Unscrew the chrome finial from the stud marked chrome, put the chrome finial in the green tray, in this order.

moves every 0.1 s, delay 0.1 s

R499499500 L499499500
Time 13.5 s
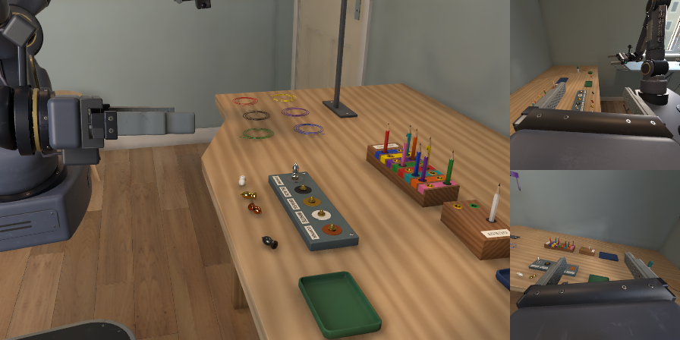C525 R485545381595509529530475408110e425467391 L482527526522507403403509479110e402485567

R499500500
R500501504502497501500
R502504511504493503500
R504507518507488505500
R505510525509483508500
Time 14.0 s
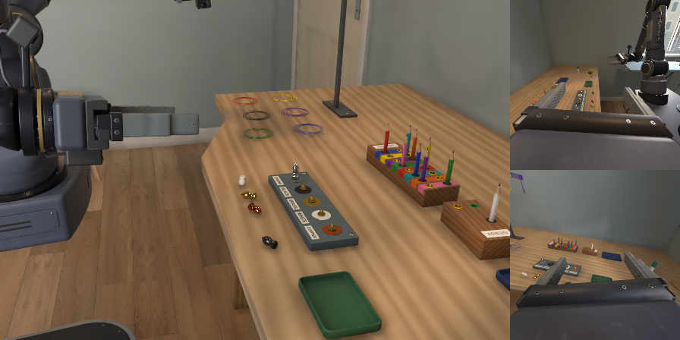C525 R486546384593510536537480409110e426467389 L482527526522507403403509479110e402485567

R504513532511479511500
R502515537511476514500
R498517541510472518500
R495521543508469521500e519509489
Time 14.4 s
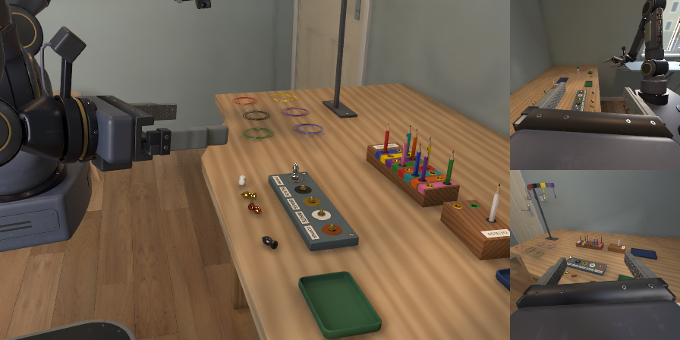C525 R488552399574517565566503425110e430470384 L482527526522507403403509479110e402485567

R491523542505468524500
R489526540500467526500
R487528535494467526500
R488530531488467525500
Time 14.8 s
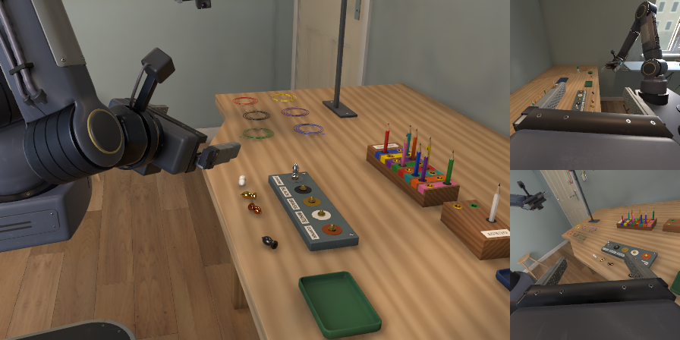C525 R485563416527531591586535463110e440475380 L482527526522507403403509479110e402485567

R492531525482468524500
R498532520476471520500
R506531516472476514500
R515529515470479508500
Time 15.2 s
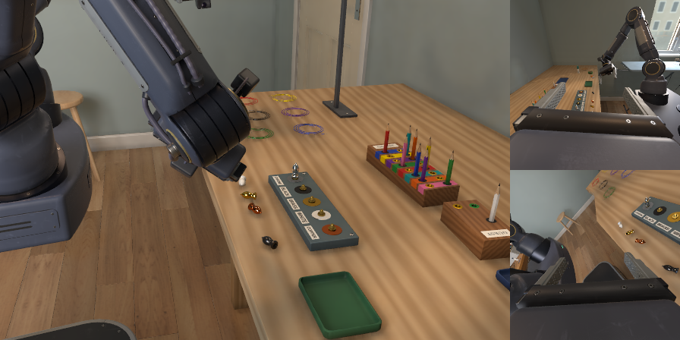C525 R483576426473556579582557488110e455480384 L482527526522507403403509479110e402485567

R525526517469482502500e533510527
R533522521469485496500e530509530
R537516526472489491500e525508532
R541511532475492486500e522507535
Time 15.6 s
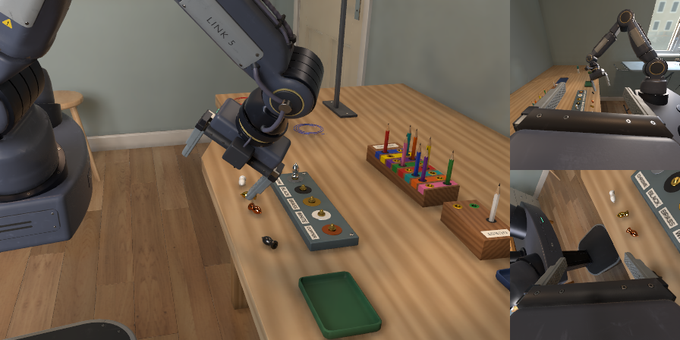C525 R497588436458584533585550483110e468485396 L482527526522507403403509479110e402485567

R541505536479495483500e517506535
R540500540483496482500e514505535
R535497541487498482500e510505533
R530495541491499483500e507504531
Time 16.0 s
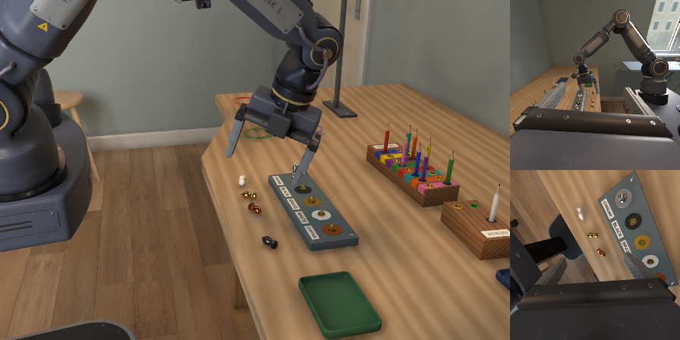C525 R513589450476597509594526480110e475487410 L482527526522507403403509479110e402485567

R524494538494499485500e505503526
R519493533496499487500e504502522 L499499499
R513494525498500490500e502501516
R508495517500500493500e501501510
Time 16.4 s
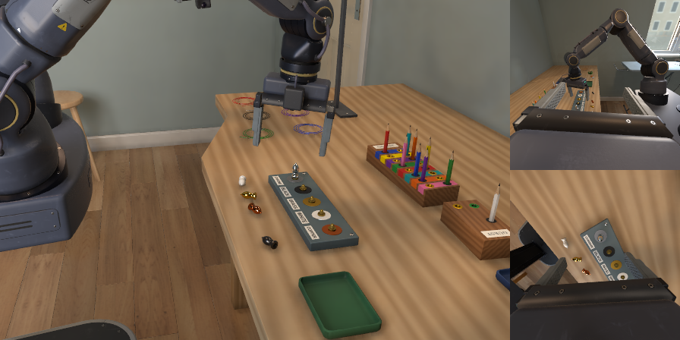C525 R523587465495600500598504479110e476488420 L482527527522507403403509479110e402485567

R503497508
R500499502500500499500
hold
hold
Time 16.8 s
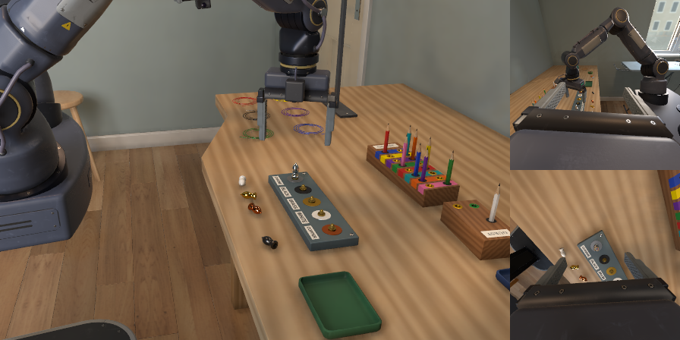C525 R525586469500600500598500479110e476488421 L482527526522507403403509479110e402485567

hold
R499499499
hold
R499498498
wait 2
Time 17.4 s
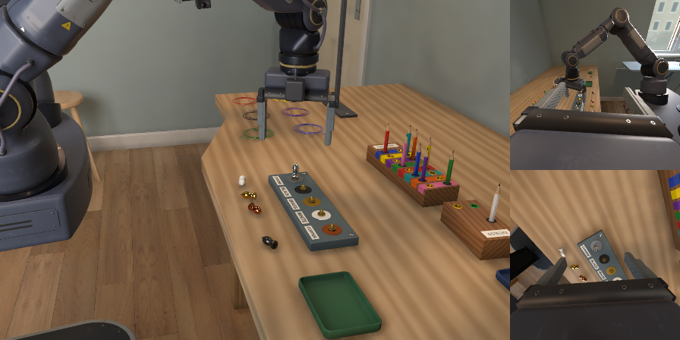C525 R524585469500600500598500479110e476487421 L482527527522507403403509479110e402485567

hold
R500510500500506500460
R501521499500513500460
R501526499500516500460
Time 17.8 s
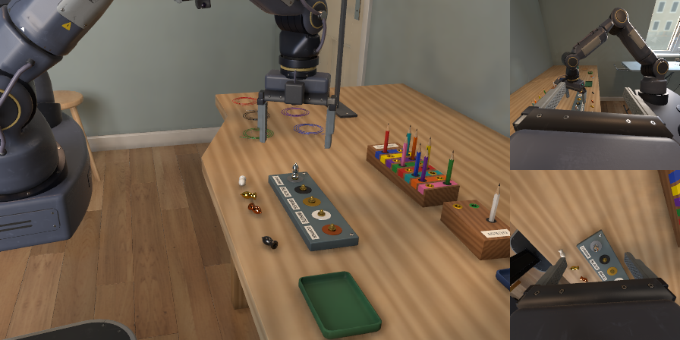C525 R525590469500600500596500470109e477489423 L482527526522507403403509479110e402485567

R501524499500516499500
R500522499500516500460
R500517500500515500460
R500511500500515499462e499502513
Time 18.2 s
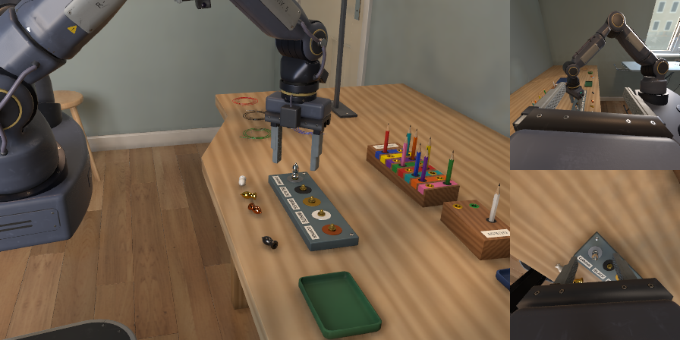C525 R525599468499600499586500449051e480492426 L482527527522507403403509479110e402485567

R499507500501515499500e496499516
R499503499500510500500
hold
hold
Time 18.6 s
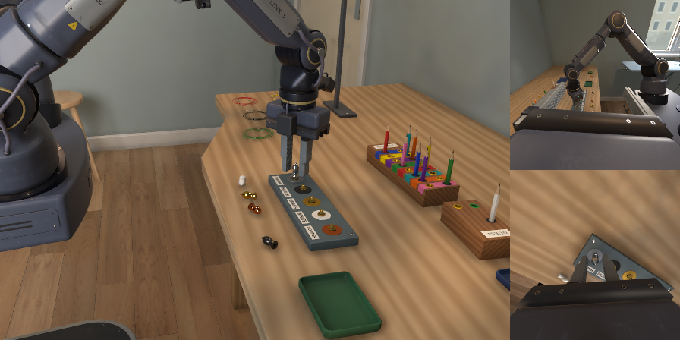C525 R525601468500600500578500437028e479492431 L482527527522507403403509479110e402485567

R499499499501500500472
hold
hold
hold
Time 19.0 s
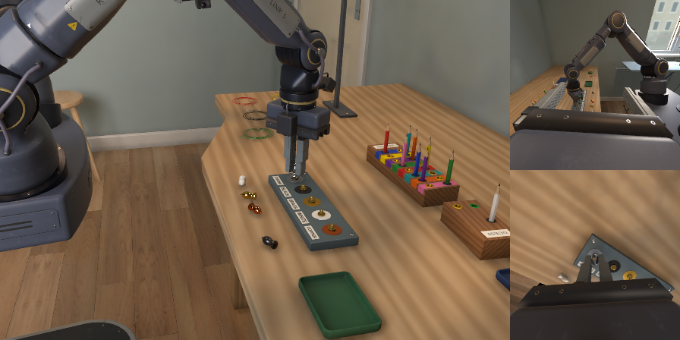C525 R525601468500600500578500437013e479492430 L482527527522507403403509479110e402485567

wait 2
R499499499500485500500e499500504
R499499499500469500500
R499499499500455500500
R499499499500448500500
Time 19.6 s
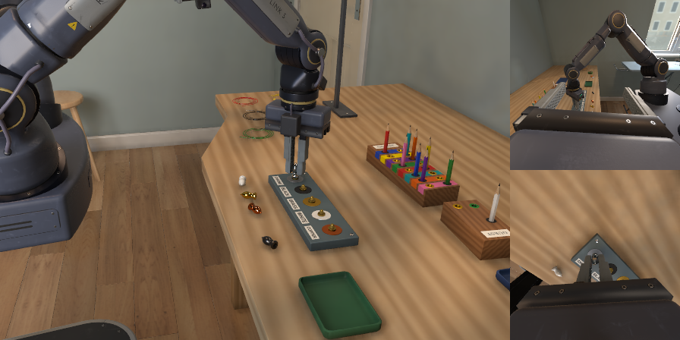C525 R525601468500600500596500471013e479492429 L482527527522507403403509479110e402485567

R499499499500444500500
R499499499500442500500
R499499499500442500500e509509484
R499499499500443500500
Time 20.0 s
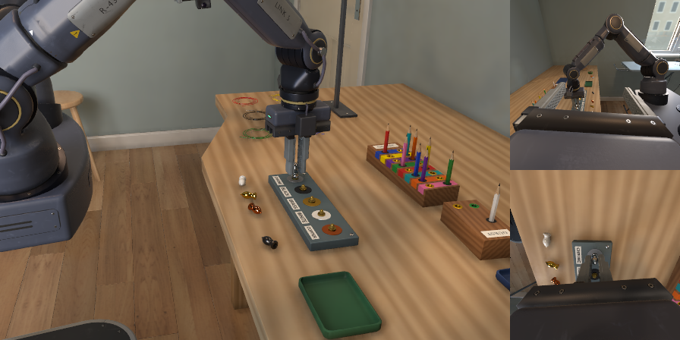C525 R525601468500600500586500552013e482495423 L482527527522507403403509479110e402485567

R499498499500443500500
R498498499500442500500
R498498499500443500500e507510486
R498498499500443500500
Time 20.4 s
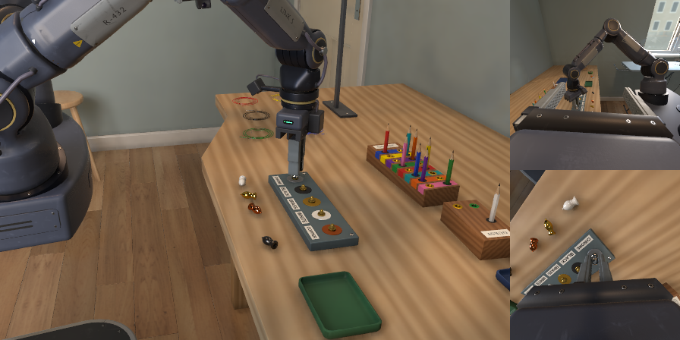C525 R526601469500600500518500598013e485498418 L482527527522507403403509479110e402485567

R498498499500444500500
R498498499500443500500
R498498499500443501500e507513487
R498498499500444501500
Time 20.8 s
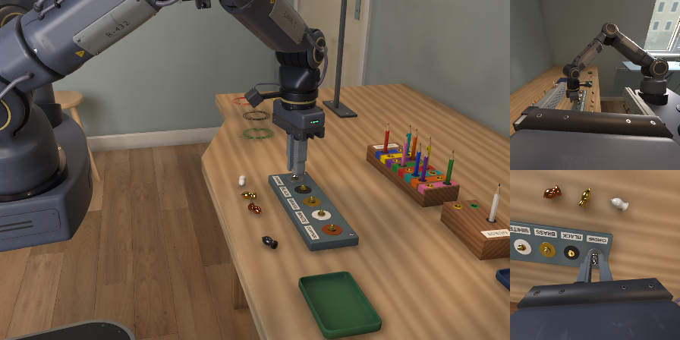C525 R525601469500600500440500580013e487502413 L482527527522507403403509479110e402485567

R498498498500443500500
R498498498500442500500
R499497498499442500500e506513490
R499497498499443500500
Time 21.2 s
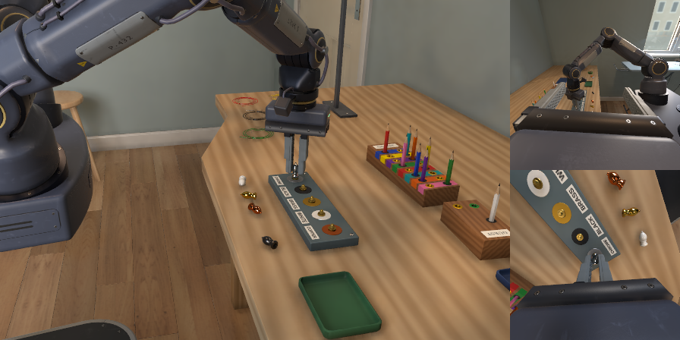C525 R525601469500600500400500509013e489507408 L482527527522507403403509479110e402485567

R499497498500443500500
R499497498500442500500
R499497498500442500500
R499497498499443500500e505513493
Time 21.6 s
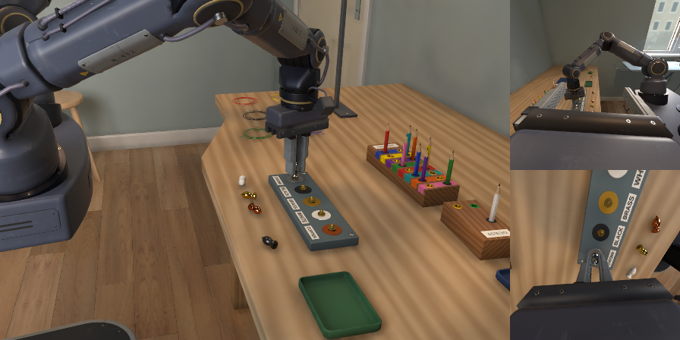C525 R525601469500600501426500433013e491511405 L482527527522507403403509479110e402485567

R499497498499442500500
R499497498500442500500
R499497499500443500500
R500497499500443500500e503512495
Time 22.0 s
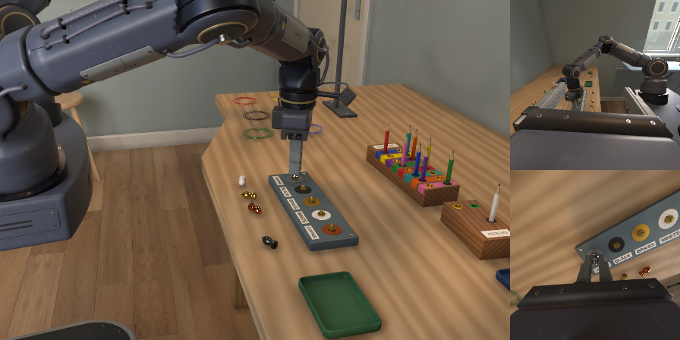C525 R525601469500600500512500401013e492516402 L482527526522507403403509479110e402484567

R499497499500443500500e504517492
R500496499500445500500
R499496499500452500500e503511496
R499496499500461500500
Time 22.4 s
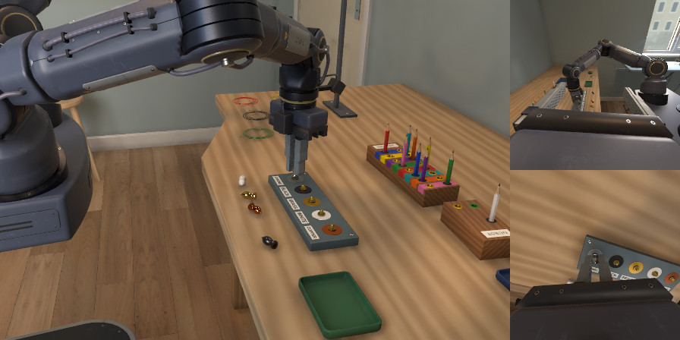C525 R525601468500600500571500430013e494522400 L482527527522507403403509479110e402485567

R499496499500478500500
R499496499500493500500
R499496499500499500500
hold
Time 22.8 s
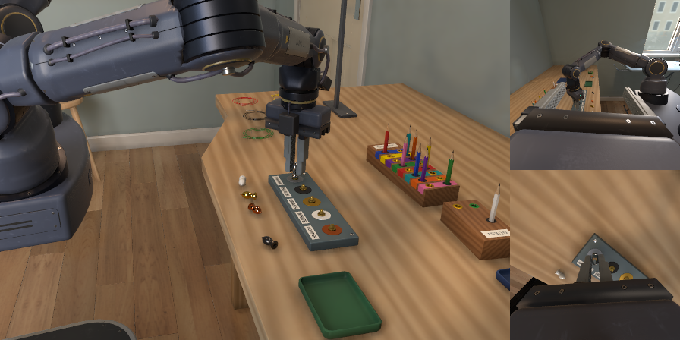C525 R525601468500600500584500446013e494523399 L482527527522507403403509479110e402485567

R499496499500500500514
hold
hold
hold
hold
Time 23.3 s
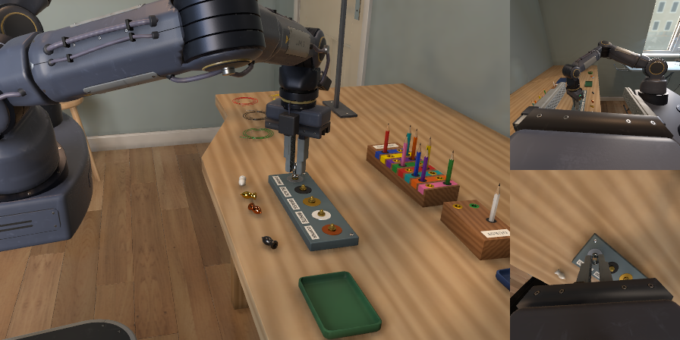C525 R525600468500600500584500446026e494522399 L482527526522507403403509479110e402484567

R499500500500501500500
R499501501500505500500
R499500500500524500500
R499499500500544500500e499495503
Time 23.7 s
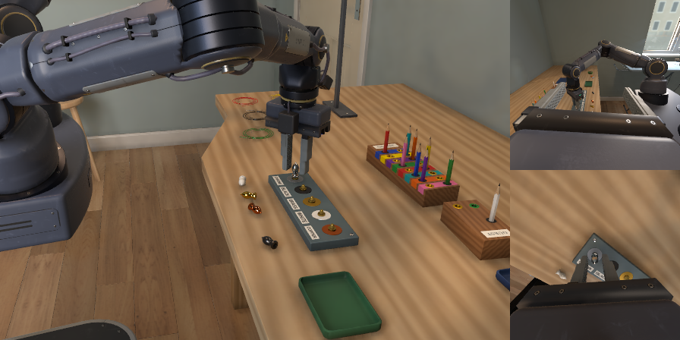C525 R525601468500600500576500434027e493521400 L482527526522507403403509479110e402485567

R499499499500554500500
R499500499500558500500
R500499500500558500500e498491505
R499499500500557500500
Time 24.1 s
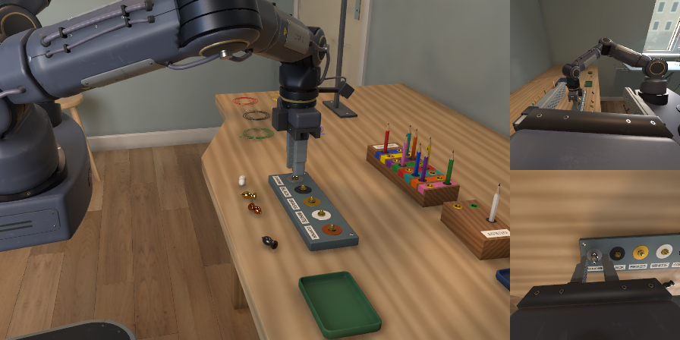C525 R525601468500600500494500400027e493518401 L482527526522507403403509479110e402485567

R500499499500558500500
R499499499500557500500e498492505
R499499500500558499500
R499500500500558500500
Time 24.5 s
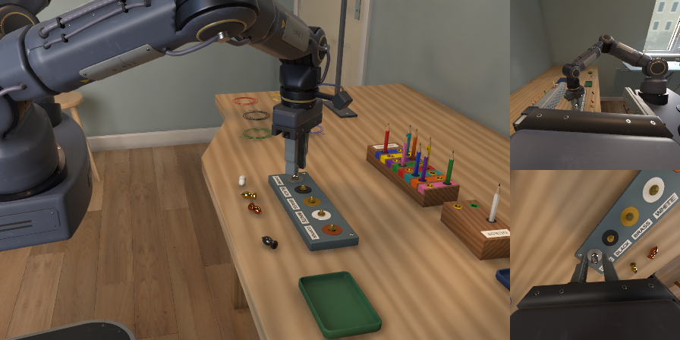C525 R525601468500600500422500437027e491513403 L482527526522507403403509479110e402485567

R499499500500558500500e497491508
R499499499500557500500
R499500499500556500500
R499499500500558500500e497491509
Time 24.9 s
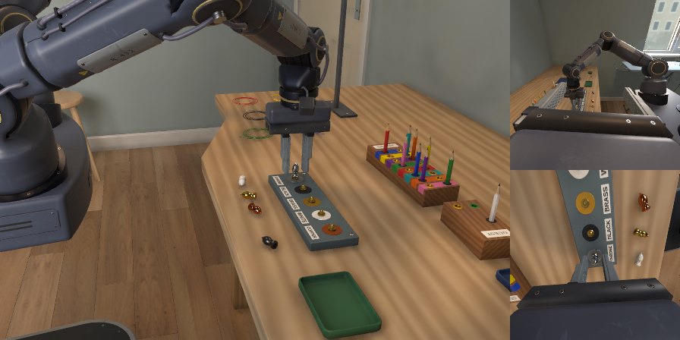C525 R525601468500600500401500516027e490509407 L482527526522507403403509479110e402485567

R500499500500558500500
R500499499500557500500
R499500500500557500500
R499499500500557500500e496492509
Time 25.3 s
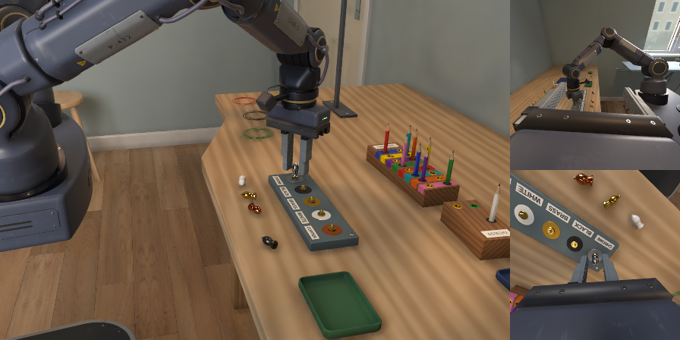C525 R525601468500600500438500579027e488504411 L482527526522507403403509479110e402485567

R499499500500556500500
R499500499500558500500
R499499499500557500500
R499499499500556500500e496492510
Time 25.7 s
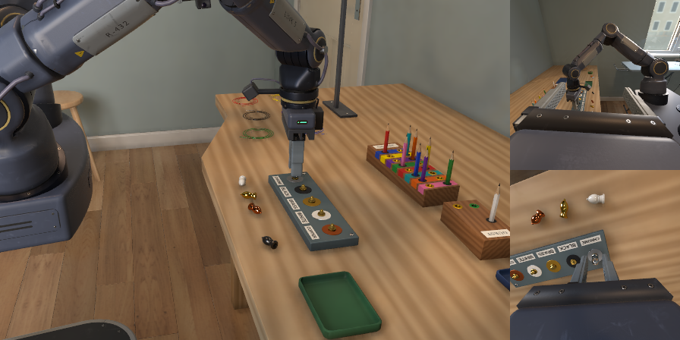C525 R525601468500600500517501599027e486500416 L482527526522507403403509479110e402485567

R500499500500557500500
R499500499500557500500
R499500500500557499500
R499499500500556499500e494494512
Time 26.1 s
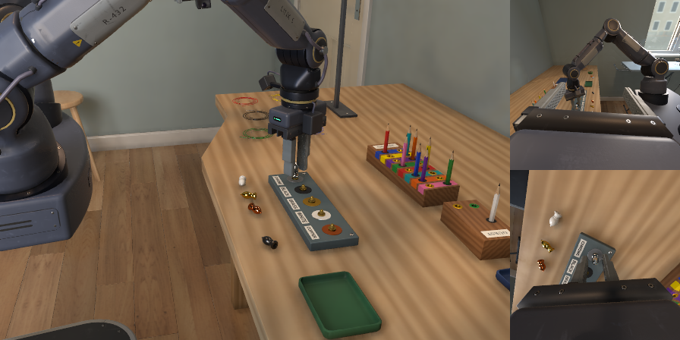C525 R525601468500600500584501554027e483496421 L482527526522507403403509479110e402485567

R500499500500557500500
R500499499501557500500
R499499499500557499500
R499500499500554500500
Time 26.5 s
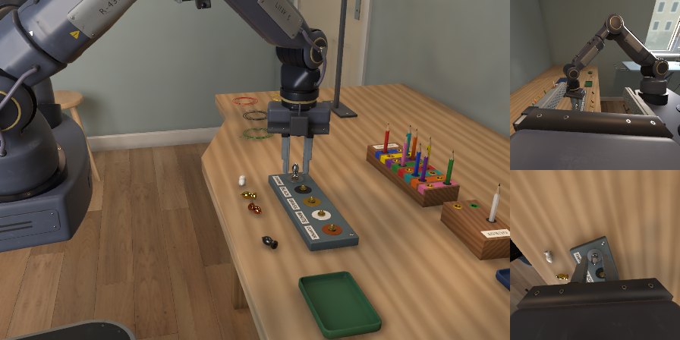C525 R525601468500600500597500474027e480493427 L482527526522507403403509479110e402485567

R499500500500535500500
hold
R499499499
R499499499500500500474
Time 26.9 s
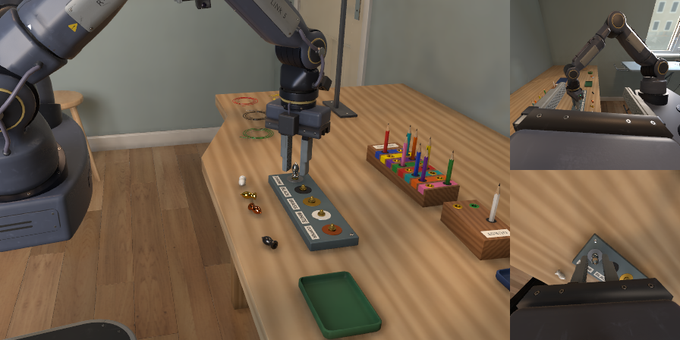C525 R525601468500600500584500446027e479492430 L482527527522507403403509479110e402485567

hold
hold
hold
hold
hold
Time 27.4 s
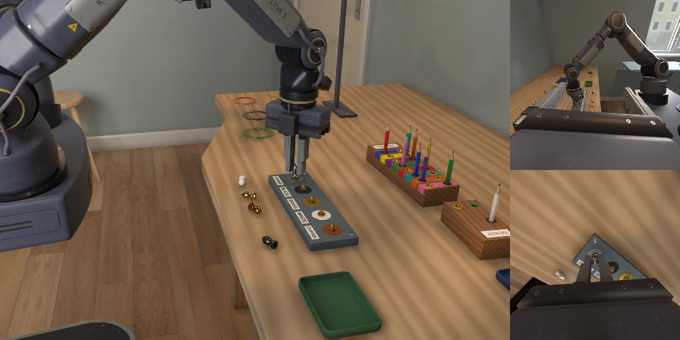C525 R525601468500600500584500446013e479492430 L482527527522507403403509479110e402485567

R499499499500496500500
R499499499500476500500
R499499499500455500500
R499499499500445500500
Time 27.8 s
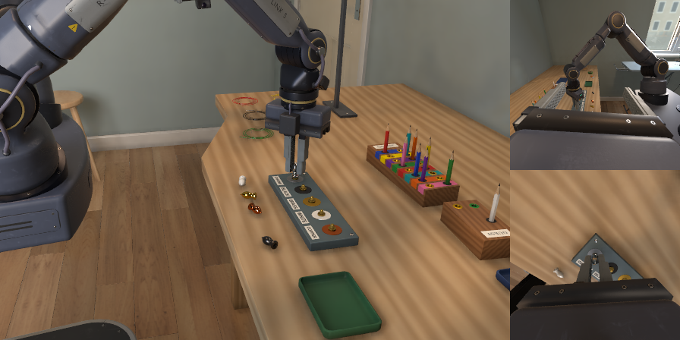C525 R525601468500600500594500466013e480493427 L482527527522507403403509479110e402485567

R499499499500443500500
R499499499500443500500e509509484
R499499499500442500500
R499499499500442500500
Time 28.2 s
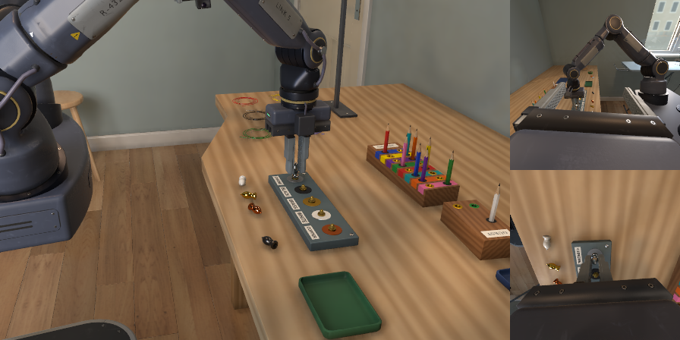C525 R525601468500600500588500547013e483496421 L482527527522507403403509479110e402485567

R499499499500443500500
R498498499500443500500e507511486
R498498499500443500500
R498498499500443501500
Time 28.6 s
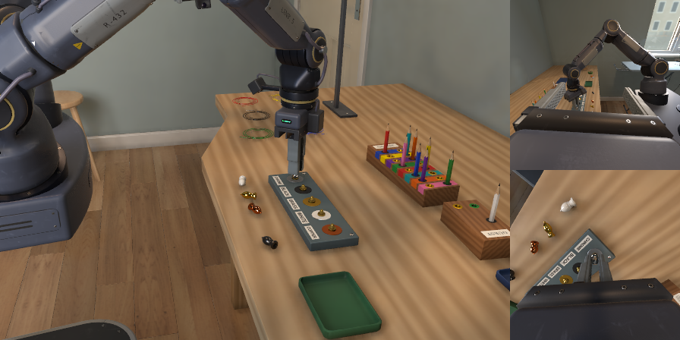C525 R526601469501600500525500597013e485500416 L482527527522507403403509479110e402485567

R498498499500442501500
R498498499500443500500
R498498499500443500500e507512488
R498498499500442500500
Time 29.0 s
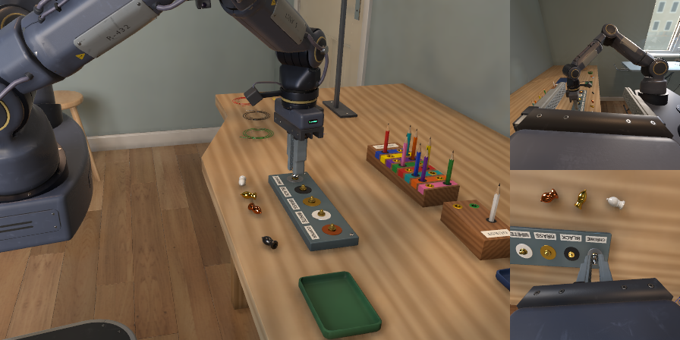C525 R525601469500600500436500576013e488504411 L482527527522507403403509479110e402485567

R498498498500443500500
R498498498499444500500
R499498498499443500500e505513492
R499497498499443500500
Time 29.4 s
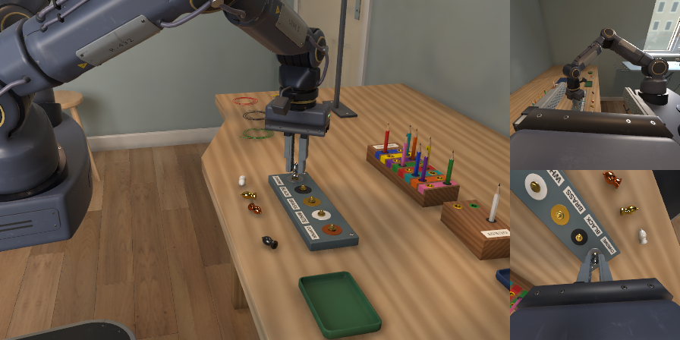C525 R525601469500600500401500515013e490508407 L482527527522507403403509479110e402485567

R499497498500442500500
R499497498500443500500e505512493
R499497498500443500500
R499497498500443500500
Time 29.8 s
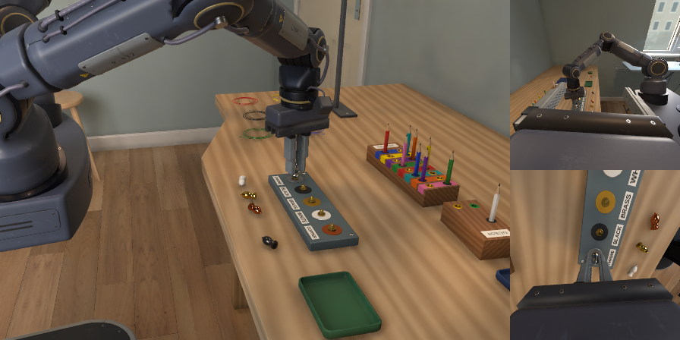C525 R525601469500600500423500436013e491513404 L482527527522507403403509479110e402484567

R499497498499443500500e504513495
R499497499500444500500
R500497499500444500500
R500497499500443499500
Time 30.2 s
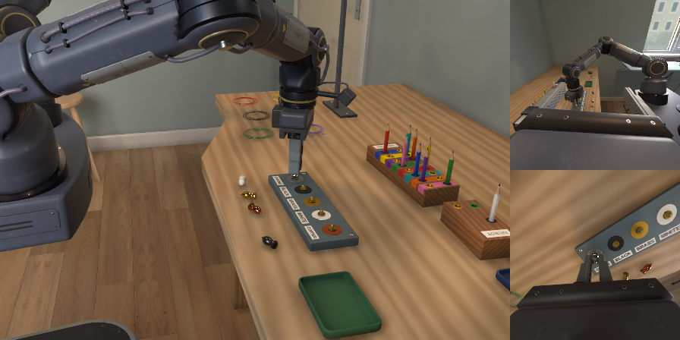C525 R525601469499600500507500400013e493518401 L482527526522507403403509479110e402485567

R500497499500443499500e502510494
R500497499500443500500
R499496499500446500500
R499496499500465500500
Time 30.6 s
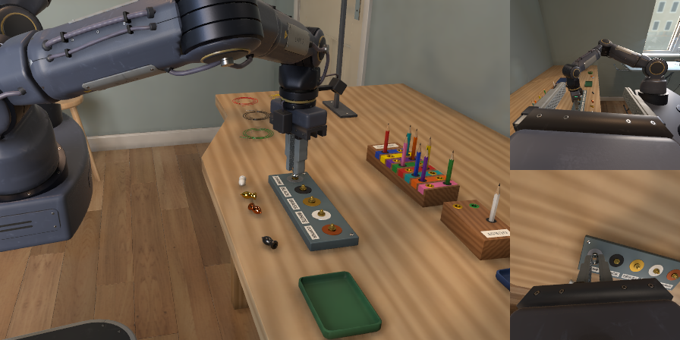C525 R525601468500600500571500429013e493521400 L482527526522507403403509479110e402485567

hold
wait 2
R499497499500500500514
hold
hold
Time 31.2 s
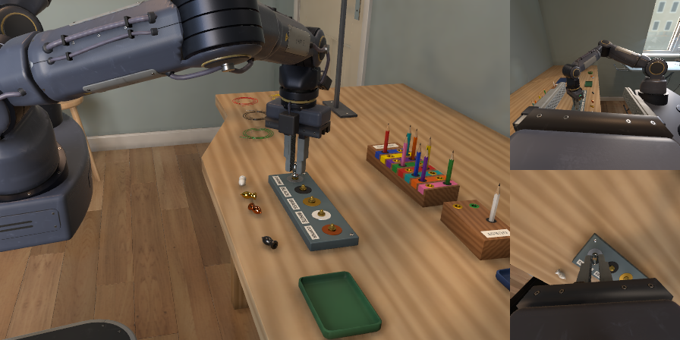C525 R525601468500600500584500446013e493522400 L482527526522507403403509479110e402485567

hold
hold
R499499500
R499500500500513500500e501502501
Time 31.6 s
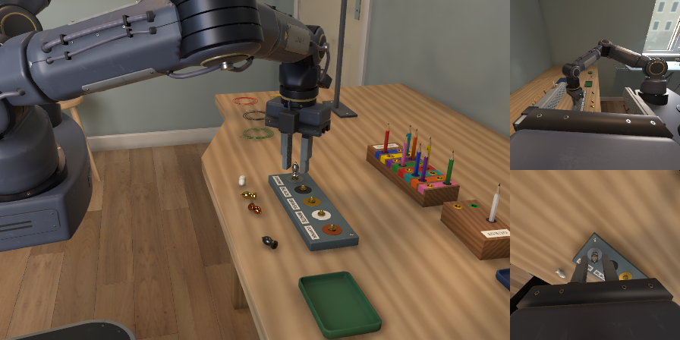C525 R525600468500600500584500446027e493521400 L482527526522507403403509479110e402485567

R499500500500535500500
R499500500500551500500
R499499500500556500500e498492505
R499499499500558500500
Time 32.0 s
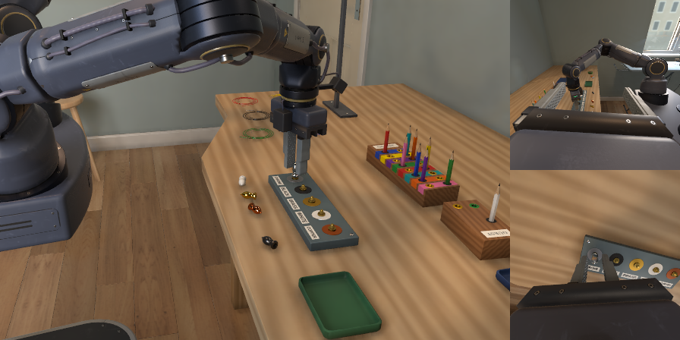C525 R525600468500600500535500406027e493519401 L482527527522507403403509479110e402485567

R499499499500558500500
R500499500500557500500e498492505
R499500500500558500500
R499500500500558500500
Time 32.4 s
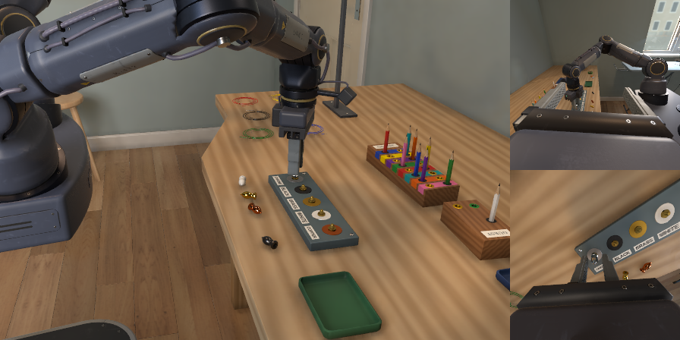C525 R525600468500600500445500417027e492515403 L482527526522507403403509479110e402485567

R499499499500557500500e498491507
R499499499500557500500
R500499499500557500500
R499499500500558500500e497491508
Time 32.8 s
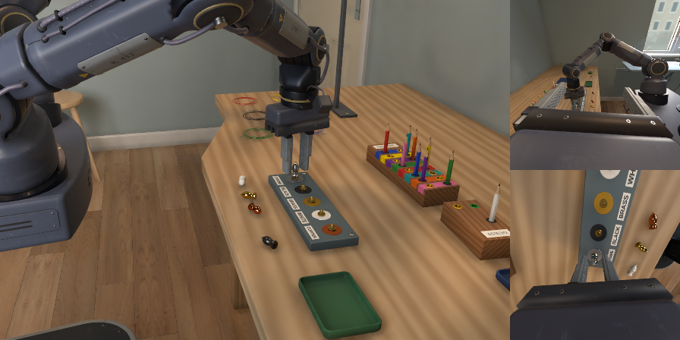C525 R525600468500600500403500475027e490510406 L482527526522507403403509479110e402485567

R499499500500556500500
R499500500500558500500
R499500500500557500500
R499499499500557500500e497492509
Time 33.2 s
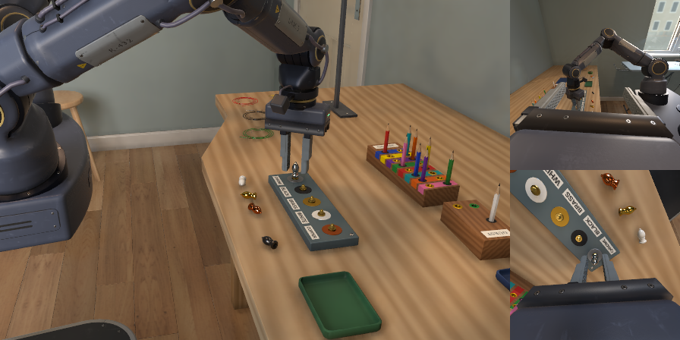C525 R525601469500600500417500555027e488505410 L482527526522507403403509479110e402485567

R500499499500557500500
R499500499500558500500
R499499500500557500500
R499499500500558500500e495492510
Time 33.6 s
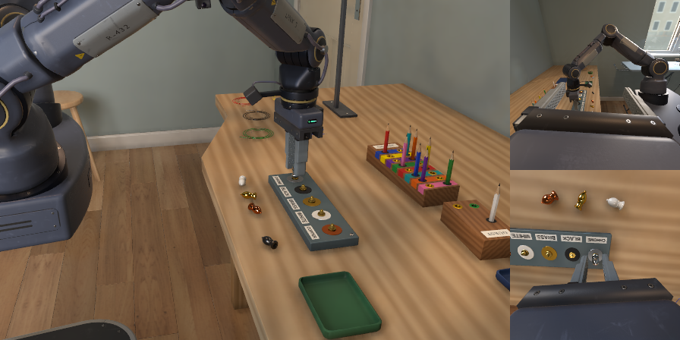C525 R525601468500600500485500599027e486501414 L482527526522507403403509479110e402485567

R500499500500558500500
R499500499500557500500
R499499499500556500500
R499499499500556500500e495493511
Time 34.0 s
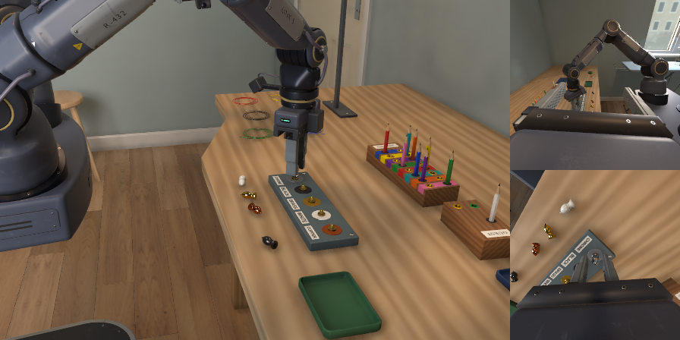C525 R525601468500600500564501577027e484497419 L482527526522507403403509479110e402485567

R500499500500556499500
R500500500500558499500
R499499500500558500500
R499499499501557500500e494495512
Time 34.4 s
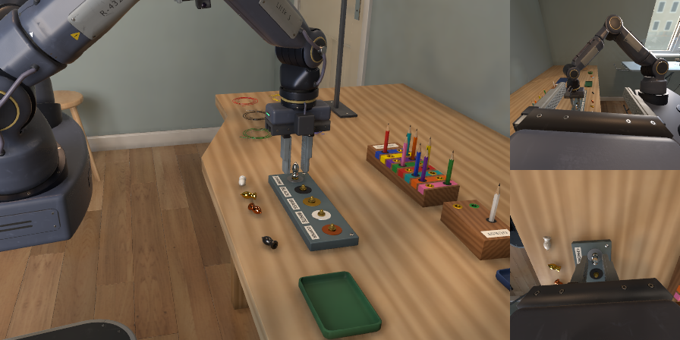C525 R525601468500600500600500504027e481494425 L482527527522507403403509479110e402485567

R499500499500556500500
R499500499500544500500
R499499500500523499500
hold
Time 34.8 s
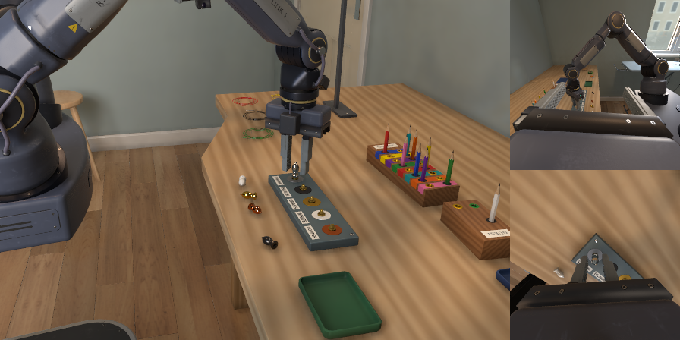C525 R525601468500600500584500446027e479492430 L482527527522507403403509479110e402485567

hold
R500499500500500500474
hold
R499500499
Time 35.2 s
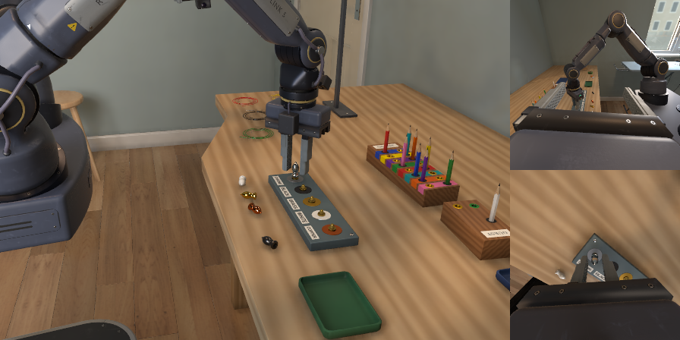C525 R525601469500600500584500446026e479492430 L482527527522507403403509479110e402485567

R499500499
hold
hold
R499499499500487500500
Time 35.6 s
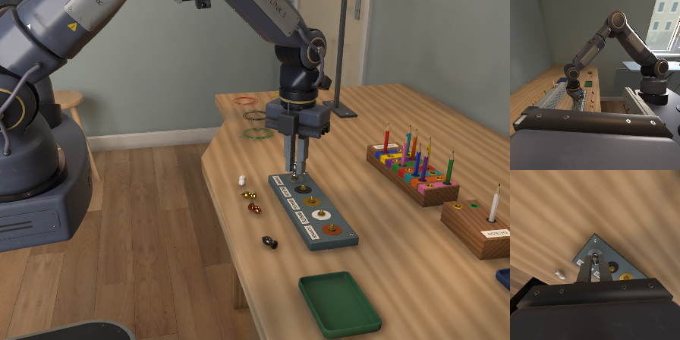C525 R525601468500600500584500446013e479492430 L482527527522507403403509479110e402485567

R499499499500465500500
R499499499500448500500
R499499499500444500500
R499499500500443500500
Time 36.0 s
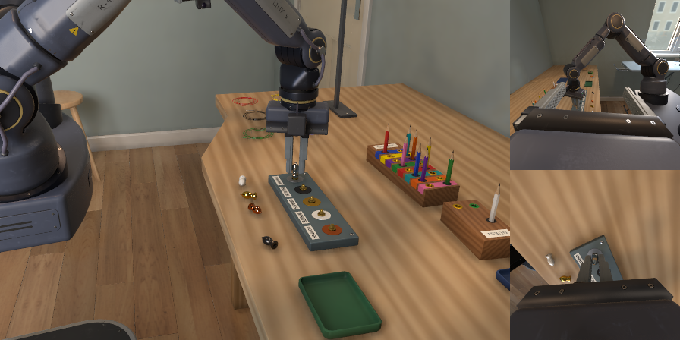C525 R525601468500600500600500508013e481494425 L482527527522507403403509479110e402485567

R499499500500444500500
R499498500500443500500e509510485
R499498499500443500500
R498498499500442500500
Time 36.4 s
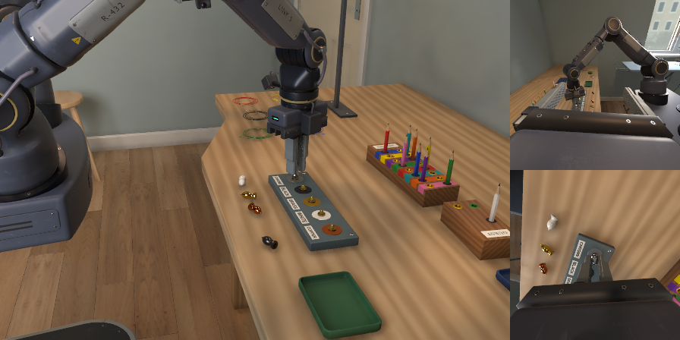C525 R525601468500600500562500579013e484497419 L482527526522507403403509479110e402485567

R498498499500443500500
R498498499500443500500
R498498499500444501500e508513487
R498498499500443501500
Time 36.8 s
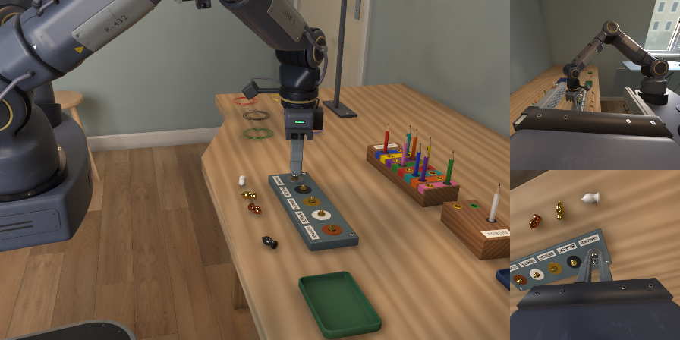C525 R526601469500600500484500599013e486501414 L482527527522507403403509479110e402485567

R498498499500442500500
R498498499500442500500
R498498498499443500500e506512490
R498497498499442500500
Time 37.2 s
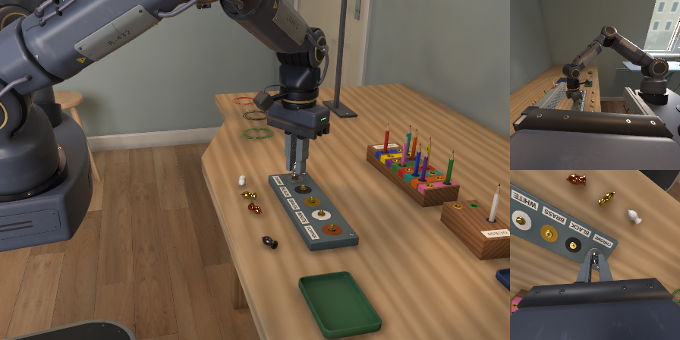C525 R525601469500600500410500544013e488505410 L482527527522507403403509479110e402485567

R499497498500442500500
R499497498500444500500
R499497498499444500500e505513492
R499497498499443500500
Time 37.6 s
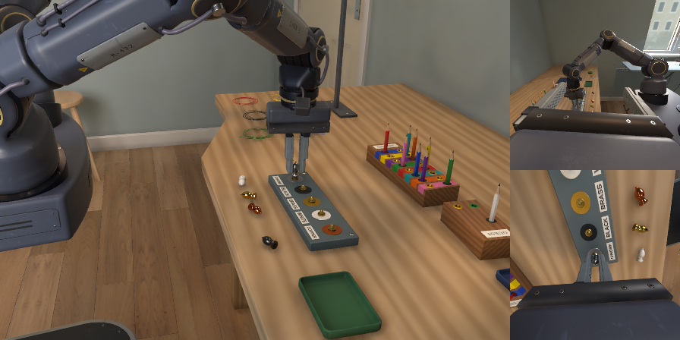C525 R525601469500600500404500473013e490510406 L482527527522507403403509479110e402485567

R499497498500443500500
R499497498500443500500
R499497498500444500500e504512494
R499497498500442500500
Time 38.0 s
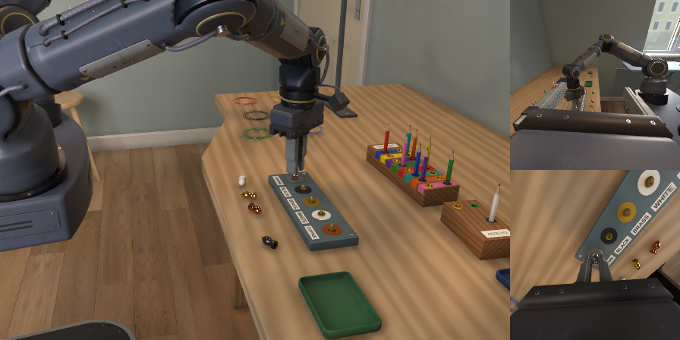C525 R525601469500600500456500410013e492514403 L482527527522507403403509479110e402485567

R500497499500443500500
R500496499500442499500e503511495
R500496499500442499500e503511495
R500496499500442500500e503511496
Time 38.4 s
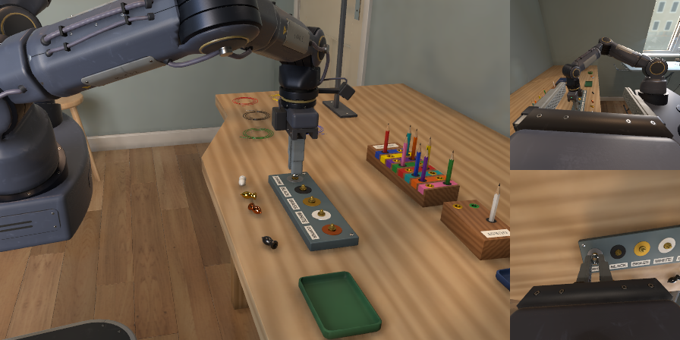C525 R525601469500600500537500407013e493519401 L482527526522507403403509479110e402485567

R500496499500443500500e502509497
R499496499500456500500e501505498
R499496499500477500500e501503499
hold
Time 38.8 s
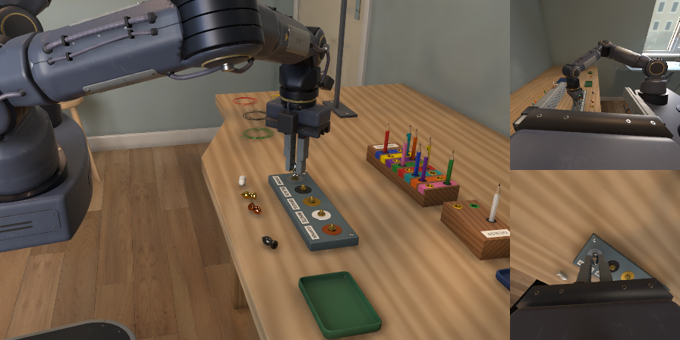C525 R525601468500600500584500445013e494522400 L482527527522507403403509479110e402485567

hold
hold
R499496499500500500513
hold
hold
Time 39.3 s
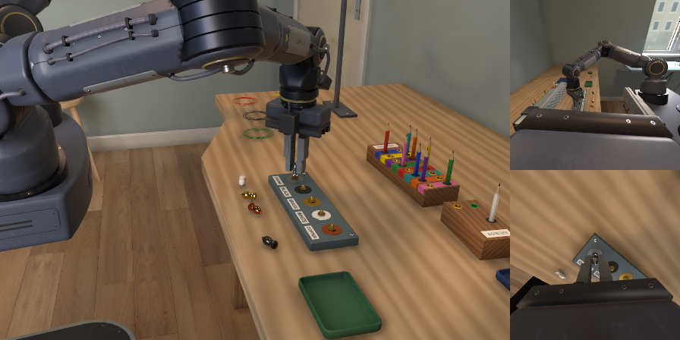C525 R525601468500600500584500446013e494522399 L482527527522507403403509479110e402485567

hold
hold
R499500500
R499501500500513500500
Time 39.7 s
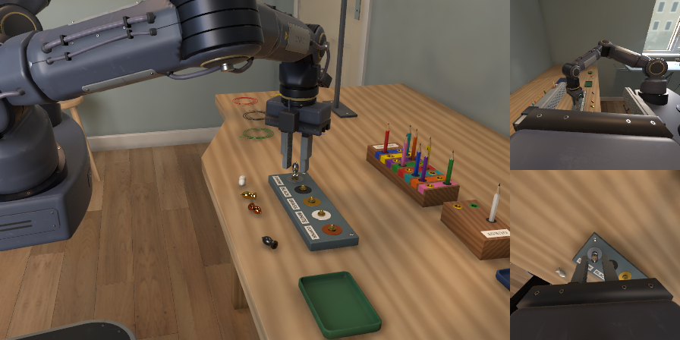C525 R525600468500600500584500446026e493522399 L482527526522507403403509479110e402485567

R499500500500535500500
R499499500500551500500
R499499500500557500500e498492504
R499500500500558500500
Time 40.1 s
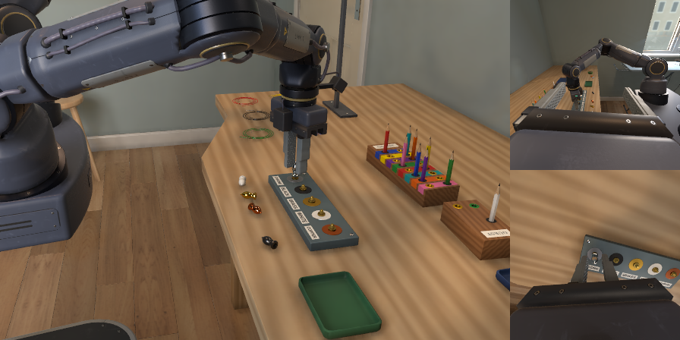C525 R525600468500600500536500407026e493518401 L482527526522507403403509479110e402485567

R499500499500558500500
R500499499500557499500e497490505
R499499499500557500500
R499499500500557500500
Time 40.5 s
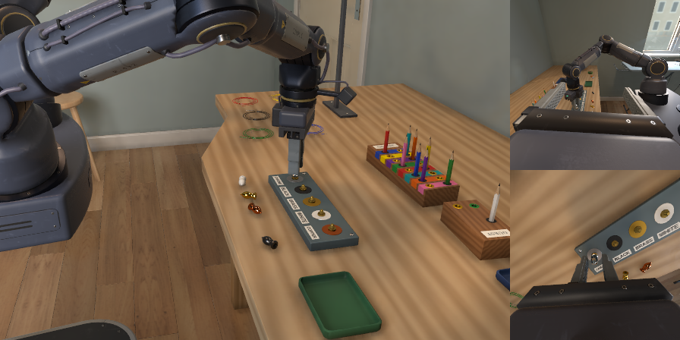C525 R525600468500600500445500416026e491514403 L482527526522507403403509479110e402485567

R499499500500557500500e498492507
R499499500500558500500
R499500499500557500500
R500500500500557500500e497491508
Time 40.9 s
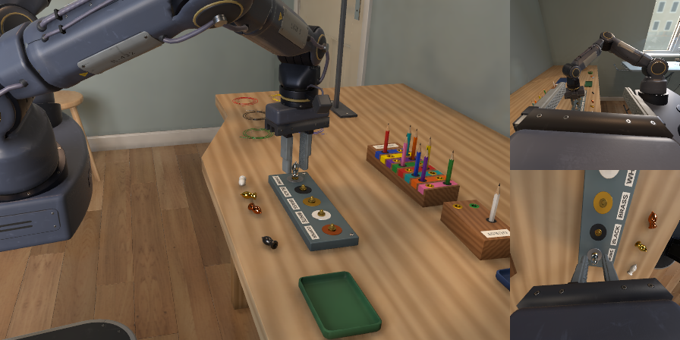C525 R525600468500600500403500474026e490509406 L482527526522507403403509479110e402485567

R499499500500558500500
R499499499500556500500
R499499499500556500500e496492509
R500499499500557500500
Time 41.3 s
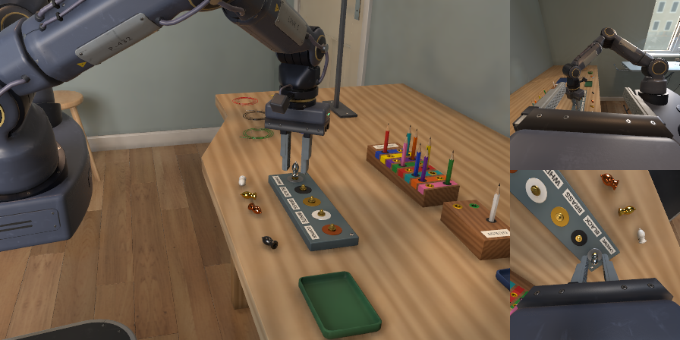C525 R525600468500600500417500555026e488505410 L482527526522507403403509479110e402485567

R500499499500557500500
R499499500500557500500
R499500500500558500500e496492510
R499500500500558500500
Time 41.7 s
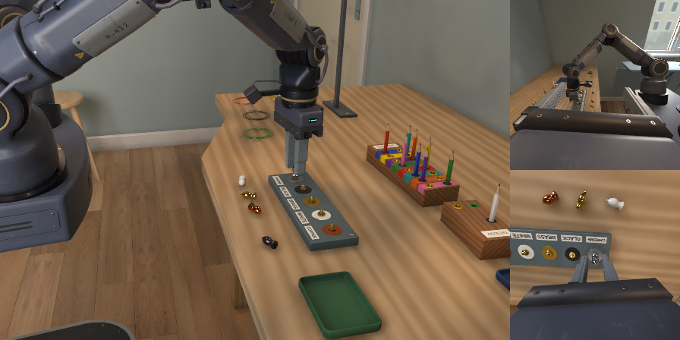C525 R525600468500600500484500599026e486501414 L482527527522507403403509479110e402485567

R499500499500558500500
R499499500500557500500
R499499499500557500500e495493511
R500499499500558499500
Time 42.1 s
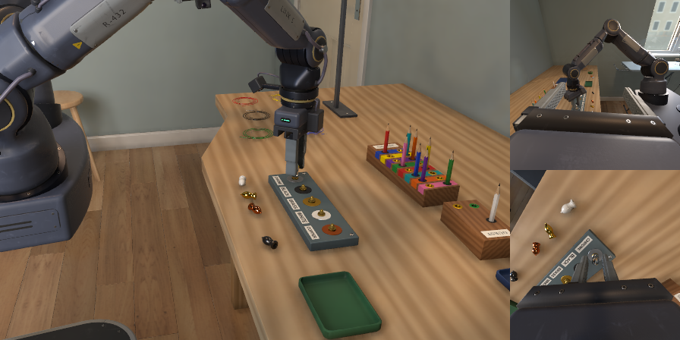C525 R525600469500600500562501578026e484497419 L482527527522507403403509479110e402485567

R500499499500558499500
R499499500500557500500
R499500500500557500500e495495513
R499500500500557500500
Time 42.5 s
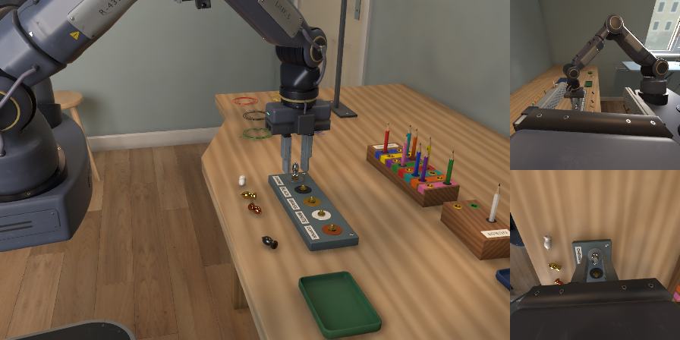C525 R525601468500600500600500504026e481494425 L482527527522507403403509479110e402485567

R499500499500557500500
R499499499500545499500
R499499500500522499500
hold
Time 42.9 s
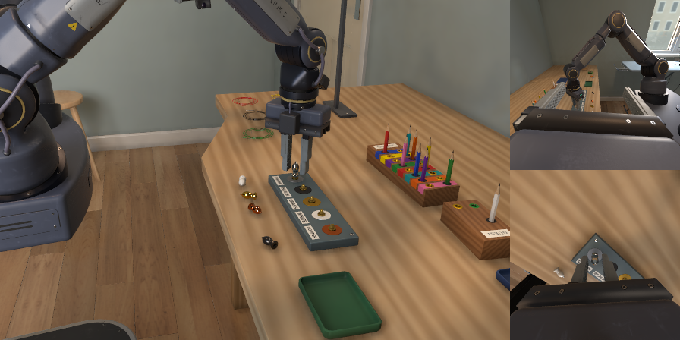C525 R525601469500600500584500446026e478491430 L482527527522507403403509479110e402485567

R500500499500500500500
R500499499500500500475
R499499499
hold
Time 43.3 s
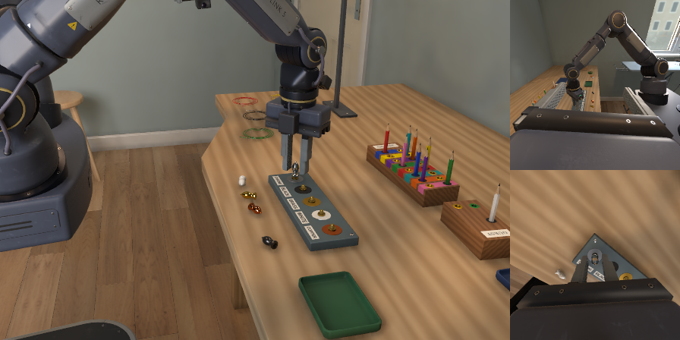C525 R525601469500600500584500446026e478492430 L482527527522507403403509479110e402485567

hold
hold
hold
R499499499500487500500
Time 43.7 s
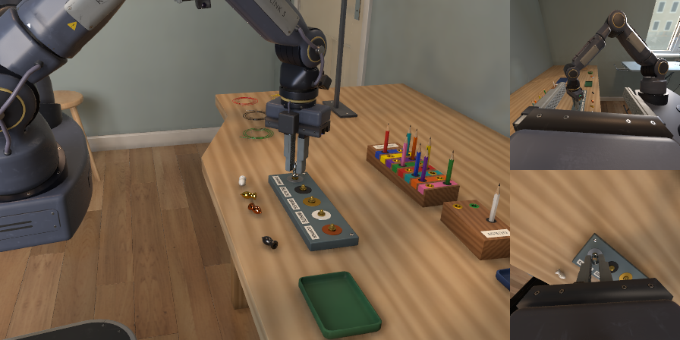C525 R525601468500600500584500446013e478492430 L482527527522507403403509479110e402485567

R499499499500465500500
R499499499500449500500
R499499499500445500500
R499499499500443500500
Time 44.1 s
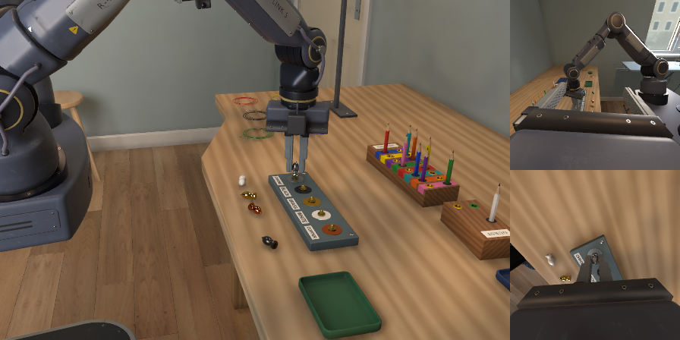C525 R525601468500600500599500516013e480493426 L482527527522507403403509479110e402485567

R499499499500442500500
R499499499500442501500e509510484
R499499499500443501500
R498499499500442500500
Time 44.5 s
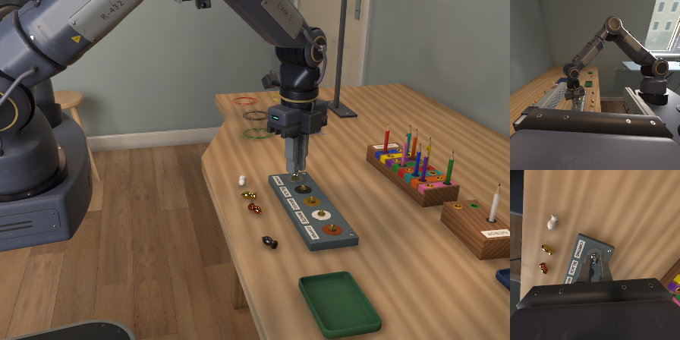C525 R525600468500600500562500579013e483496420 L482527527522507403403509479110e402485567

R498499499500443500500
R498498499500444501500e508512487
R498498499500443501500
R498498499500442500500
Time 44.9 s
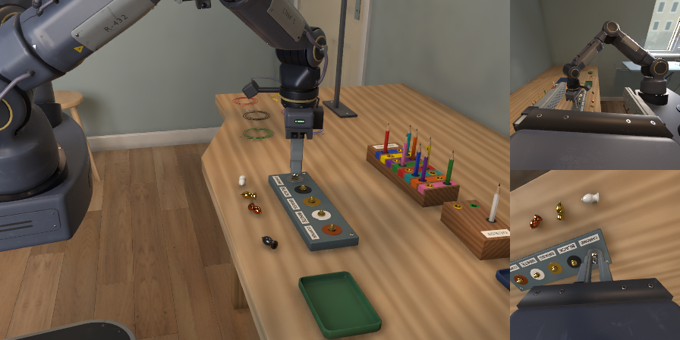C525 R525600469500600500482500598013e486500414 L482527527522507403403509479110e402485567

R498498499500444500500
R498498499500443500500e507513489
R498498499499443500500
R498498498499442500500
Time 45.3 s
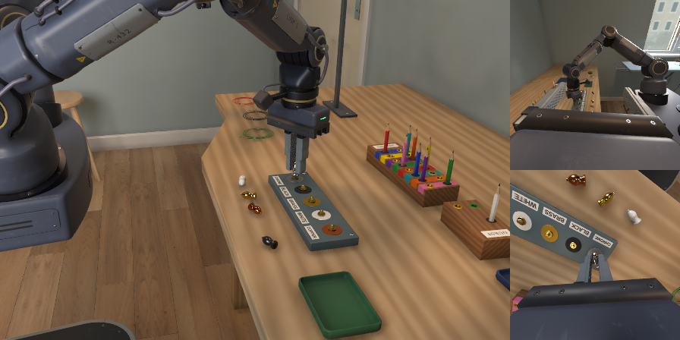C525 R525600469500600500416500554013e488505410 L482527526522507403403509479110e402485567

R499498498500442500500
R499498498500443500500e505513491
R499498498499442500500
R499497498499443500500
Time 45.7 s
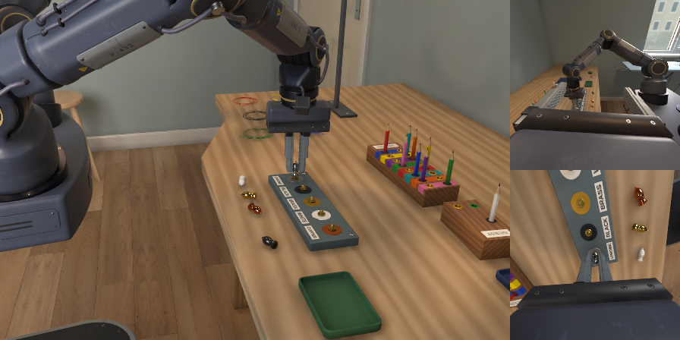C525 R525600469500600500404500473013e490509406 L482527527522507403403509479110e402485567

R499497498500443500500e505512493
R499497498500444500500
R499497498500442500500
R499497499500442500500e504512494
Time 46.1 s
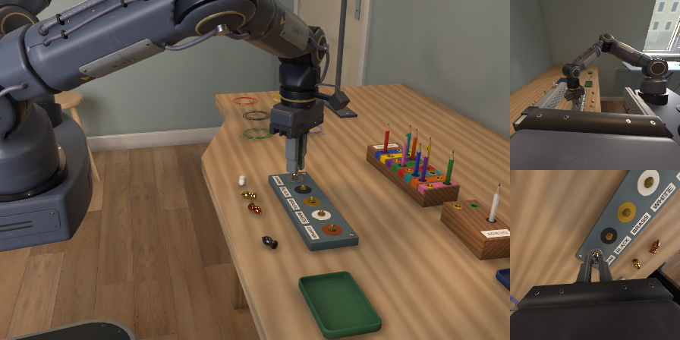C525 R525600469500600500455500411013e491514403 L482527527522507403403509479110e402485567

R499497499500442500500
R499497499500444500500
R499497499500442500500e503511496
R499497499500443500500
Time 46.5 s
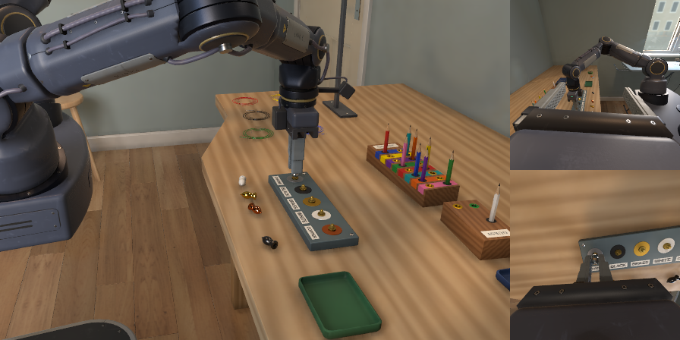C525 R525600469500600500537500407013e493518401 L482527526522507403403509479110e402485567

R499497499500442500500
R499497499500456500500e502508497
R499497499500478500500
hold
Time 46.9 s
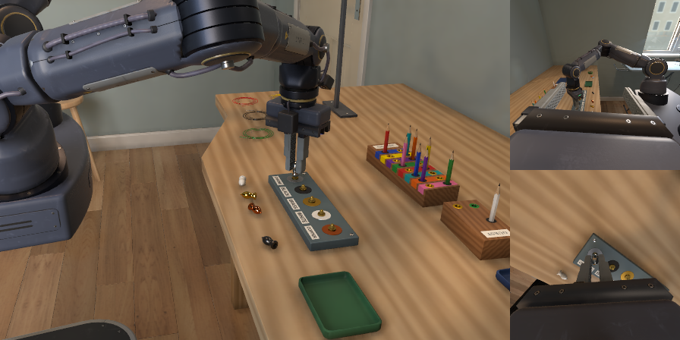C525 R525600468500600500584500445013e493522400 L482527526522507403403509479110e402484567

hold
R499497499500501500513
hold
hold
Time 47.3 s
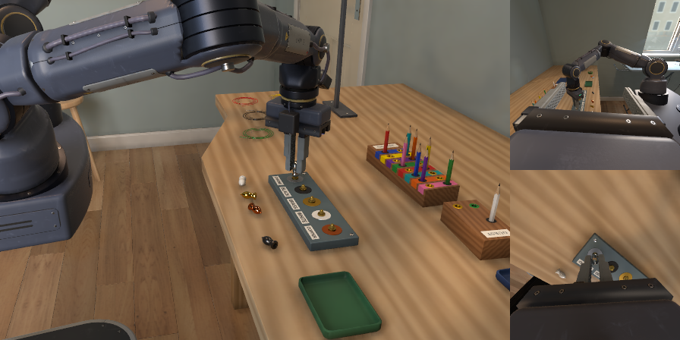C525 R525600468500600500584500446022e493521399 L482527526522507403403509479110e402484567

R499498500
R500499500500502500500
R499500500500514500500
R499500500500529500500
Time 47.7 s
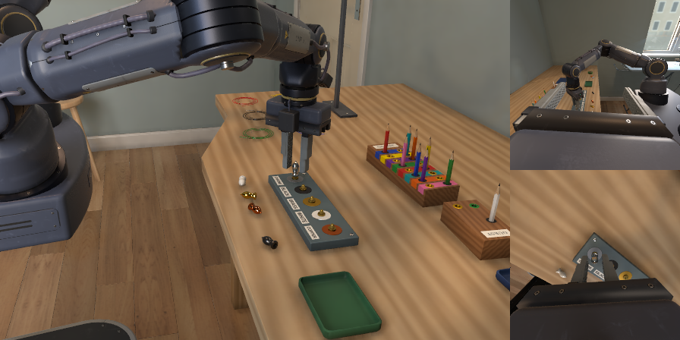C525 R525600468500600500579500439026e493521400 L482527526522507403403509479110e402485567

R499499500500543500500e498493503
R499499500500552500500
R499500500500556500500e498493504
R499499500500558500500
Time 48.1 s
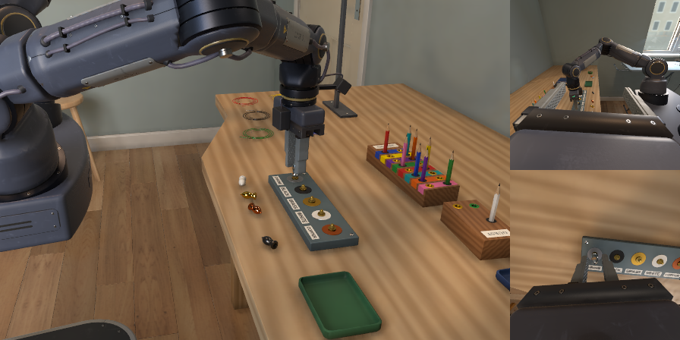C525 R525600469500600500521500402026e492517401 L482527526522507403403509479110e402485567

R499500499500558500500
R499499499500557500500e498491506
R500499500500557500500
R500500499500557500500
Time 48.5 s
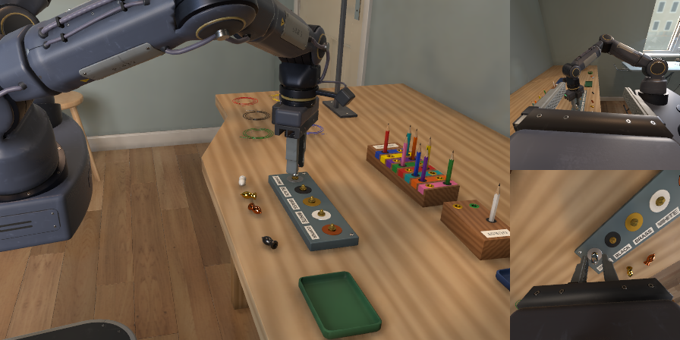C525 R525600468500600500441500419026e491513404 L482527526522507403403509479110e402485567

R499499499500558500500e497491507
R499499499500557500500
R499500500500558500500
R499499500500558500500
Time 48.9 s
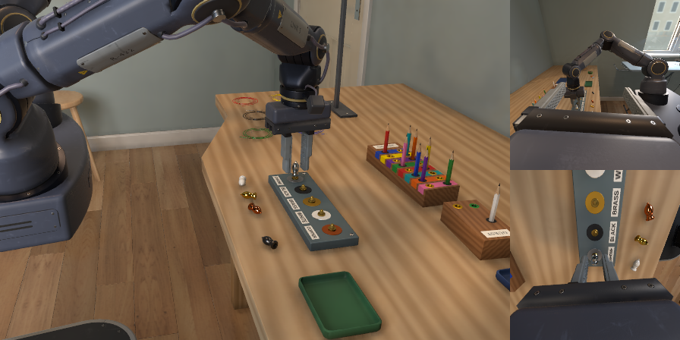C525 R525600468500600500401500490026e489508407 L482527526522507403403509479110e402485567

R499499500500557500500e497492509
R499499499500557500500
R499499499500557500500
R499499500500557500500
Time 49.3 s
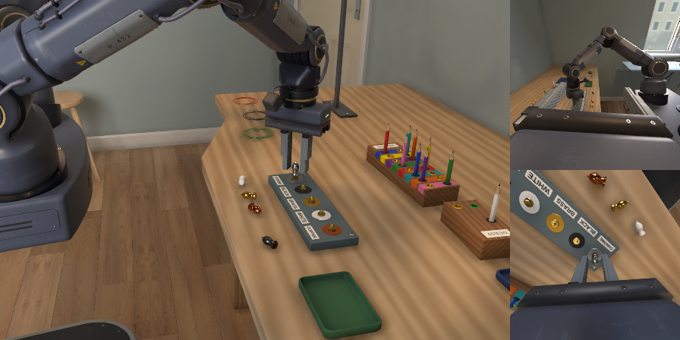C525 R525600468500600500426500567026e487503411 L482527526522507403403509479110e402485567

R499500500500557500500e497493510
R500499499500556500500
R500499499500557500500
R499499500500557500500
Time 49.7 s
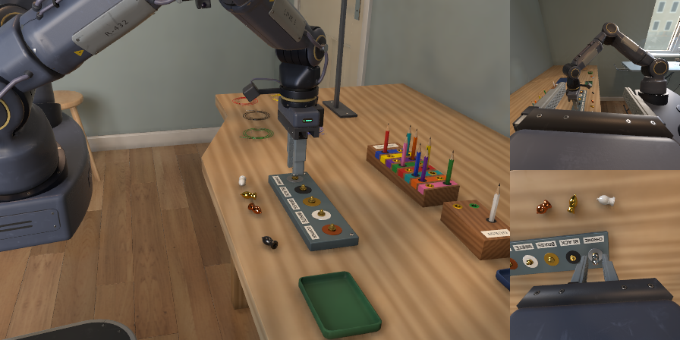C525 R525600468500600500510500599026e485499415 L482527526522507403403509479110e402485567

R499500500500556500500
R499500499500557500500e495494511
R500499499500558500500
R499499499500557500500
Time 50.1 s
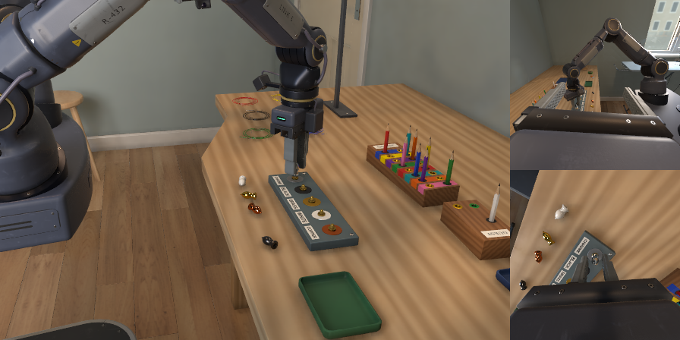C525 R525600468499600500581501559026e483496421 L482527526522507403403509479110e402485567

R499499500500557499500
R499500500500558499500e494494513
R499500500500557500500
R499500499500555500500
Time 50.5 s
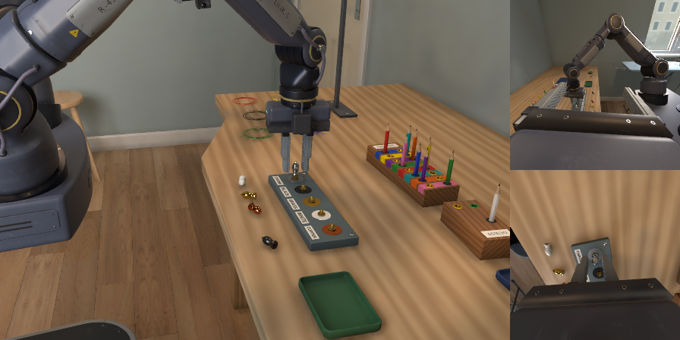C525 R525600468500600500598500479026e480493427 L482527526522507403403509479110e402485567

R499499499500547500500
R499499499500538500500e493495517
R500499500500521499500
R500500500500508499500
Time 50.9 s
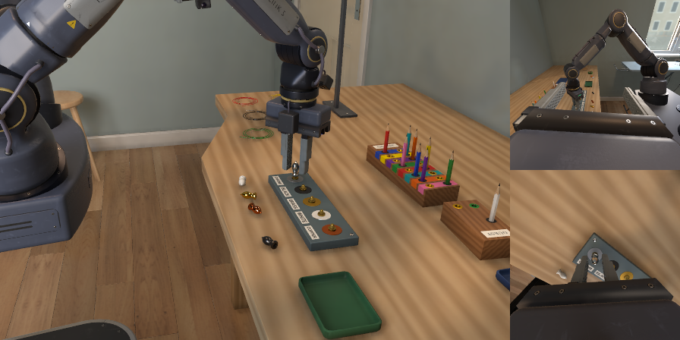C525 R525600469500600500579500439026e477491433 L482527527522507403403509479110e402485567

R499500499500501500500
R499499499500499500475
hold
hold
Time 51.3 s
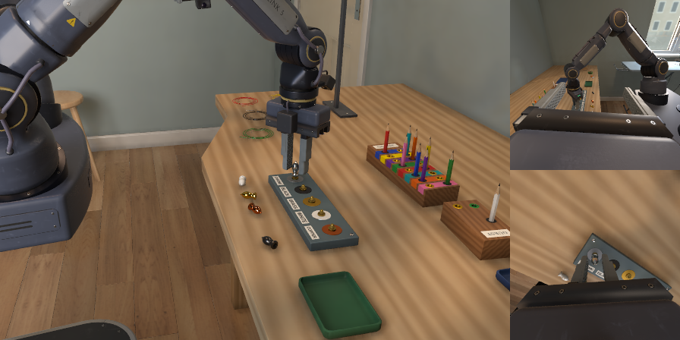C525 R525600468500600500579500439026e477491433 L482527527522507403403509479110e402485567

hold
hold
hold
R499500499500498500500
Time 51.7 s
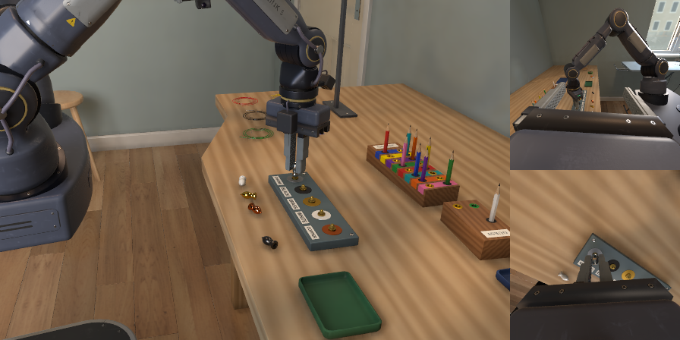C525 R525600468500600500579500439013e477491433 L482527527522507403403509479110e402485567

R499500499500486500500
R499500499500472500500
R499499499500457500500
R499499499500448500500
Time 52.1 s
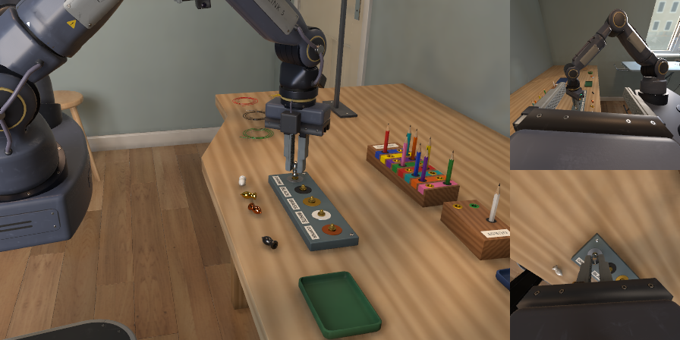C525 R525600468500600500596500472013e478491430 L482527527522507403403509479110e402485567

R499499499500444501500
R499499499500443501500
R499499499500442500500e509509483
R499499499500443500500
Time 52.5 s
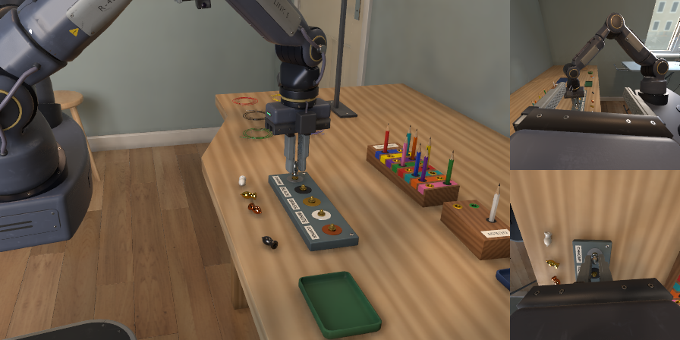C525 R525600468500600500586500552013e481494424 L482527527522507403403509479110e402485567

R499499499500443501500
R498499499500444501500
R498499499500443500500
R498499499500442500500e508511486
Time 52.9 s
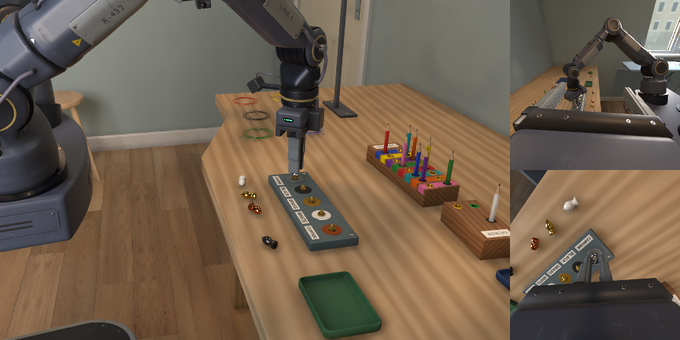C525 R525600469501600500518500598013e484497418 L482527527522507403403509479110e402485567

R498498499500444501500
R498498499500444501500
R498498499500443500500
R498498499500443500500e506512489
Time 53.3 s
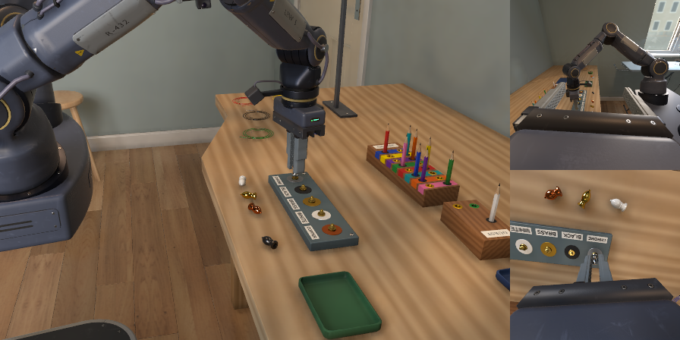C525 R525600469500600500440500580013e486501413 L482527527522507403403509479110e402485567

R498498499499443500500
R499498498500443500500
R499498498500443500500
R499498498499444500500e506512491
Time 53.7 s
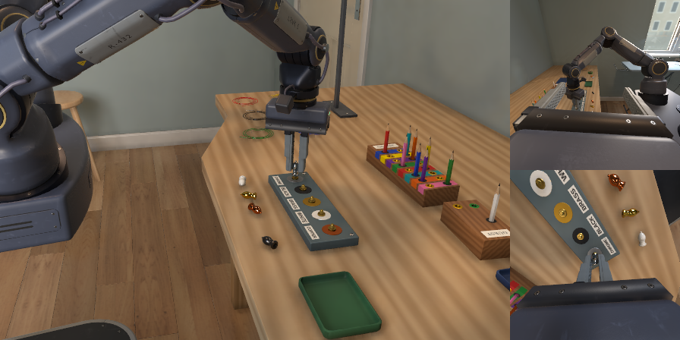C525 R525600469500600501400500508013e488506409 L482527527522507403403509479110e402485567

R499498498499443500500
R499498498500444500500
R499497498500442500500
R499497498500442500500e504513492
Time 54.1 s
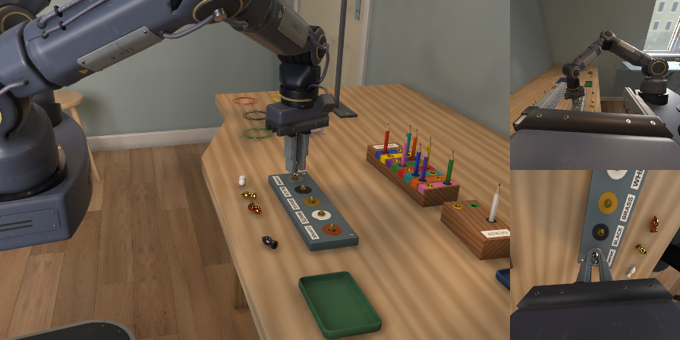C525 R525600469500600500435500424013e490510405 L482527527522507403403509479110e402484567

R499497499500443500500
R499497499500444500500
R499497499500443500500
R499497499500442500500e504512494
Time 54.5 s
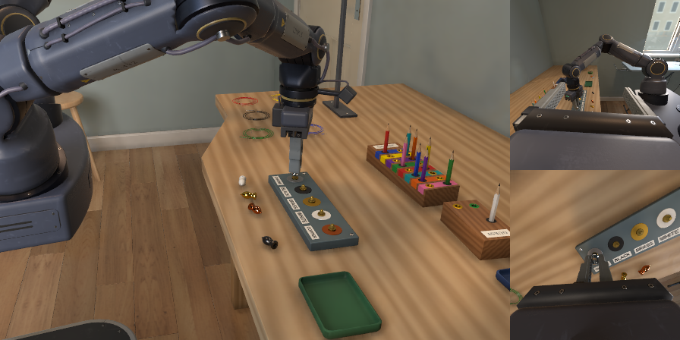C525 R525600469500600500502500400013e492515403 L482527526522507403403509479110e402485567

R499497499500443500500
R499497499500444500500
R499497499500451500500
R499497499500463500500e502508497
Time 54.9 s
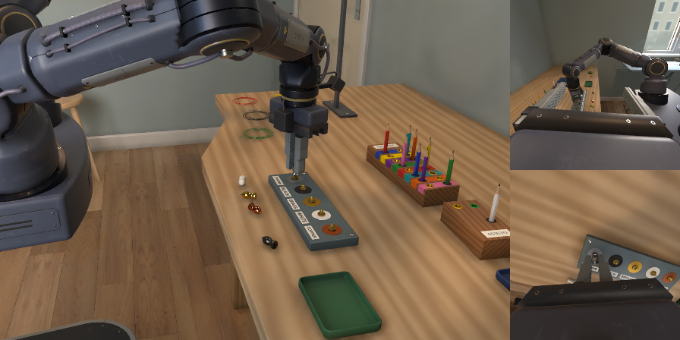C525 R525600468500600500572500430013e493519401 L482527527522507403403509479110e402484567

R499497499500478500500
hold
R499500500500499500500
hold
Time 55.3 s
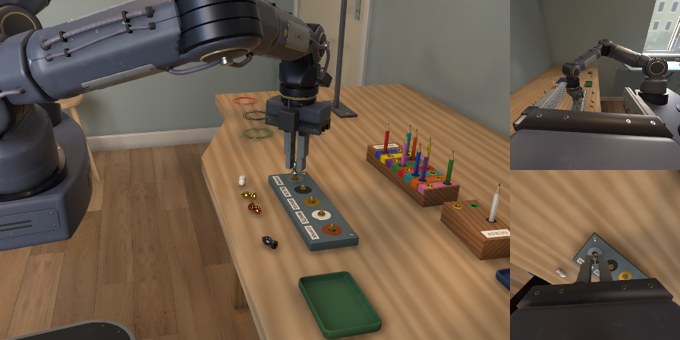C525 R525599468500600500584500446013e493520400 L482527526522507403403509479110e402485567

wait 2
R500492500
R500486498501502499500
R501482489502505496500
R502483479503509493500
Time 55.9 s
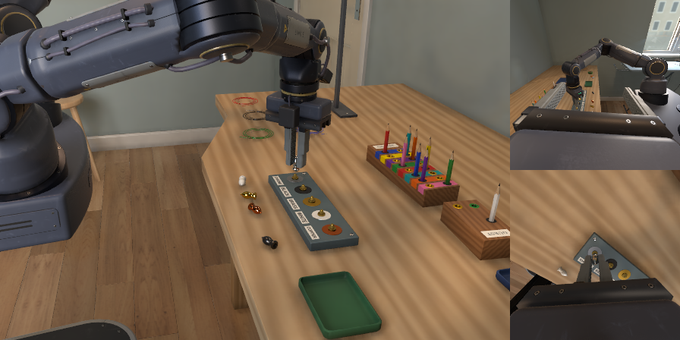C525 R525596468501600501583499444013e491517398 L482527527522507403403509479110e402485567

R503485472504512491500
R504488467505514489500e479482467
R504490464504514489500
R504492460504515489500
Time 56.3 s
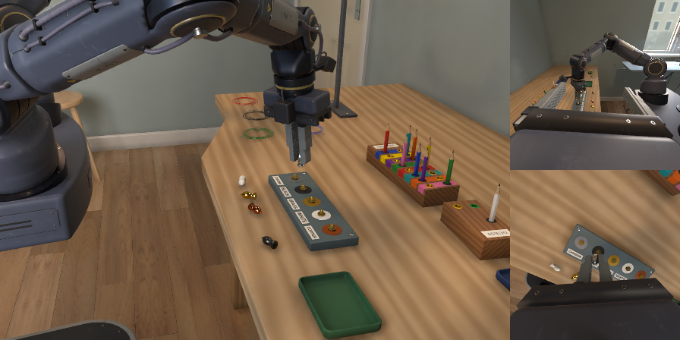C525 R527590455516599505571492430013e482508384 L482527526522507403403509479110e402485567

R504493458504515489500
R504495455503516490500
R504496451502516490500e470484477
R504497448502517491500
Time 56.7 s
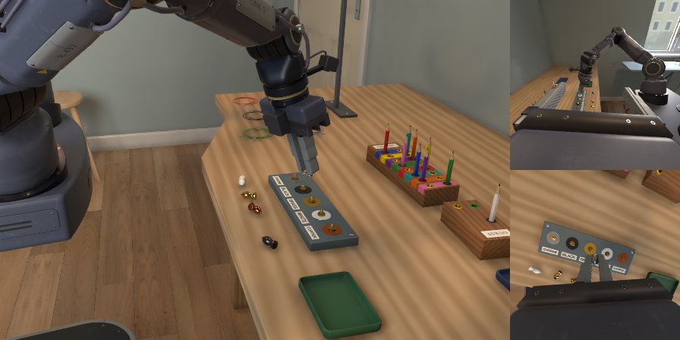C525 R529588437532595504551486415013e469499374 L482527526522507403403509479110e402485567

R504499446502517493500
R504500444502518494500
R503502442502518497500e476492485
R502503444502517499500e481497486
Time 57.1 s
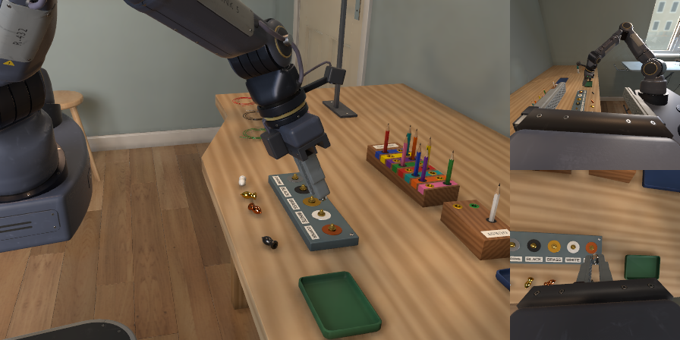C525 R530588414542591497526485405013e457494367 L482527526522507403403509479110e402485567

R501506444502518501500e485500487
R501509445502518503500
R500513452503515504500
R500516460502511504500
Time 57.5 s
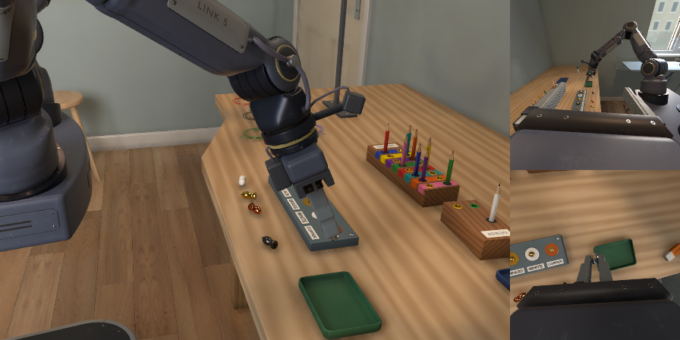C525 R531591390537592490501489401013e452495362 L482527526522507403403509479110e402485567

R499516474501506503500
R499515486501503502500
R499509495
hold
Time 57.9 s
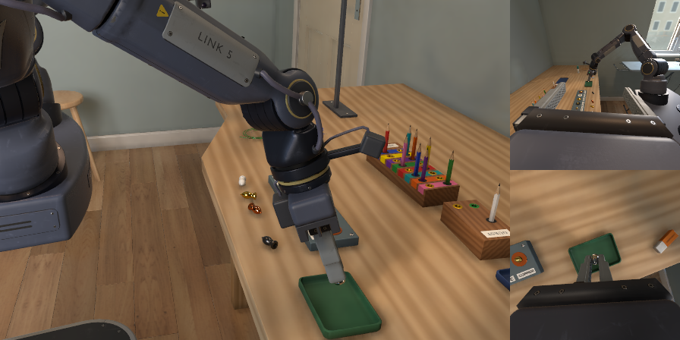C525 R531598381533594489493491401013e453499359 L482527526522507403403509479110e402485567

hold
hold
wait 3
R500499501
hold
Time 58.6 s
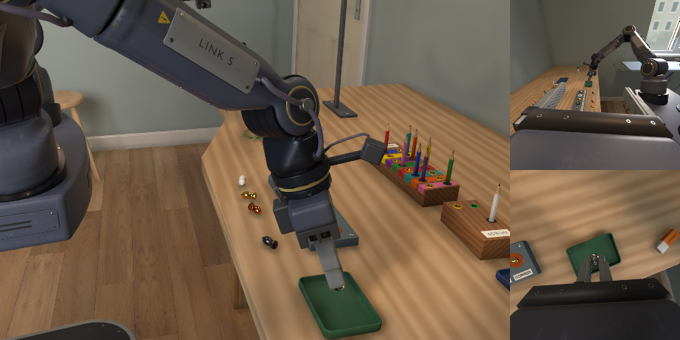C525 R531598381533594489493491401013e453499359 L482527526522507403403509479110e402485567

R499499501
hold
hold
R499505500
R499511500
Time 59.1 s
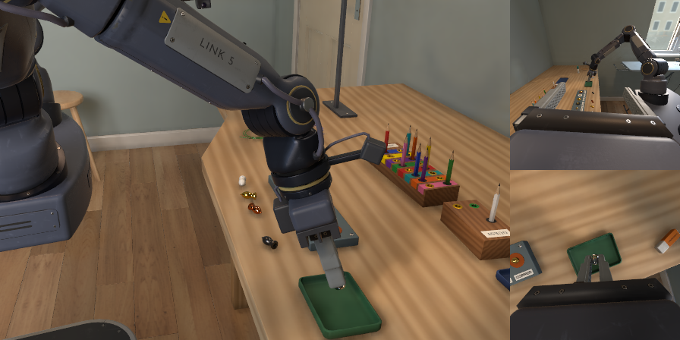C525 R531599381533594489493491401013e453500359 L482527526522507403403509479110e402485567

R499513500
R499511501500500500500
R499508500e504509497
R500504500
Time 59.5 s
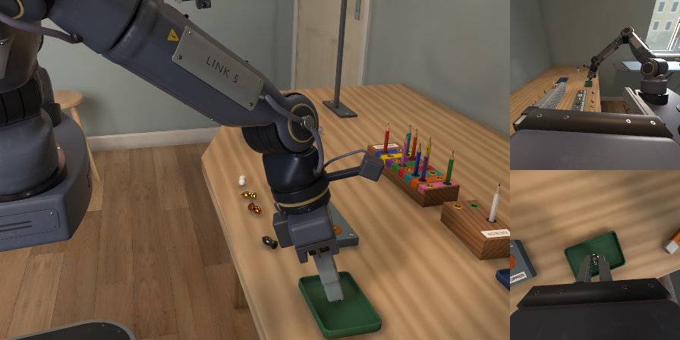C525 R531605381533594489493491401013e456503358 L482527526522507403403509479110e402485567

R499501500
hold
hold
R499500500500500500518
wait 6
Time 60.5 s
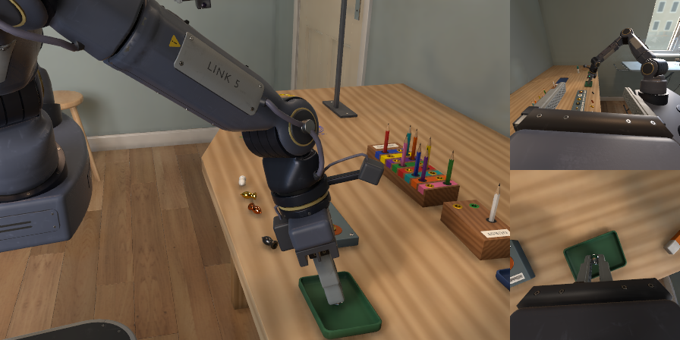C525 R531605381533594489493491401018e456503358 L482527526522507403403509479110e402485567

hold
hold
hold
R498495500
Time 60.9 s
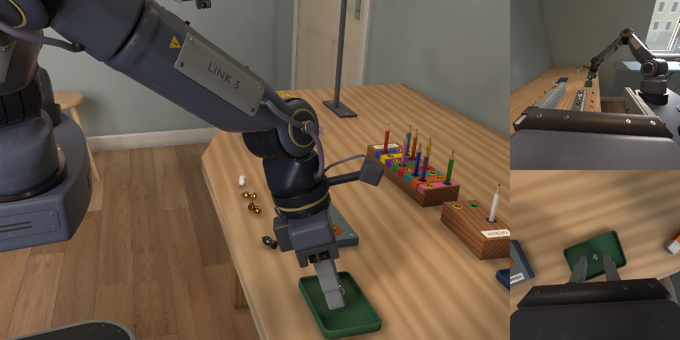C525 R531605381533594489493491401031e456504358 L482527526522507403403509479110e402485567

R496489501
R493480502500500500515
R491469503
R491460503500500500540
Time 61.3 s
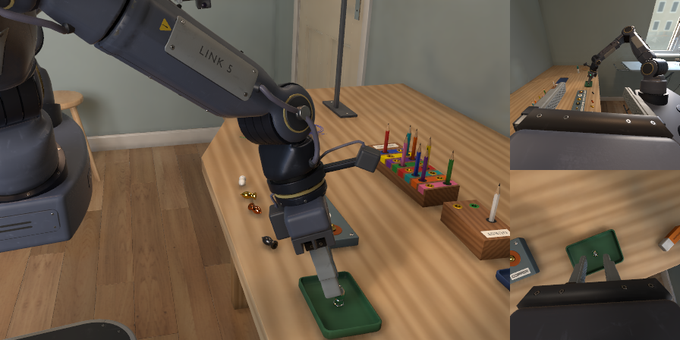C525 R529597382533594489493491401031e452498360 L482527526522507403403509479110e402485567

R491455502e477475509
R493459502
R495470501
R497482501
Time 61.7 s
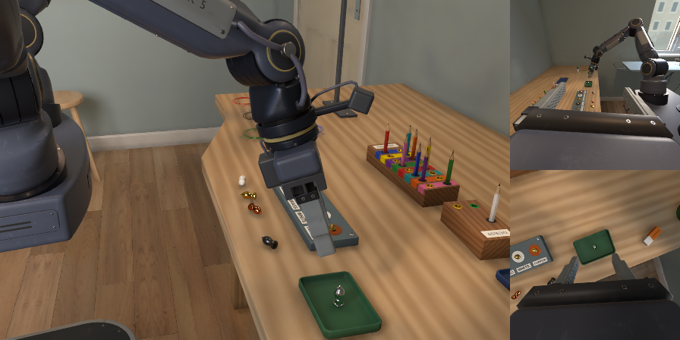C525 R526581383533594489493491401071e443488364 L482527526522507403403509479110e402485567

R498493500
hold
hold
hold
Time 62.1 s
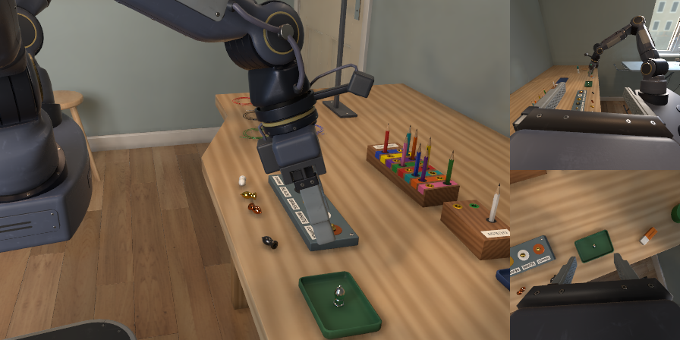C525 R526580383532594489493491401071e442487365 L482527526522507403403509479110e402485567

hold
hold
hold
hold
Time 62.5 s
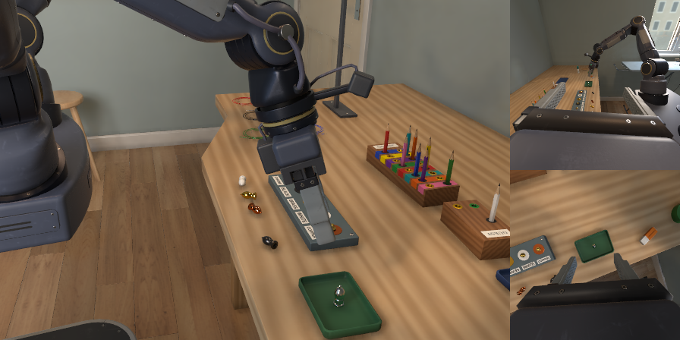C525 R526580383532594489493491401071e442487365 L482527526522507403403509479110e402485567

hold
hold
hold
hold
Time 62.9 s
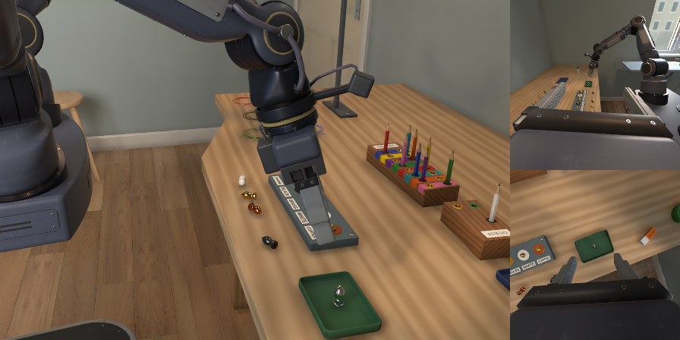C525 R526580383532594489493491401071e442487365 L482527526522507403403509479110e402485567

done
